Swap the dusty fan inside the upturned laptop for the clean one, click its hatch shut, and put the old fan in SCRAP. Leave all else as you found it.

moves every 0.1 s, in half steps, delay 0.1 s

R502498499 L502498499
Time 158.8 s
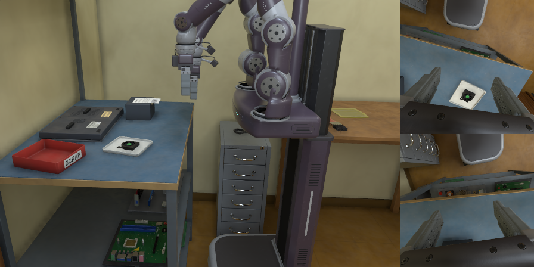C521 R494602609500600500505500400094e539491614 L490581547500600500504500400094e546489527

R502494499 L502494499
R502486499e500486500 L502484499e500486500
R502472499e498470499 L502472499e498470501
R500458500e498460501 L500460500e498460501
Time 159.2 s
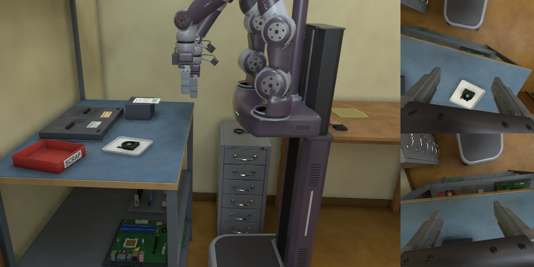C521 R494599609500600500505500400094e539490614 L490578547500600500504500400094e546488527

R502448499e506456500 L502450499e502458499
R502446499e509456502 L502446499e506456498
R502452499e504456501 L502452499e502456499
R500458500e498458501 L502458499e500458500
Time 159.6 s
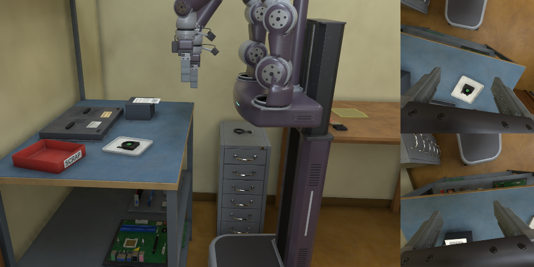C521 R494589609500600500505500400094e540481615 L490568547500600500504500400094e547479527

R500460500e498458501 L500458500e500458500
R502458499e500458500 L500458500e500458500
R502456499e502458499 L502456499e500458500
R502458499e500458500 L502458499e500458500
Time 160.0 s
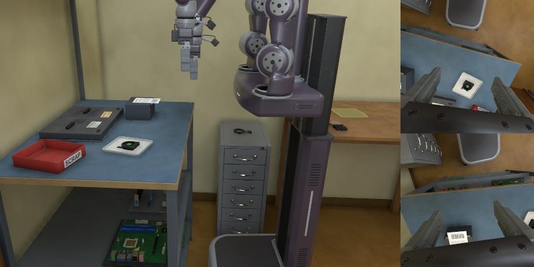C521 R494580609500600500505500400094e540472615 L490559547500600500504500400094e546470527

R502460499e498460499 L502460499e498460501
R502460499e498458501 L502460499e500460500
R500460500e498460501 L502460499e500460500
R500464500e494462500 L502466499e496460501
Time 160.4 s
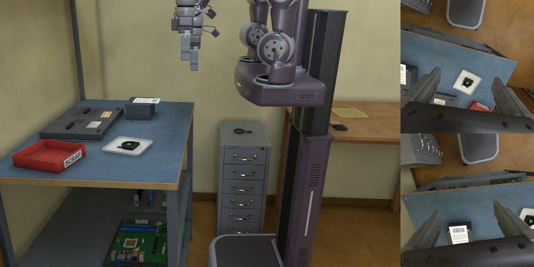C521 R494571609501600500505500400094e540463615 L490550547500600500504500400094e546461527

R502476499e489468499 L502478499e494468502
hold
hold
hold
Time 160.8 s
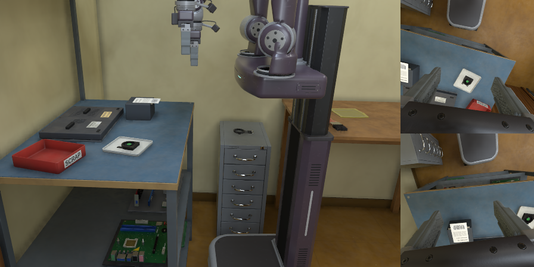C521 R494568609501600500505500400094e538456614 L490547547500600500504500400094e546455527

hold
hold
B502500499
B512501494
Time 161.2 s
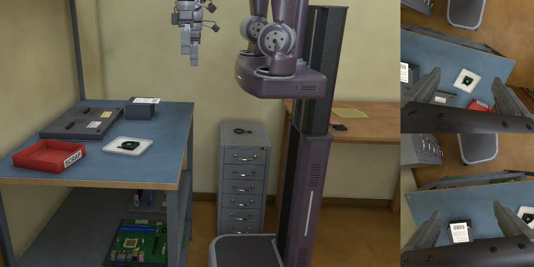C521 R494567609500600500505500400094e539456614 L490546547500600500504500400094e546455527

L500498500 B527503485
B540504478
B545504476
B541504479
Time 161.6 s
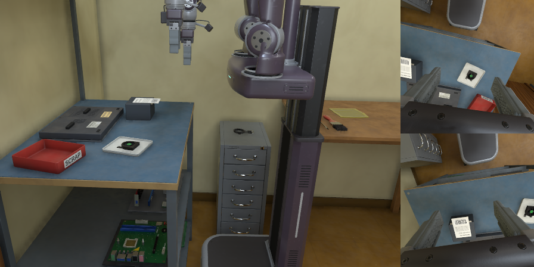C521 R485567611500600500500500400094e530457614 L477546549500600500499500400094e534455527

B529503485
hold
hold
hold
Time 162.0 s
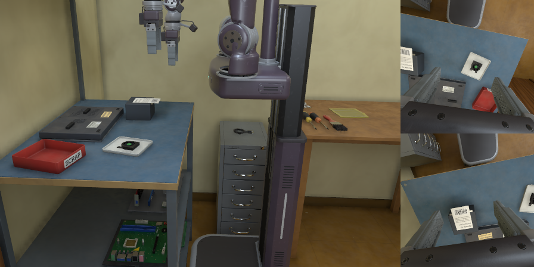C521 R474568612501600500496500400094e521456614 L464547551501600500496500400094e520455527

hold
hold
hold
hold
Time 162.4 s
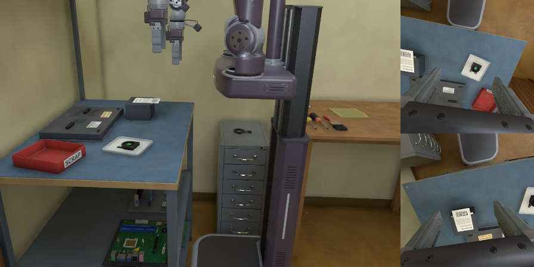C521 R476567612500600500496500400094e520456614 L466546551500600500496500400094e520455527

hold
hold
R483508500499500503486 L485512505501504504460
R454520497499500504500 L457532511502510506460
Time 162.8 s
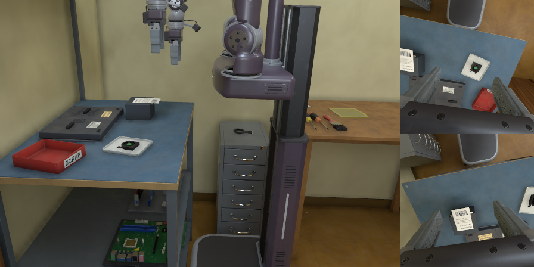C521 R475567612500600500496500400091e520456614 L466546552500600500495500400094e520455527

R425532498501500508500 L432552518503516509460
R408538497500500511500 L417562524505520513460
R403540497500500511500 L411564526504520516460
R405540496500500511500 L413564525504520516481
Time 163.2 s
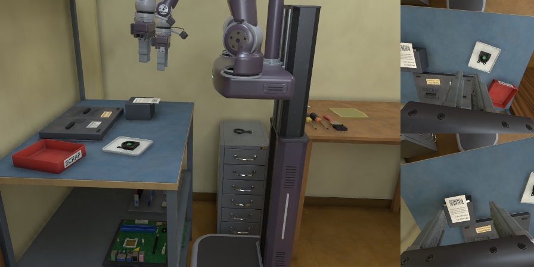C521 R459575612495600500496500400080e507461614 L451558556493600503483502401008e508459532

R404540494500500513500 L415564524504522516500
R404540494498502513500 L415564524502524516500
R402540495498500513500 L415564524502522518500
R403540497500500513500 L414564527502522518500
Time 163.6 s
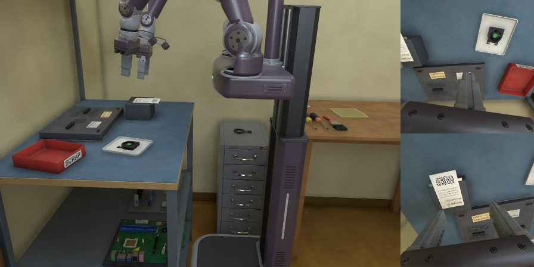C521 R438584611488599499496499400080e491471613 L432572562484599506467501405000e492469537

R403540497500500513500 L414564527500522519500
R403540497498500513500 L415564524500522519500
R403538497499500515500 L415562524504522518500
R402538495501500515500 L416562526506520517500
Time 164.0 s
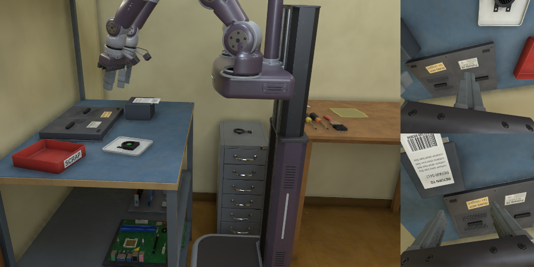C521 R417593611480598499496498400080e477483613 L413586567474596511453497412000e478483542

R402540495501500515500 L414562527510518516500
R402540495500500513500 L414564527514518514500
R403540497502500512500 L416564526516520515500
R407536495503498514500 L418560527516518515500
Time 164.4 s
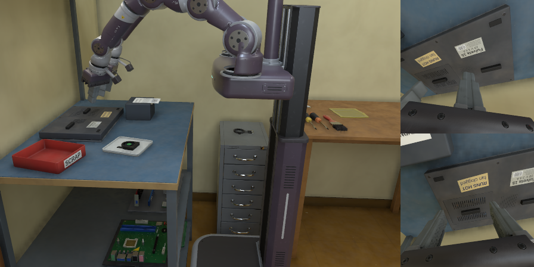C521 R396603610472596500496499400080e467499612 L395600574468592522441499419000e466501543

R424530496502498512500 L432548523514514514500
R444520497502500510500 L450534516509512514500
R470508500 L476518509
hold
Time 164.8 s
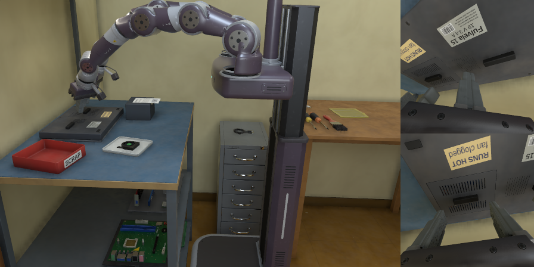C521 R381609609467594501497500400080e460516611 L381610578463587533433500425000e460522542

R502496499 L503496501503500501500
hold
hold
hold
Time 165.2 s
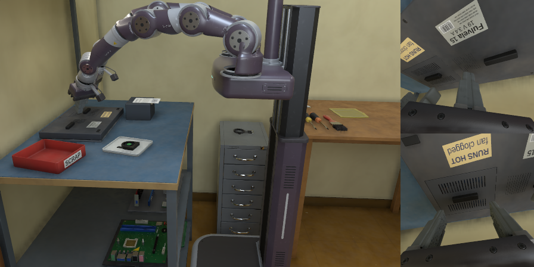C521 R380609609466594501497500400080e460518611 L381610578463587534433500426000e459524542

hold
hold
R506496500 L504496499
hold
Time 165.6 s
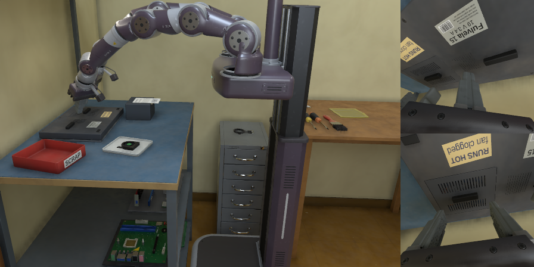C521 R380609609466594501497500400080e460518611 L381610579463587534433500426000e459524542

hold
R502498499
hold
R498506501 L499508503
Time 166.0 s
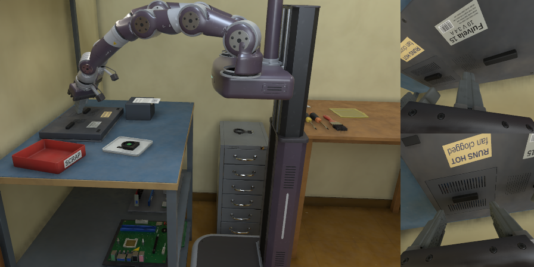C521 R380609609466594501497500400080e460517611 L381610578463587534433500426000e459524542

R492524503499500498500 L489528506500502500500
R489540504 L488542509
R488550502 L491542505
R494546500502502499500 L497530503
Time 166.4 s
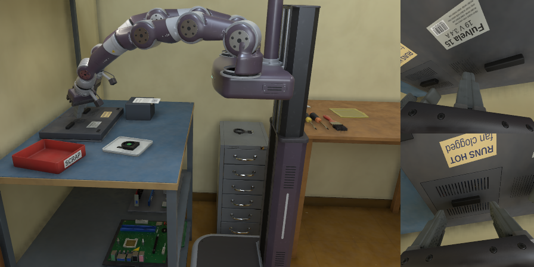C521 R378615610467594501497500400080e458524612 L378616580464587534433501426000e458532542

R500532500 L500518500
R504516501 L504512499
R502504499 L506514498
R500502500 L506518498
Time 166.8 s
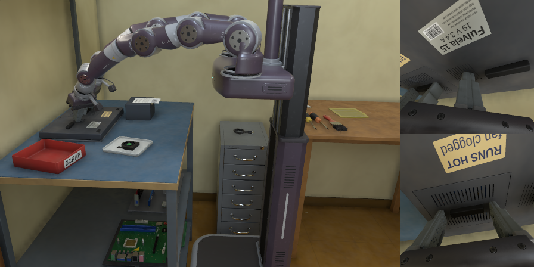C521 R378622610467594502496501400080e458534611 L378619580463586534433500426000e458538542

hold
R500500500
hold
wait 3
R497500499
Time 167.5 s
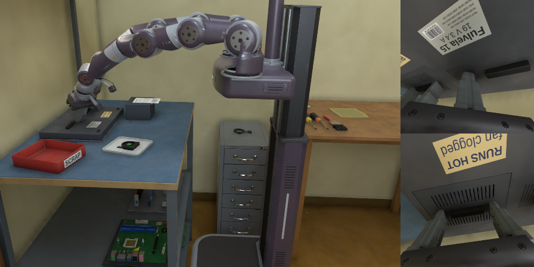C521 R378622610467594502496501400080e458535611 L378619580463586534433500426000e458539542

hold
hold
hold
R500500500500500500460
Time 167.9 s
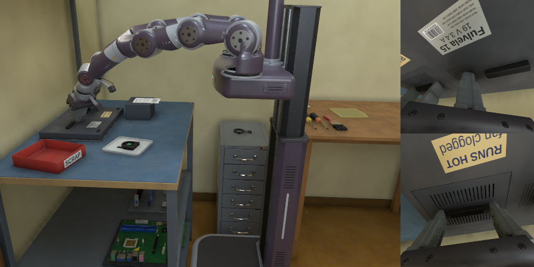C521 R377622610467594502496501400080e458536611 L378619580463586534433500426000e458539542

R500500500500500500460
R500498500500500500460
R500498500500500500490
R500496500500500500490
R500490500500500500490
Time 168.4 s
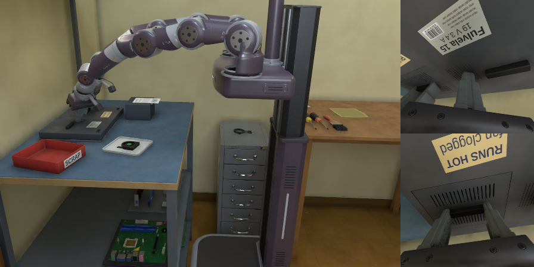C521 R377622610467594502496501400058e458536611 L378619580463586534433500426000e458539542

R500484500
R500476500
R500468500 L506518498498502501500
R500460500
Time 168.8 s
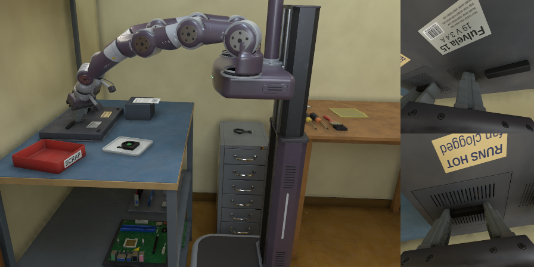C521 R377622610467594502496501400058e458535611 L378619580463586534433501426000e458539542

R504478499
hold
hold
hold
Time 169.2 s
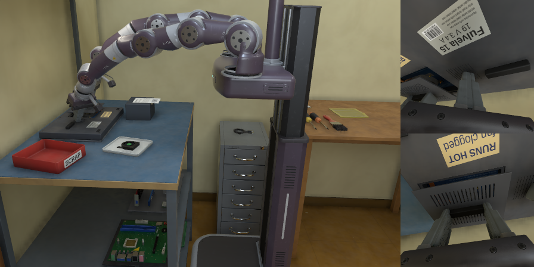C521 R377616610467594502496501400058e458530611 L378619580462586534432499427000e458539542

hold
R502476499 L512494491
R507456495 L521472482499498496500
R537454480497502499500 L542456457492492495500
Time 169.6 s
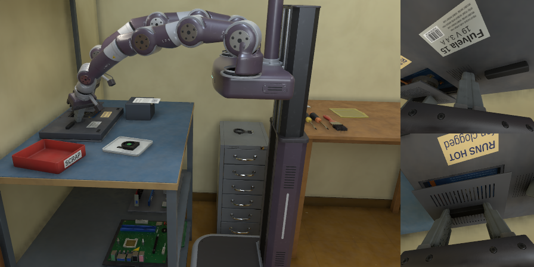C521 R377615610467594502496500400058e458528611 L378619580463586534432500427000e458537542

R576468462496504499500 L568454435485486493500
R596480453496504499500 L582460421481482490500
R599492449495504498500 L584468414480480486500
R596500448495502498500 L581474413480478486500
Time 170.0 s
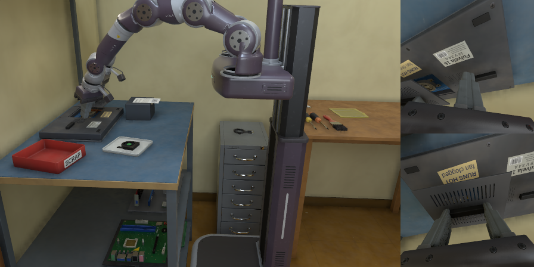C521 R392608602466594500493498400058e463509608 L392611566465591521440496420000e461515540

R592504449495502498500 L580474416482478485500
R593502451497500497500 L581474419488476485500
R597500450499498498500 L583472419496472482540
R597500450504496501500 L583472419500470483540
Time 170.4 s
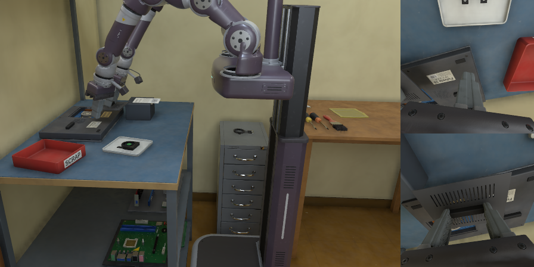C521 R411608592467594498493495400058e470498602 L409606548472596506454493411000e467499536

R591506452507494502500 L583472419500470483540
R572536463507496502500 L584472421500468483540
R547568477504496501500 L584472421500466483530
R522584490 L582474421500466483500
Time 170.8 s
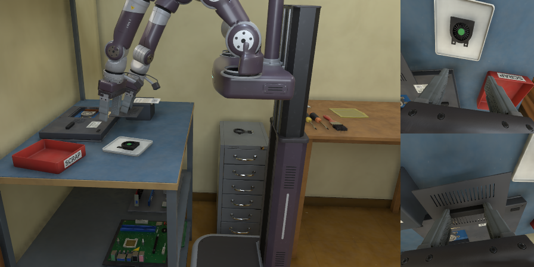C521 R428613583466594501496500400058e483498595 L426600531482598502475498403070e474487527

R508582497 L580474422500464483500
R502562499501500502500 L583474423500462483500
R500538500 L583472425500460483500
R503516501 L572476435499466485500
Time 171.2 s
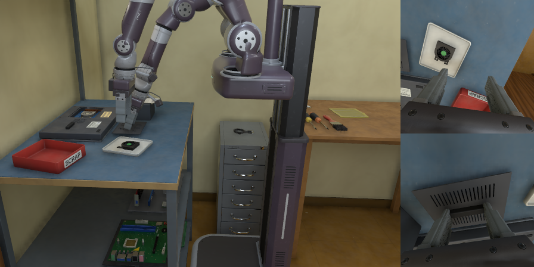C521 R430629582466594501497500400058e483514594 L442595514493600500501500400070e481479518

L553482453500474489500
R501502502 L529490475500486494500
hold
hold
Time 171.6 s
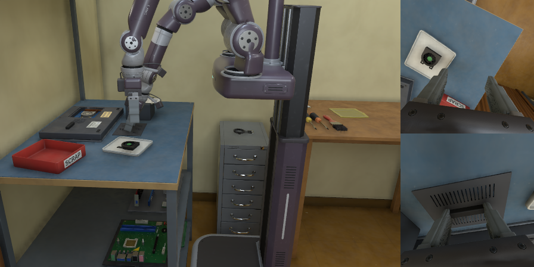C521 R430630582466594501497500400058e483516594 L451592506499600500517500401070e486475512

L503496501
R503498501
L503498501500498500500
hold
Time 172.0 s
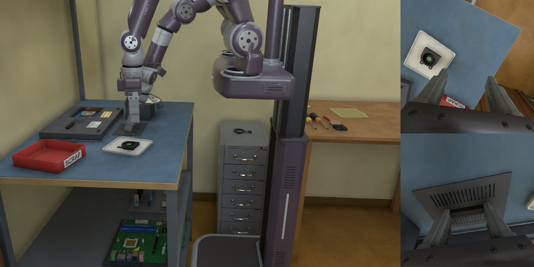C521 R430630582466594501497500400058e484516594 L451592506500600500517500401070e486475512

hold
R501498502500500500519
hold
hold
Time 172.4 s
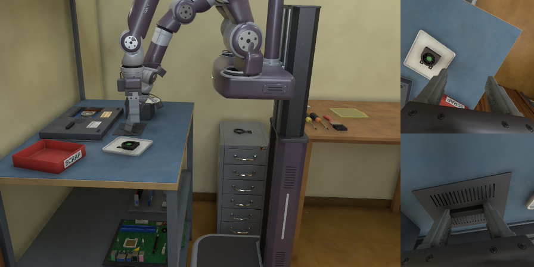C521 R430630582466594502497500400073e484516594 L452592506500600500517500402070e486475512

hold
hold
R501482502
R501462502498500501500
R500436500492510496500
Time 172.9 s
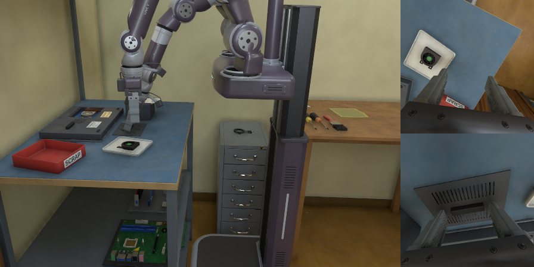C521 R430627582466594501497500400077e484514594 L451592506500600500517500402070e486475512

R504416501487524488500
R516418520483534483500
R532440546482540479500
R540464569485540482500
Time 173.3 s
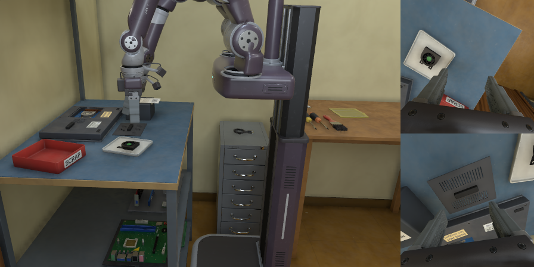C521 R431611584474596497478491403077e480496595 L452592506500600500517500402070e486475512

R546486585492534484500
R549494595498532484500
R551496594501532485500
R551498594502536487500
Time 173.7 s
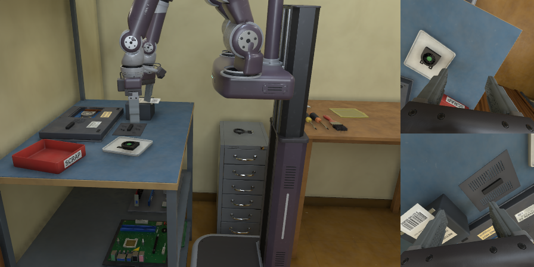C521 R441608602485599497453490412077e477487606 L452592506500600500517500402070e486475512

R550498597501540485500
R550498597499550485500
R551498592497562486500
R543498578498562488500
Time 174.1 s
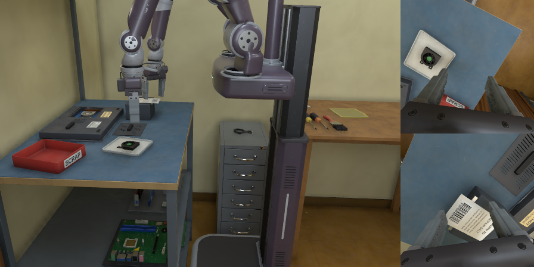C521 R451607622494600500426495433077e479485618 L451592506500600500517500402070e486475512

R534498558498554490500
R521498535500536494500
R509498514
hold
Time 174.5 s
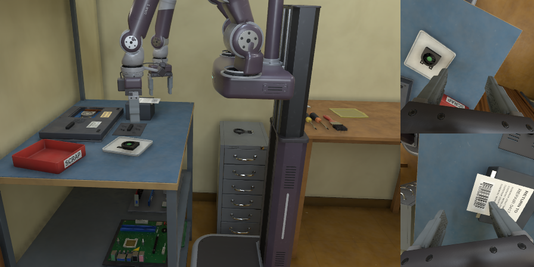C521 R457607632500600499408499460077e481484627 L452592506500600500518500402070e486475512

R502500499502500499500
hold
R503498501
hold
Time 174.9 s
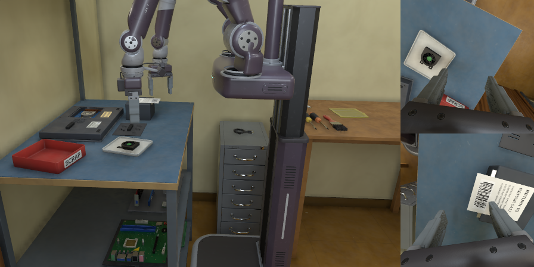C521 R457607632500600500408500461077e481484627 L452592506500600500517500402070e486475512

hold
hold
R504498501
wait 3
B499500504
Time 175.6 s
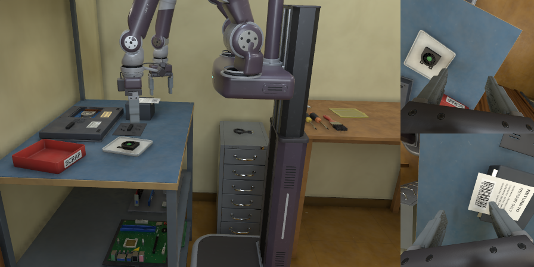C521 R457607632500600500408500461077e481484627 L452592506500600500517500402070e486475512

B497501514
B494501526
B490501538
B487502549
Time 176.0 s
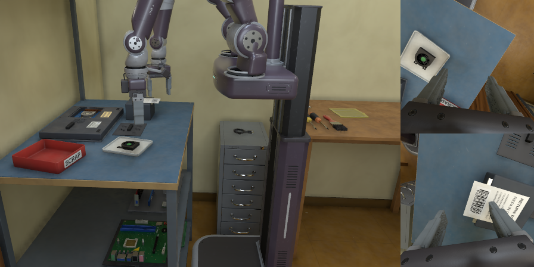C521 R455607627500600500410500456077e480484624 L456592500500600500523500403070e490475509

B485503559
B484502566
B482502572
B481502576
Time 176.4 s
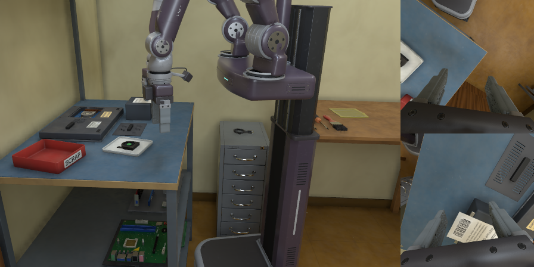C521 R453607608500600500420500440077e478484610 L477592483500600500540500408070e507475499

B481503577
B481503577
B482502574
B483502570
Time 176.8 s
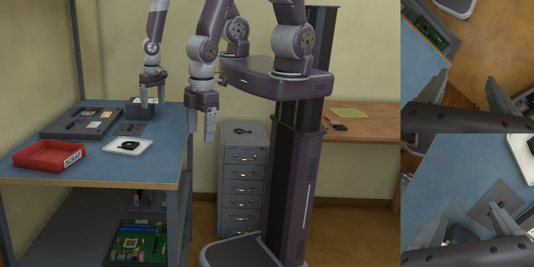C521 R455607583500600500436500423077e478484592 L507592468500600500560500420070e532475489

B484502564
B486502554
B489502545
B492502533
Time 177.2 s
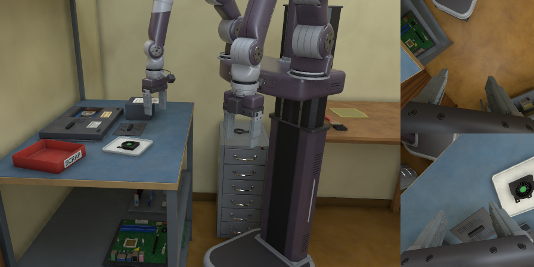C521 R460607565500600500450500413077e481484576 L532592461500600500573500432070e554475486

B495501521
B498500509
B500499507
B501497516
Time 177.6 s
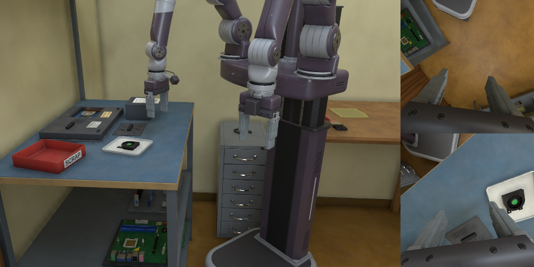C521 R462607559500600500455500411077e483484571 L540592459500600500577500436070e562475486

B502494530
B503491542
B504490552
B505489561
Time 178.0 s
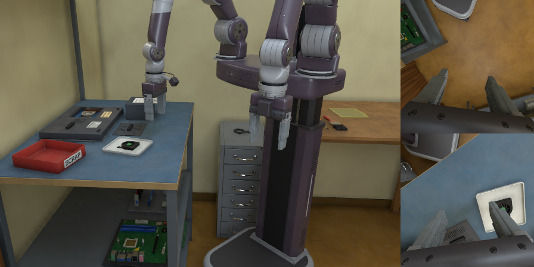C521 R461607551500600500463500407077e482484565 L546592458500600500582500443070e567475487

B506487569
B506486574
B506486576
B506485578
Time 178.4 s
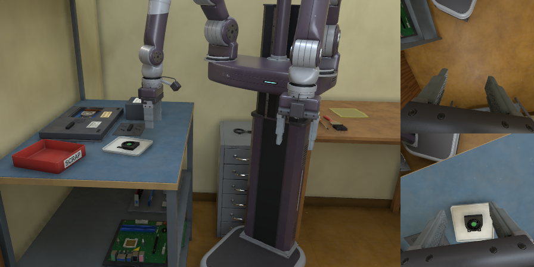C521 R462607529500600500485500401077e479484549 L567592457500600500593500463070e578475489

B506485577
B506486573
B505488567
B505489560
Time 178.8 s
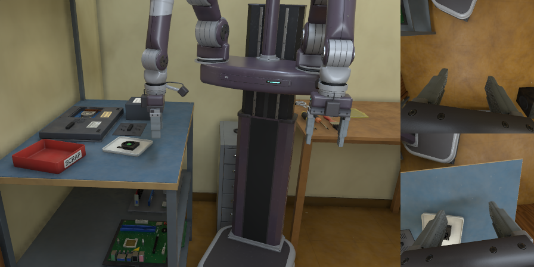C521 R468607508500600500507500400077e481484531 L586592461500600500599500484070e591475495

B504491551
B503493540
B502495529
B501497516
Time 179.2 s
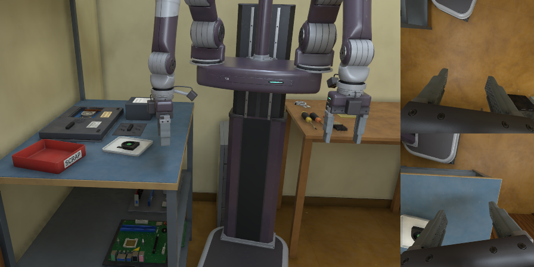C521 R475607495500600500521500402077e484484518 L598592466500600500600500498070e599475501

hold
hold
hold
hold
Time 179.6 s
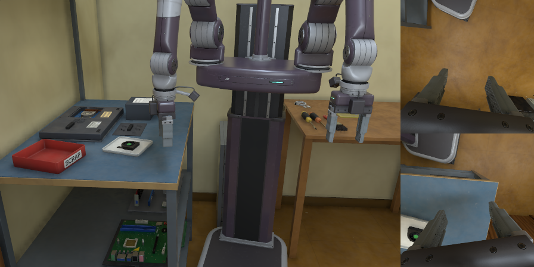C521 R476607494500600500523500403077e485484516 L600592466500600500600500500070e600475502

R482500522500510500482
R461502545500522500500
R442504568500534500500
R430506579500540500500
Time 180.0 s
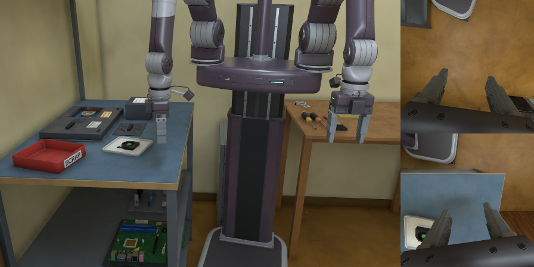C521 R471607500500600500512500401059e482483518 L600592466500600500600500500070e600475502

R425506587500544500500
R424506588501546502500
R425506587501546502500
R425506587503546501500
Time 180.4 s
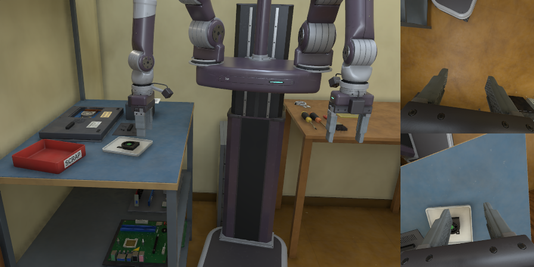C521 R455609518501600500480500402059e469483528 L600592466500600500600500500070e600475502

R424506588503546501500
R425506590501546502500
R424506588501544502500
R425506587501542502500
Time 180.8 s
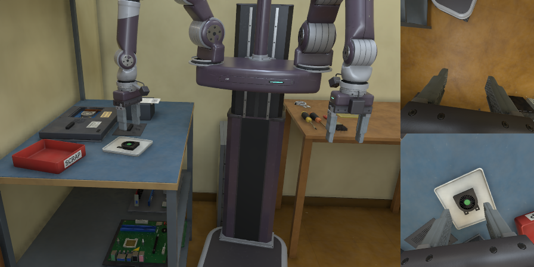C521 R439611536501600499448500415059e456485542 L599592466500600500600500500070e600475502

R425506587503542501500
R425506587503542501500
R424506588501542502500
R424506588501542502500
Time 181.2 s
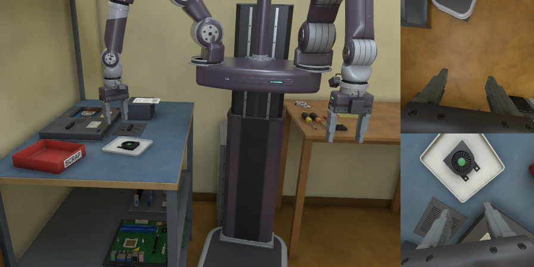C521 R423613554502600500424501434059e447489557 L599592466500600500600500500070e600475501

R425504587503542501500
R425504587503540501500
R425506587501538502500
R425506587501538502500
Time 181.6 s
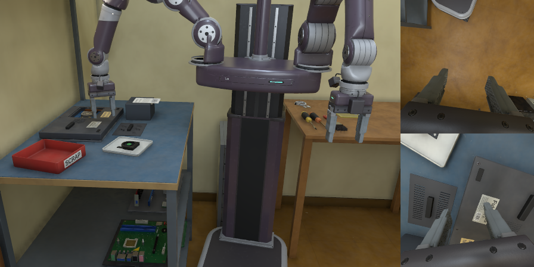C521 R406614572502600499408501460059e440494570 L599592466500600500600500500070e600475501

R425504587503538501500
R425504587503536501500
R424504585503534501500
R428504583501530502500
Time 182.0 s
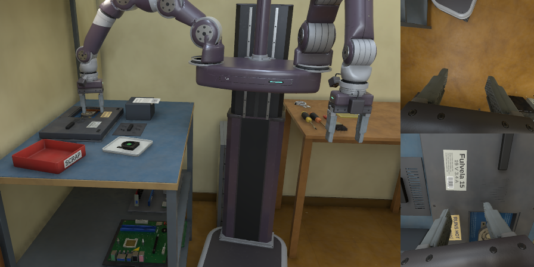C521 R390616590502600500401502486059e435504581 L599592466500600500600500500070e600475501

R439504570502526503500
R453502555502520503500
R474500531501512502500
R492498509
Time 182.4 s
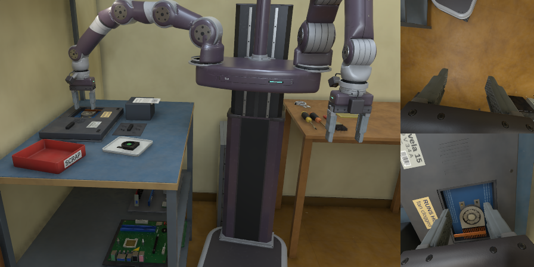C521 R379617604502600500400502503059e432517589 L599592467500600500600500500070e600475501

hold
hold
hold
hold
R502498499
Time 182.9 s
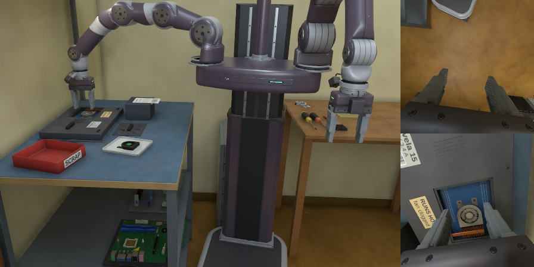C521 R378617604501600500400501504059e431518590 L599592466500600500600500500070e600475501

hold
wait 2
R503512498501498502500
R502528496
R502540496
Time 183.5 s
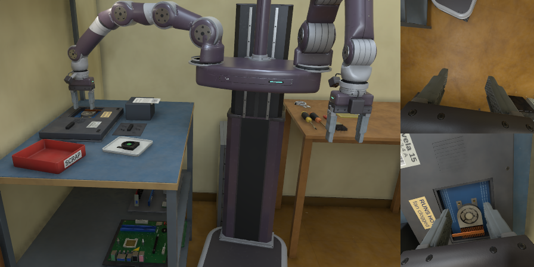C521 R378618604501600500400501504059e431519590 L599592467500600500600500500070e600475501

R502540499
R503532501
R503522501
hold
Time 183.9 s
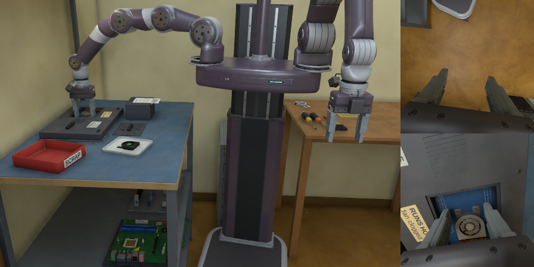C521 R378626604501600500400501503059e430525589 L599592467500600500600500500070e600475501

hold
hold
hold
hold
R501502502500500500460
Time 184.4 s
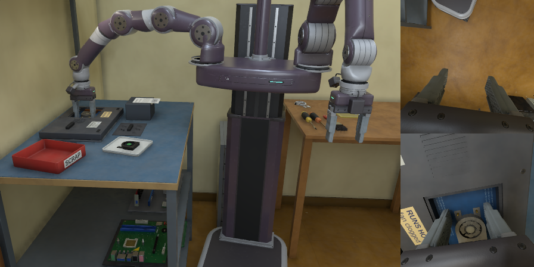C521 R378628604500600500400500503059e430526590 L599592467500600500600500500070e600475501

R501502502500500500460
R503502501500500500460
R503502501500500500490
R503500501498500501490
R504498502494500501490
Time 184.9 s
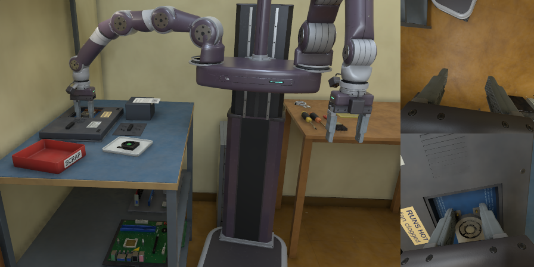C521 R378628604500600500400500503045e430527590 L599592466500600500600500500070e600475501

R504494502489500502500
R502490503487500501500
R502486503485500502500
R501482502485500502500
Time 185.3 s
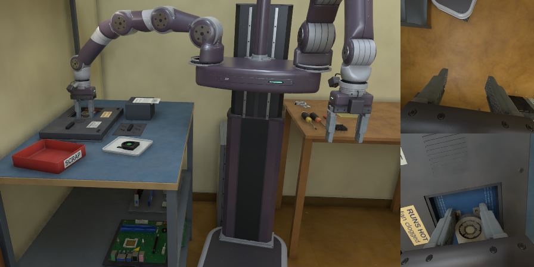C521 R378627604500600494400500503045e431527592 L599592466500600500600500500070e600475502

R501480502489500502500
R502480503494498501500
R502478503
hold
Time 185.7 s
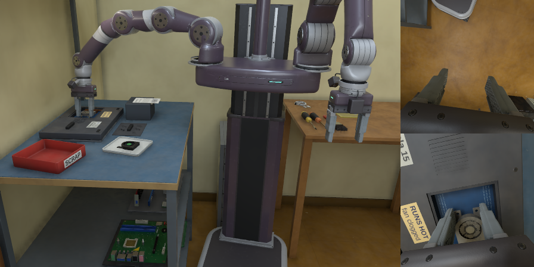C521 R378625604499599487400499503045e432526594 L599592467500600500600500500070e600475501

R502496499
hold
hold
R505476497
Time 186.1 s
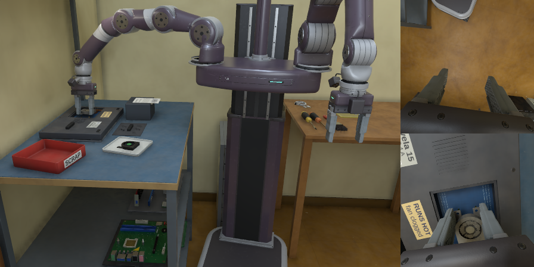C521 R378624604499599486400500503045e432525594 L599592467500600500600500500070e600475501

R511456487502496499500
R524462458505466501500
R540480429508434502500
R546492411511420503500
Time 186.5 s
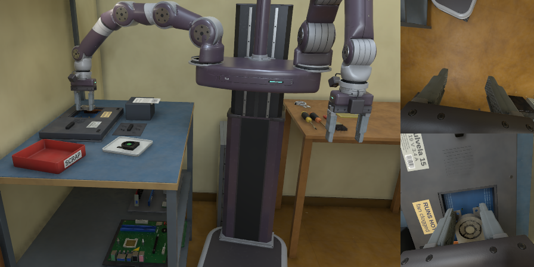C521 R380618600500599488400499493045e432517591 L600592467500600500600500500070e600475501

R548496408513418502500
R549498405510416501500
R548498408510416501500
R548498408505416501500
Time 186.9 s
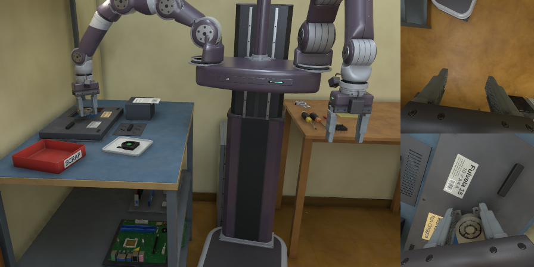C521 R390617581502600497422500437045e434506577 L599592466500600500600500500070e600475501

R549498405500416500500
R549498405497418499500
R547498406498416501500
R547498406498414501500
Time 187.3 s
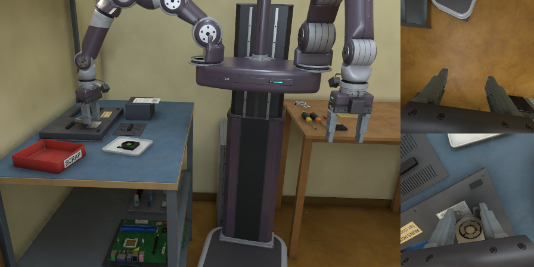C521 R400617560502600501474501403045e437501563 L599592466500600500600500500070e600475502

R547498406497416499500
R548498403497414499500
R548498403498412501500
R549498405498414501500
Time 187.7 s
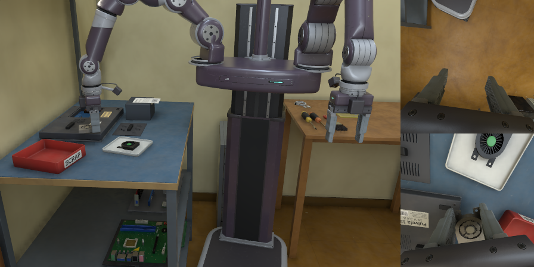C521 R409617539501600501538501407045e442498549 L599592466500600500600500500070e600475502

R547500406497414499500
R545506410497414499500
R540518417498420501500
R525544447498450501500
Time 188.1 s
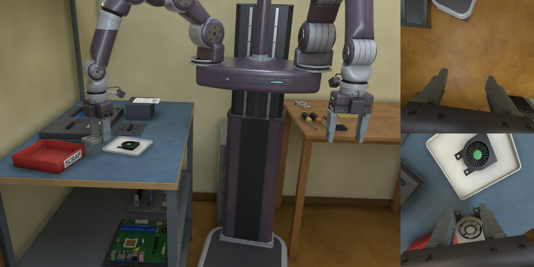C521 R419618519500600501586500449045e448499535 L599592466500600500600500500070e600475502

R509566476
R503560494497498499500
R500540500
R499518503
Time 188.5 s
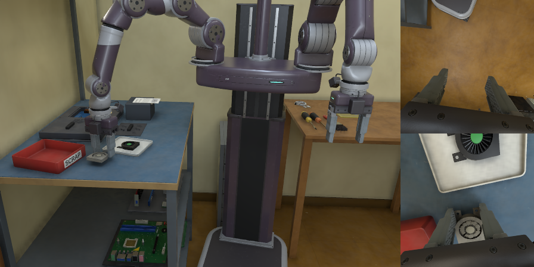C521 R423629511500600500595500470045e448509529 L599592466500600500600500500070e600475502

R501504502
hold
hold
R501498502500500500500
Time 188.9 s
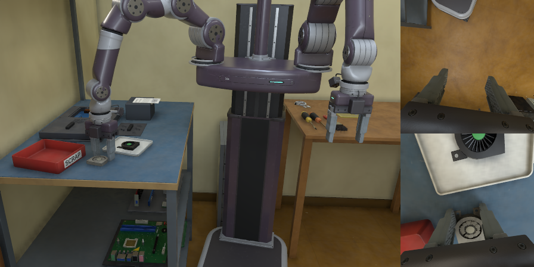C521 R423631512500600500595500470045e447511529 L600592466500600500600500500070e600475502

hold
hold
hold
R501498502500500500515
hold
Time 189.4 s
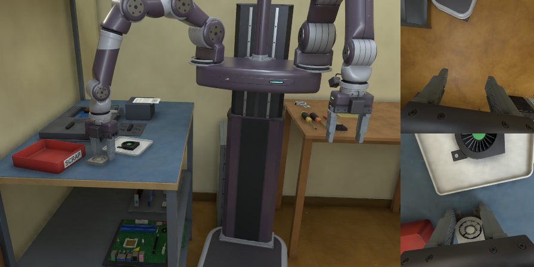C521 R423631512500600500595500470050e447510529 L599592466500600500600500500070e600475502

hold
R503480501
R504460502500500500510
R509456508500474500500
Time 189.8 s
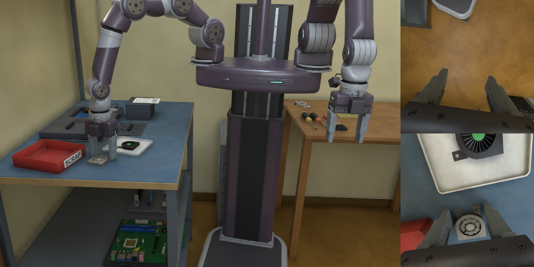C521 R423629511500600500595500470070e448509529 L599592466500600500600500500070e600475502

R514464517500440500500
R520478523500418500500
R521488525501408502500
R521494525501406502500
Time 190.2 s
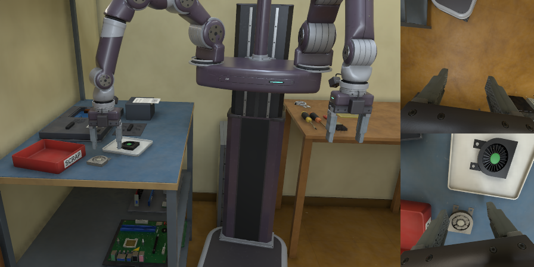C521 R426623515500600500599500516070e450502531 L600592466500600500600500500070e600475502

R521494525500406500500
R524492530500404500500
R530492536500406500500
R541490548500416500500
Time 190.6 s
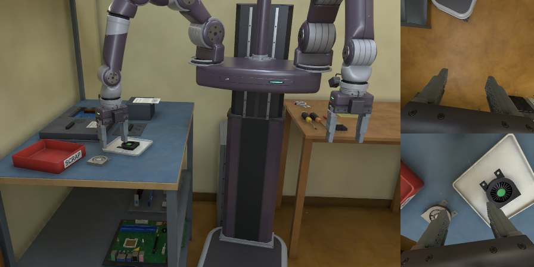C521 R430622521500600499565501576070e451499534 L599592466500600500600500500070e600475502

R551486561502430499500
R550486559501458502500
R542488549500484500500
R525494532
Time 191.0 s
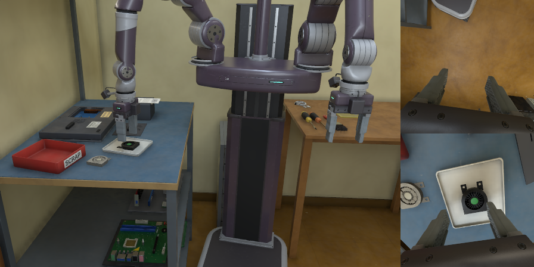C521 R440619532499600499528501596070e453494539 L600592466500600500600500500070e600475502

R510498513
hold
hold
hold
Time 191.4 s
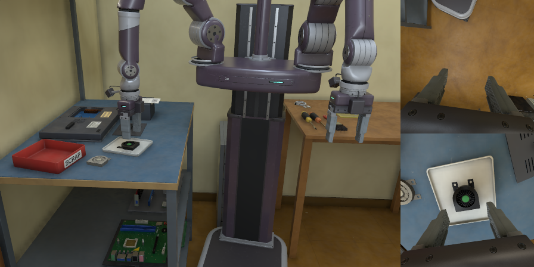C521 R442619534500600500528500596070e454492541 L599592466500600500600500500070e600475501

hold
hold
R502498503
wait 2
R498514501
R494530501
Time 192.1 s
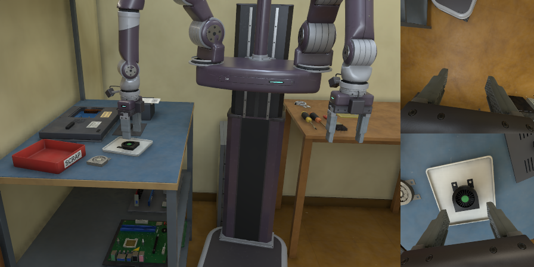C521 R442619535500600500528500596070e454492541 L599592466500600500600500500070e600475501

R493540500
R495540499501500502500e492542493 Le499500498
R498534501e498534497 Le498500497
R501522502e497524499
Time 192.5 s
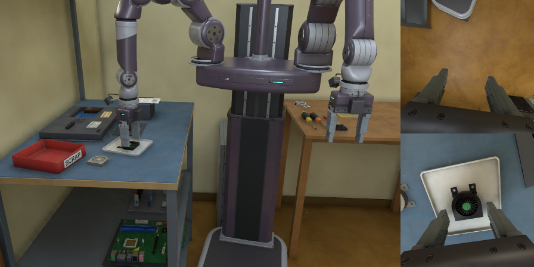C521 R441627534500600500528500596070e451500540 L599592466500600500600500500070e600475501

Re499510498
hold
R501498502
hold
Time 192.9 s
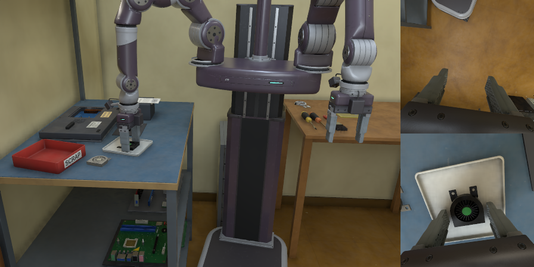C521 R441630534500600500528500596070e451503540 L600592466500600500600500500070e600475502

hold
R501498502500500500460
R501498502500500500460
R501498502500500500460
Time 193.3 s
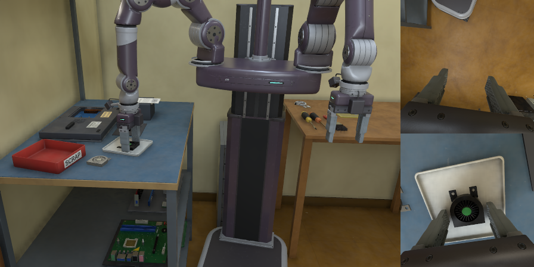C521 R441630534500600500528500596064e451503540 L599592466500600500600500500070e600475501

R501498502500500500490
R503494501500500500490
R503472501500500500490e500474500 Le502500499
R499450505500502500500e499452503 Le501500502
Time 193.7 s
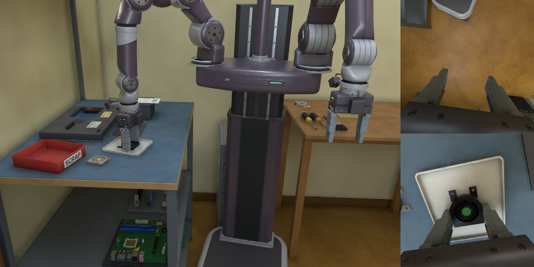C521 R441629534500600500528500596054e451503540 L599592466500600500600500500070e600475501

R483440523500516500500e491444521 Le501500502
R469446546500534500500
R451464567500552500500
R437486583500568500500
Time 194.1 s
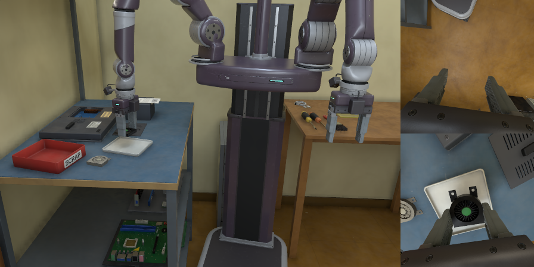C521 R436618541500600500544500590054e450492544 L600592466500600500600500500070e600475502

R432496586500582500500
R435498584500594500500
R443498574501600502500
R453498566503602501500
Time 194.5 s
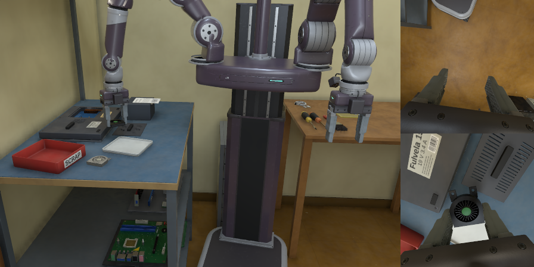C521 R422617558500600499588500547054e444493560 L599592466500600500600500500070e600475502

R457498557501600502500
R461498552500600500500
R463498551500602500500
R462496550501600502500
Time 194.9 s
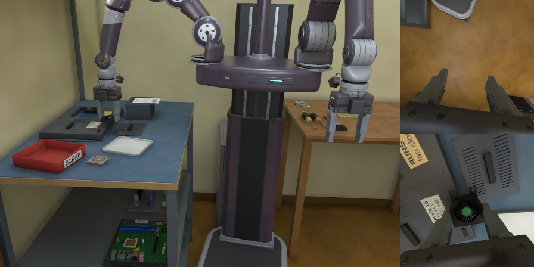C521 R413617570500600500597500474054e441495569 L599592466500600500600500500070e600475502

R463498551501600502500
R462496550500598500500
R462498550500600500500
R462498550501600502500
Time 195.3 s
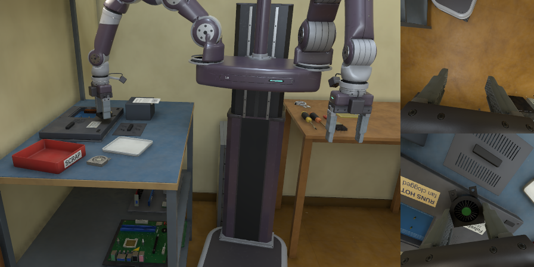C521 R404617580500600500553500415054e439498576 L599592466500600500600500500070e600475502

R463498551501600502500
R461496552501600502500
R461496552501600502500
R461496552501598502500
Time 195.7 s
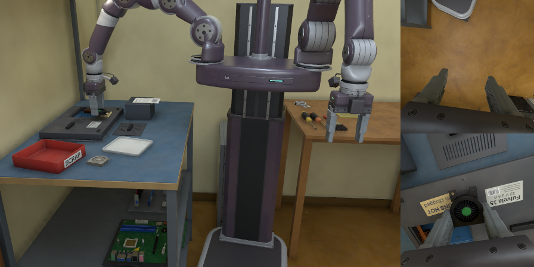C521 R395617592500600501481501402054e437503582 L599592466500600500600500500070e600475502

R461496552502600503500
R461496552502600503500
R461496552502600503500
R461498552502598503500
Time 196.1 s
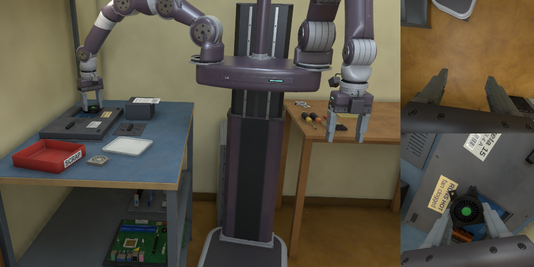C521 R387617603500600502420502441054e435509588 L599592466500600500600500500070e600475502

R463500549502594503500
R470506540502582503500
R483518526501550502500
R493528511
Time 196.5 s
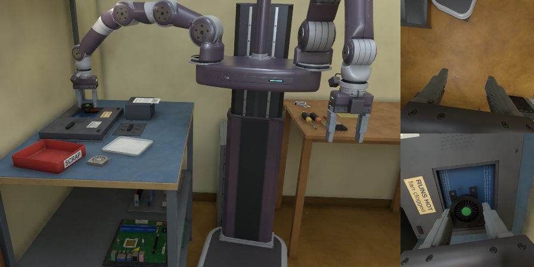C521 R379618613501600503400501501054e433518593 L599592467500600500600500500070e600475502

R499520503501502502500
hold
hold
hold
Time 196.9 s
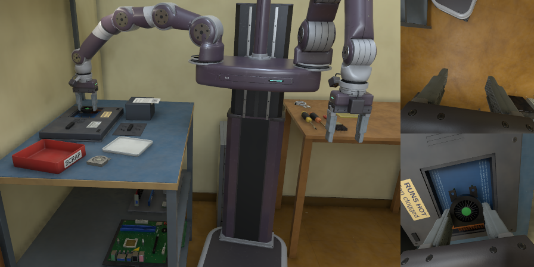C521 R379622613500600504400500504054e432523594 L599592467500600500600500500070e600475502

hold
R502498499
R501498497
hold
hold
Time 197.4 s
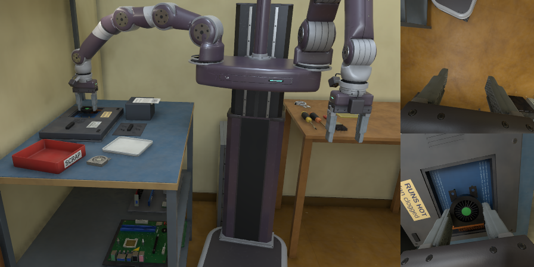C521 R378622613500600504400500504054e432523594 L599592467500600500600500500070e600475502

hold
R503508501
R503520501
R503520501
R503514501
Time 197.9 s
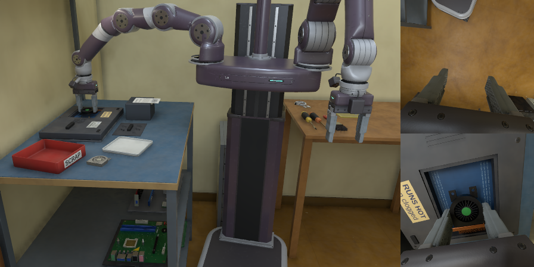C521 R379624613501600504400500504054e432525594 L599592467500600500600500500070e600475502

R502510499
R502510499
R503514501
R503520501
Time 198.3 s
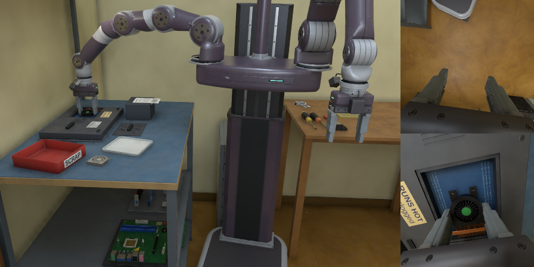C521 R379626613500600503400500503054e432527594 L600592467500600500600500500070e600475502

R503524501
R503524498504500500500
R503520498
hold
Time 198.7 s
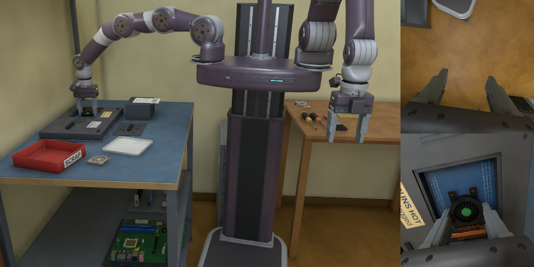C521 R379627613500600503400500503054e432529594 L600592467500600500600500500070e600475502

hold
hold
R504508500
R504502500502500499513
R503500498
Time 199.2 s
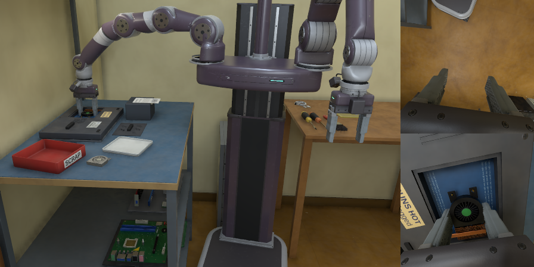C521 R379627613500600503400500504054e432529594 L600592467500600500600500500070e600475502

hold
hold
R503496501
R503488501
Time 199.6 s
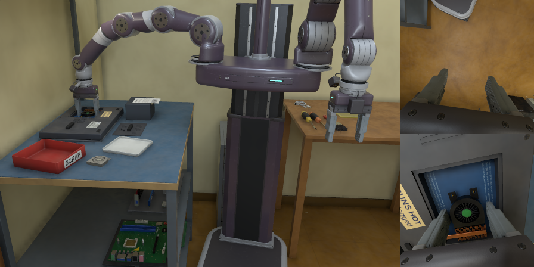C521 R379628613500600504400500503067e432528594 L599592467500600500600500500070e600475502

R503478501
R503474501
R502476496
R502484480496500500500
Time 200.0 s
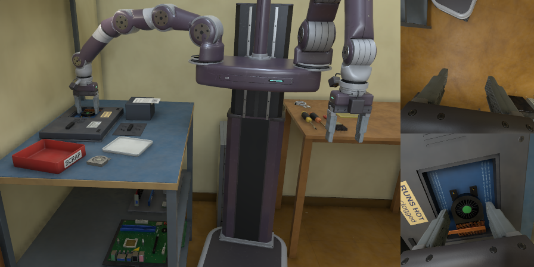C521 R379624613500600504400500503067e432525594 L599592467500600500600500500070e600475502

R500492463491500501460
R499496454493500500460
R499498459497500499460
R501506474500500500487
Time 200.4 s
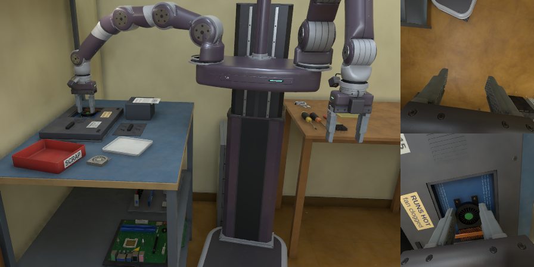C521 R378622607500600500400500503028e432522591 L599592467500600500600500500070e600475502

R501512490
R502514499
R503514501
R503518501
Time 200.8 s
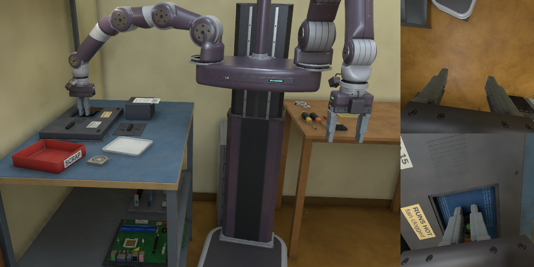C521 R378624603500600500400500503015e431523589 L600592466500600500600500500070e600475502

R503526501
R503532501
R503532501
hold
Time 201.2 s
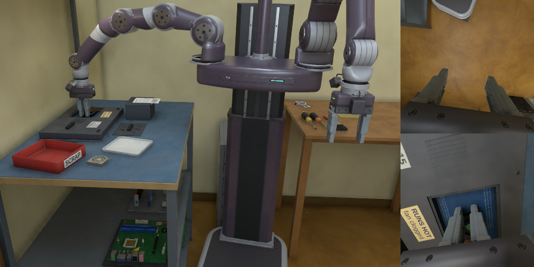C521 R378625603500600501400500503015e431525589 L600592466500600500600500500070e600475502

hold
R503516501
R503502501497500499540
R503484501498500501540
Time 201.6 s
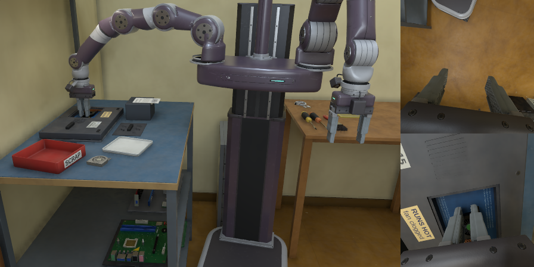C521 R378625603500600501400500503015e431525589 L600592466500600500600500500070e600475502

R503466501498500501540
R503458501498500501521
R504464500
R504478500
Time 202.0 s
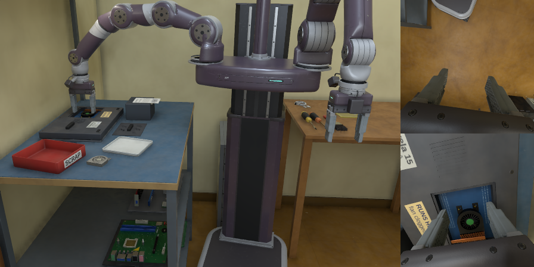C521 R378620603500600500400500503069e431519589 L599592467500600500600500500070e600475502

hold
hold
hold
R526498492500502500466
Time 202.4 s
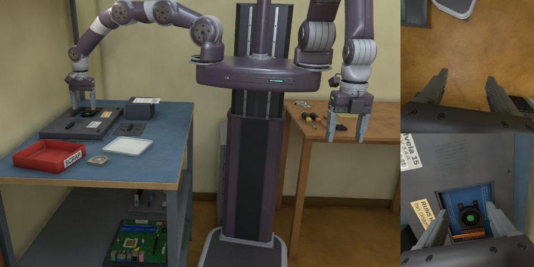C521 R378617603500600500400500503069e432517589 L599592467500600500600500500070e600475502

R552498482
R575496470
R593496465
R602498460502500499500
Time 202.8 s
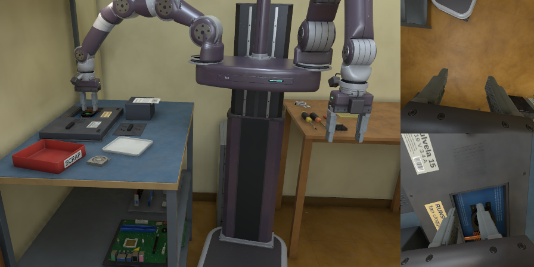C521 R387617599500600500400500504035e435509588 L599592467500600500600500500070e600475502

R604498461
R604498461
R603500459
R603500459
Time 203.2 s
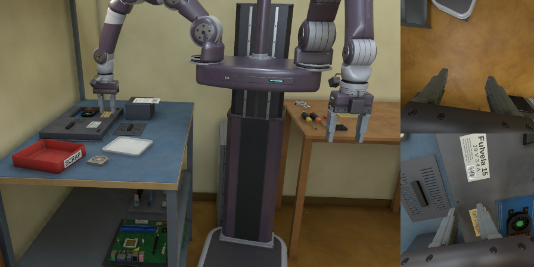C521 R409617591499600501400499504035e441497583 L599592466500600500600500500070e600475502

R599502464499498498500
R575512473
R546522483
R519518493
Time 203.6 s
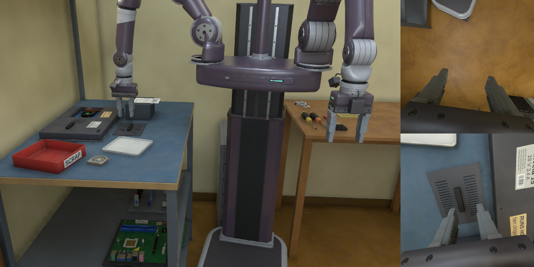C521 R428618583500600500400500503035e446493580 L600592466500600500600500500070e600475502

hold
R503500501
hold
hold
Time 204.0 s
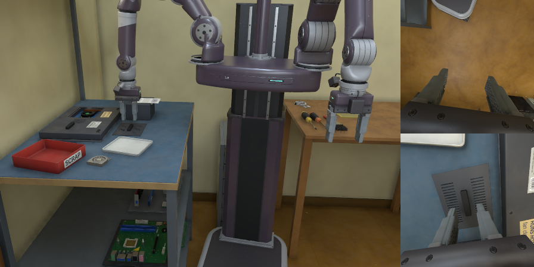C521 R431621582500600500400500503035e445495579 L599592466500600500600500500070e600475502

hold
R501512497
R502526496
R502534496
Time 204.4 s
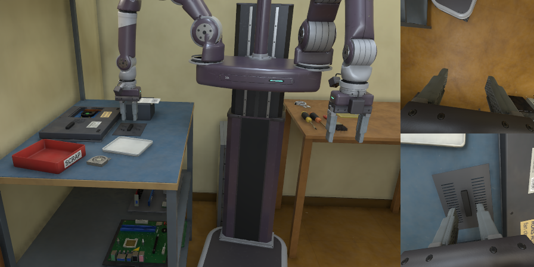C521 R431622582500600500400500503035e445496579 L600592466500600500600500500070e600475502

R501536497498498501500
R502528499
R503518501500500500500
R503510501
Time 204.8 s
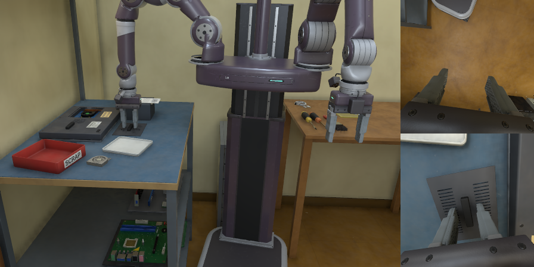C521 R431629581501600500400501502035e442502579 L599592466500600500600500500070e600475502

hold
hold
R503498501500500500464
hold
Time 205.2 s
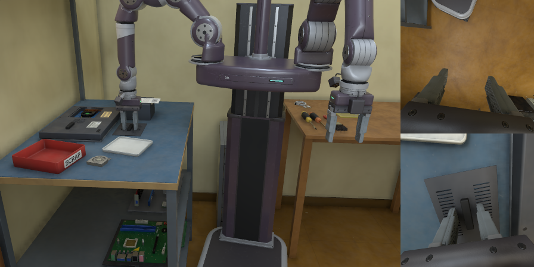C521 R431631581501600500400501503035e441504579 L599592466500600500600500500070e600475502

hold
hold
R501494502
R501476502
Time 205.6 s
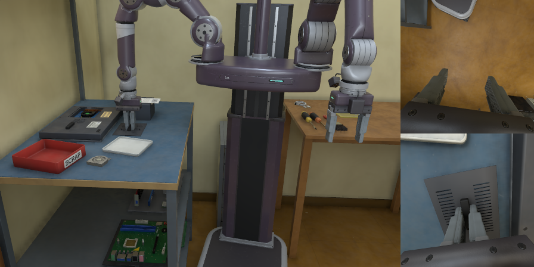C521 R431631581501600500400501503012e441504579 L599592466500600500600500500070e600475502

R503454501
R502426499500498500500
R498410501500496500500
R478418515
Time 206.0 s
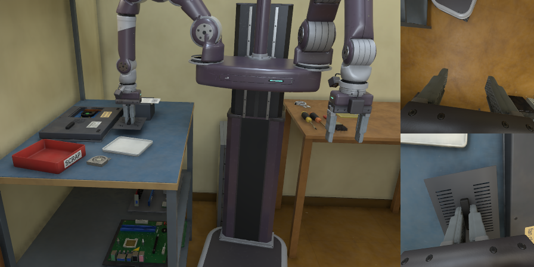C521 R431624581501600500400501503012e445495579 L599592466500600500600500500070e600475502

R454438529
R430468538499502498500
R416490546499504498500
R409500550500504500500
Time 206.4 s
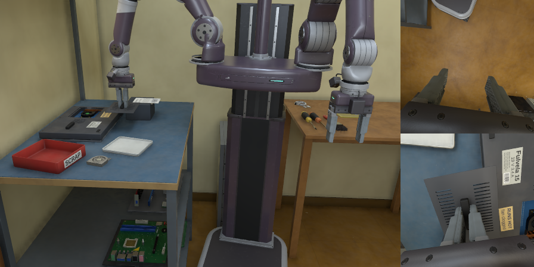C521 R422608586501600500400501502012e449487581 L600592466500600500600500500070e600475502

R409500550
R412500548
R412500548
R411500549
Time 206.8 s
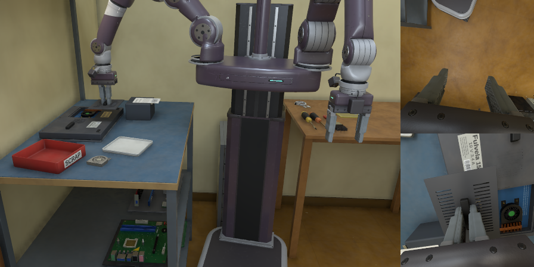C521 R402609596502600499400502504012e442495586 L599592467500600500600500500070e600475502

R412502548
R419514544
R431530537
R458542524
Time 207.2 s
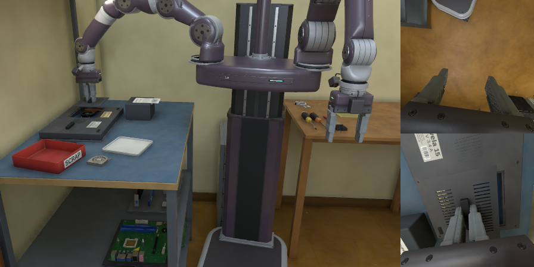C521 R384610607502600499400502504012e435509591 L599592467500600500600500500070e600475502

R487546510
R500528500
R502508499
hold
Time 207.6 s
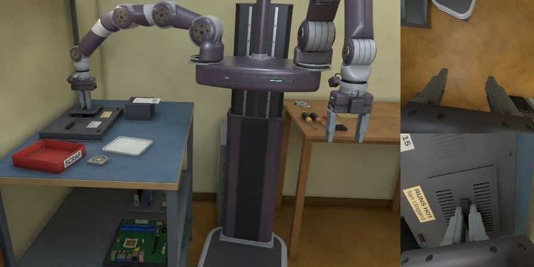C521 R378619610501600500400501504012e432521593 L599592467500600500600500500070e600475502

hold
R503510501
R503518501
R503518501501500502500
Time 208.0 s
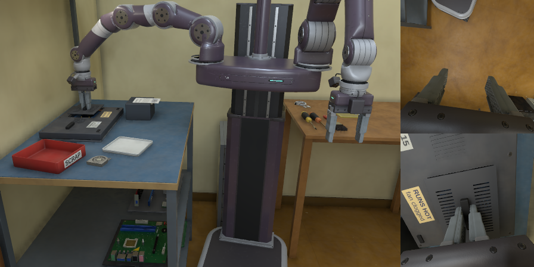C521 R378620610501600500400501504012e432522593 L599592467500600500600500500070e600475502

R500514500
R502512499
R503512501
R503516501
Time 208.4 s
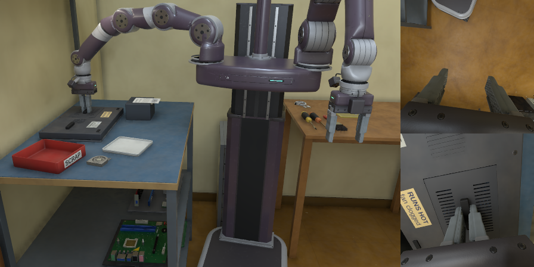C521 R378623610501600500400501504012e432525593 L600592466500600500600500500070e600475502

R503522501
R503528501
R503532501
R503532501
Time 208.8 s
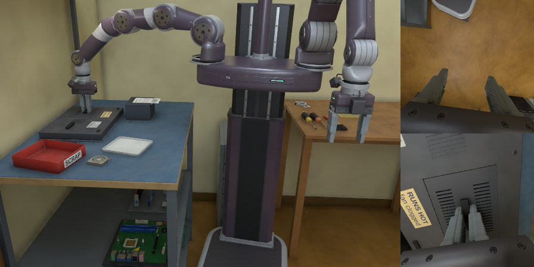C521 R378623610500600500400500504012e432526593 L600592466500600500600500500070e600475501

hold
hold
R503522501
R503514501
R503508501
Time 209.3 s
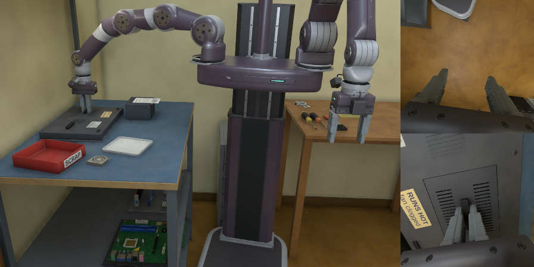C521 R378623610500600500400500504012e432526593 L600592466500600500600500500070e600475501

R503500501
R503496501
R503492501
hold
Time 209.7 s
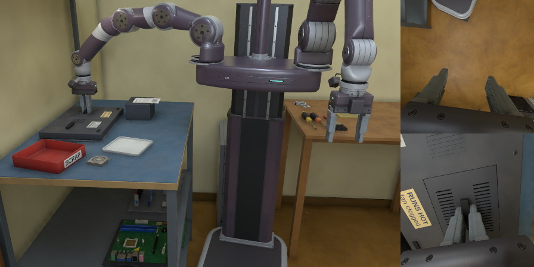C521 R378623610500600500400500504012e432524593 L599592467500600500600500500070e600475502

hold
R503496501500500500500
hold
hold
hold
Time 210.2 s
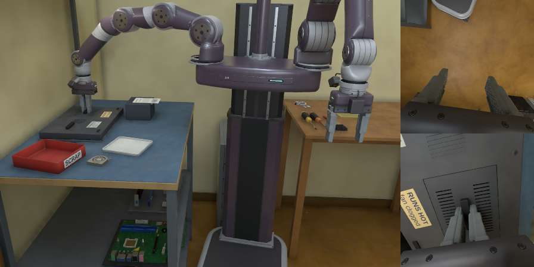C521 R378623610500600500400500504012e432524593 L599592466500600500600500500070e600475502

R503498501
hold
hold
hold
R503498501500500500527
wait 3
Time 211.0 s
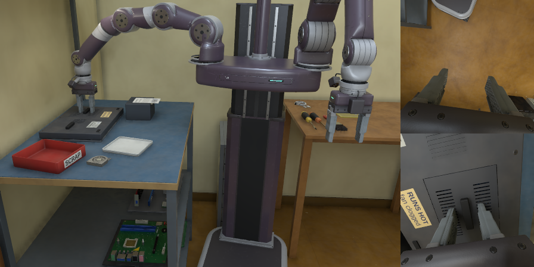C521 R378623610500600500400500504039e432524593 L599592467500600500600500500070e600475502

hold
R502480496
R505454493500500500530
R516452468500480500500
R531470429500448500500
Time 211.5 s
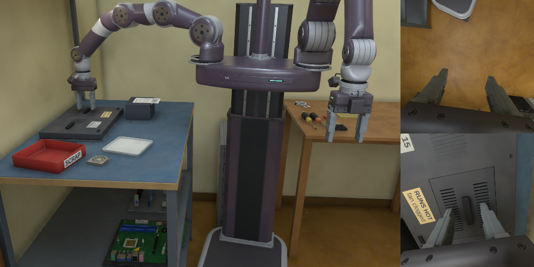C521 R379617608500600500400500502063e432520592 L599592467500600500600500500070e600475502

R539488404500428500500
R543496394500422500500
R543502394499422498500
R543502394499420498500
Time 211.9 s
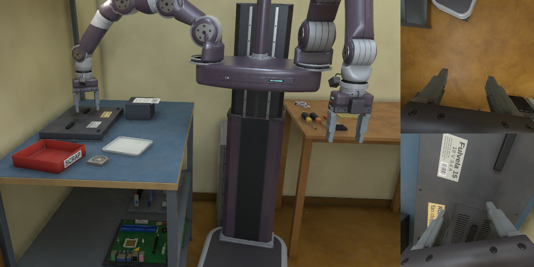C521 R387615588499600501412500452069e434508582 L599592466500600500600500500070e600475502

R543502394500420500500
R545500393498420501500
R545502393498418501500
R543502394500416500500
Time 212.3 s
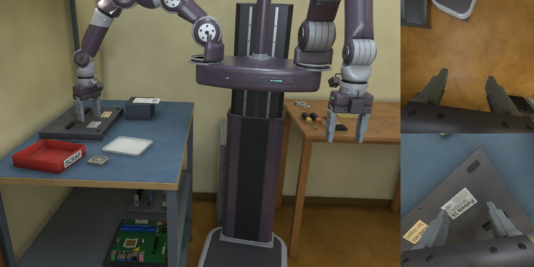C521 R395616565499600500454500411069e437502569 L599592466500600500600500500070e600475502

R543502394500416500500
R545502393500414500500
R543500394498414501500
R545500393498414501500
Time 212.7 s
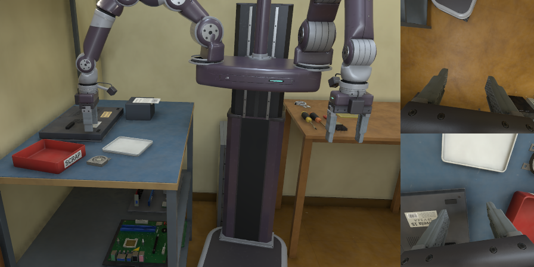C521 R404617543498600500516501401069e441500554 L599592466500600500600500500070e600475502

R545502393498416501500
R543502394497414499500
R543500394497414499500
R543500394498416501500
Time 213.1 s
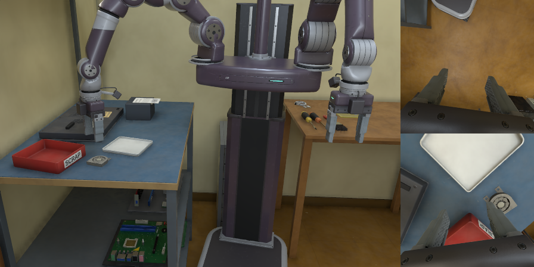C521 R413617520499600499571500430069e446500539 L599592466500600500600500500070e600475502

R537506412498430501500
R527514438498452501500
R515512466498472501500
hold
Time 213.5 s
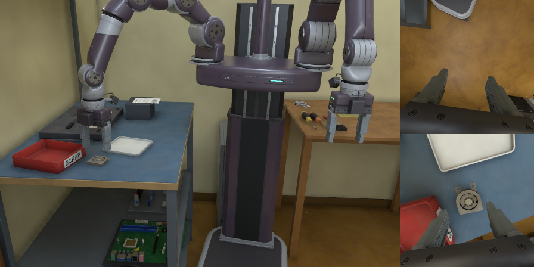C521 R420619503499600498595501468069e451503528 L600592466500600500600500500070e600475502

R502500499
hold
hold
R501508502502500499500
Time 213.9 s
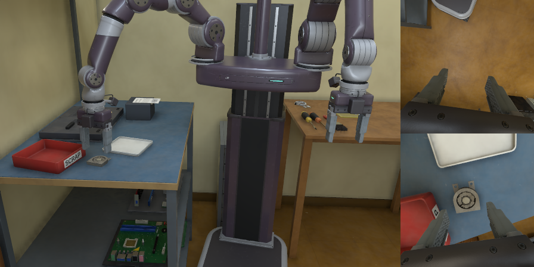C521 R420620502499600497595501470069e451504527 L599592466500600500600500500070e600475502

R499524503503502498500
R498536501503502498500
R498542501
R501538502
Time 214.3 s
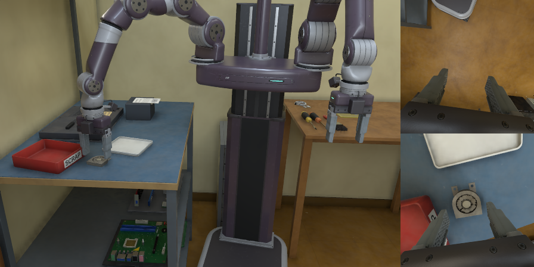C521 R419626502500600500595500469069e450508526 L599592466500600500600500500070e600475502

R502528503500500500500
R501514502
hold
hold
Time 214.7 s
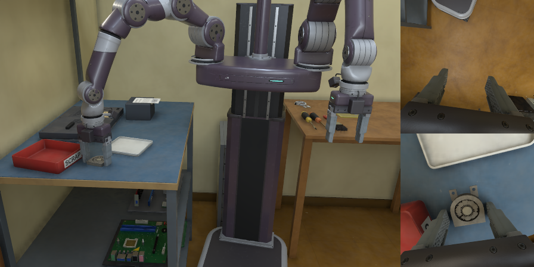C521 R419631503500600500595500469069e449514525 L599592466500600500600500500070e600475502

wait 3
R502498503
hold
hold
R501498502500500500460
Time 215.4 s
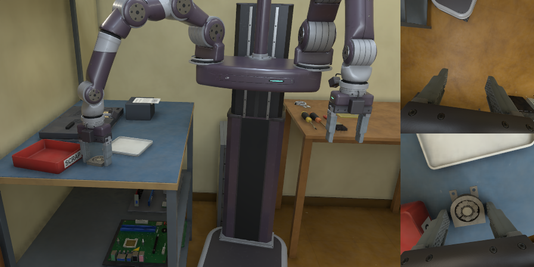C521 R419631503500600500595500469069e449514525 L599592466500600500600500500070e600475502

R501498502500500500460
R503498501500500500460
R503498501500500500490
R501498502500500500490
R501486502500500500490
R501466502
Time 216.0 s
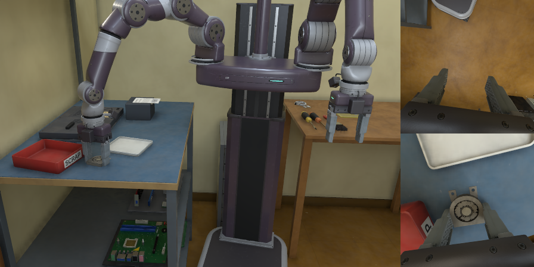C521 R419631503500600500595500469054e449514525 L599592466500600500600500500070e600475502

R498442504498512501500
R489424504498530501500
R465434511498546504500
R434460517498558504500
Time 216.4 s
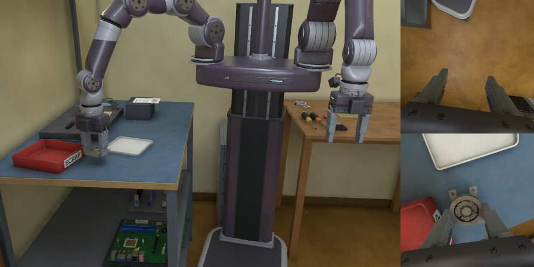C521 R418621503499600499591500460054e450505527 L599592466500600500600500500070e600475502

R412482520495564503500
R406488522495562503500
R420490521496554505500
R440490516498542504500
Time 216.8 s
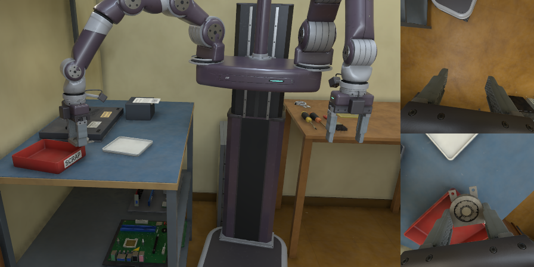C521 R401615507497600497565500424054e444506533 L599592466500600500600500500070e600475502

R467492510498524504500
R487494505499510503500
hold
hold
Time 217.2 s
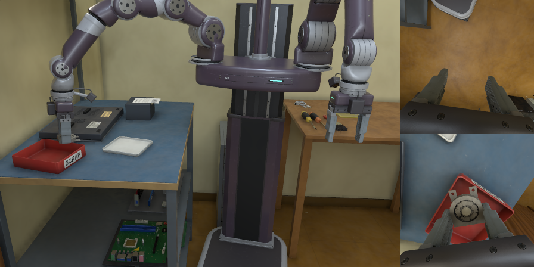C521 R392614509494600497548500412054e441509535 L599592466500600500600500500070e600475502

R502500499
R491506492499500498500
R477514483501500497500
R469530479502498496500
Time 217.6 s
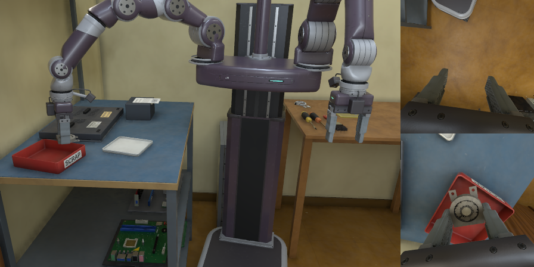C521 R391615508495600497547500412054e441511535 L599592466500600500600500500070e600475502

R469544479
R481552488500500500500
R496550498
R503538501
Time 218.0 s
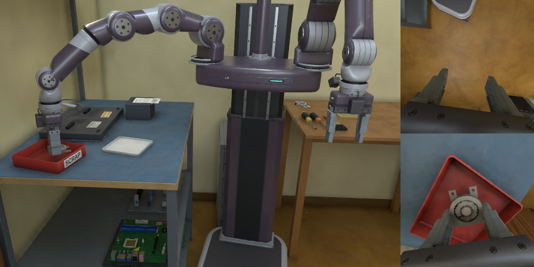C521 R385624504497600499548500412054e438527532 L599592466500600500600500500070e600475502

R503524501
R503512501
hold
hold
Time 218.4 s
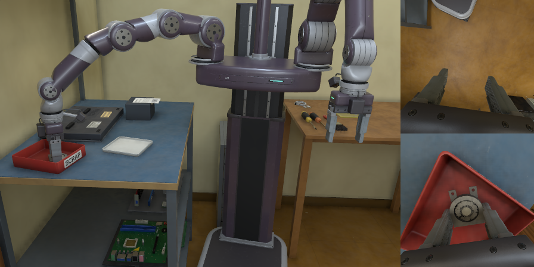C521 R385630504497600498548500412054e438533532 L599592466500600500600500500070e600475502

R504498502500500500513
hold
hold
hold
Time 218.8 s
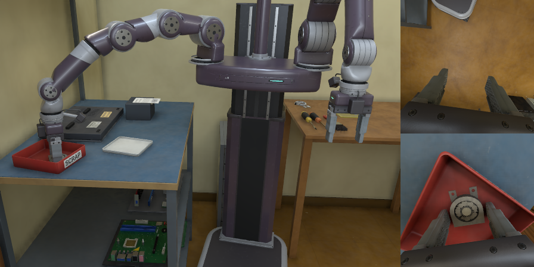C521 R385630504497600498548500412067e438533532 L599592466500600500600500500070e600475502

R501494502
R505474504
R510450506
R520426511
R534414519
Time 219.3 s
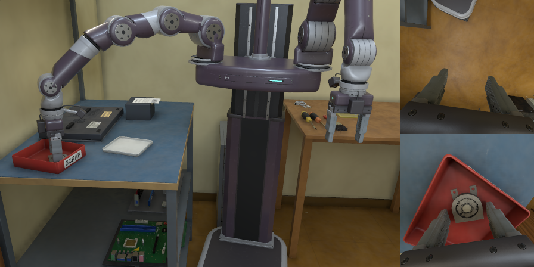C521 R386625505497600498548500412067e438527532 L599592466500600500600500500070e600475502

R552414530
R565428537
R561446534
R547462526
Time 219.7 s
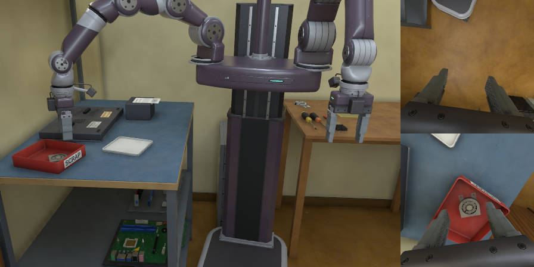C521 R395609510496600498548500412067e443504536 L599592466500600500600500500070e600475502

R527480515
R510492506
hold
hold
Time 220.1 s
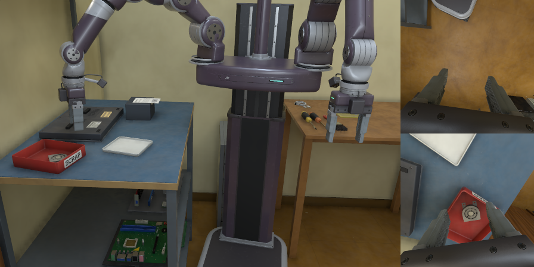C521 R402604513496600498548500412067e447497537 L600592466500600500600500500070e600475502

hold
hold
hold
hold
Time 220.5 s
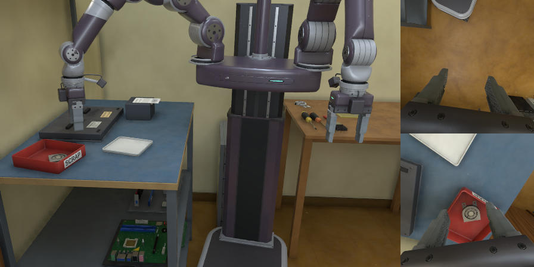C521 R402604513497600498548500412067e447497537 L599592466500600500600500500070e600475502

hold
hold
hold
hold
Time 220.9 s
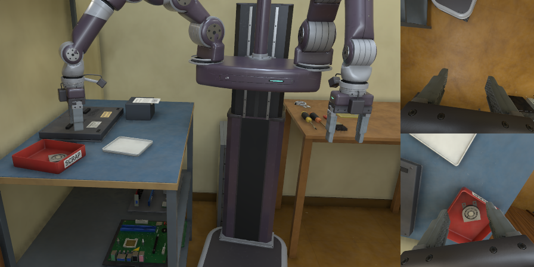C521 R402604513497600498548500412067e447497537 L599592466500600500600500500070e600475502

done
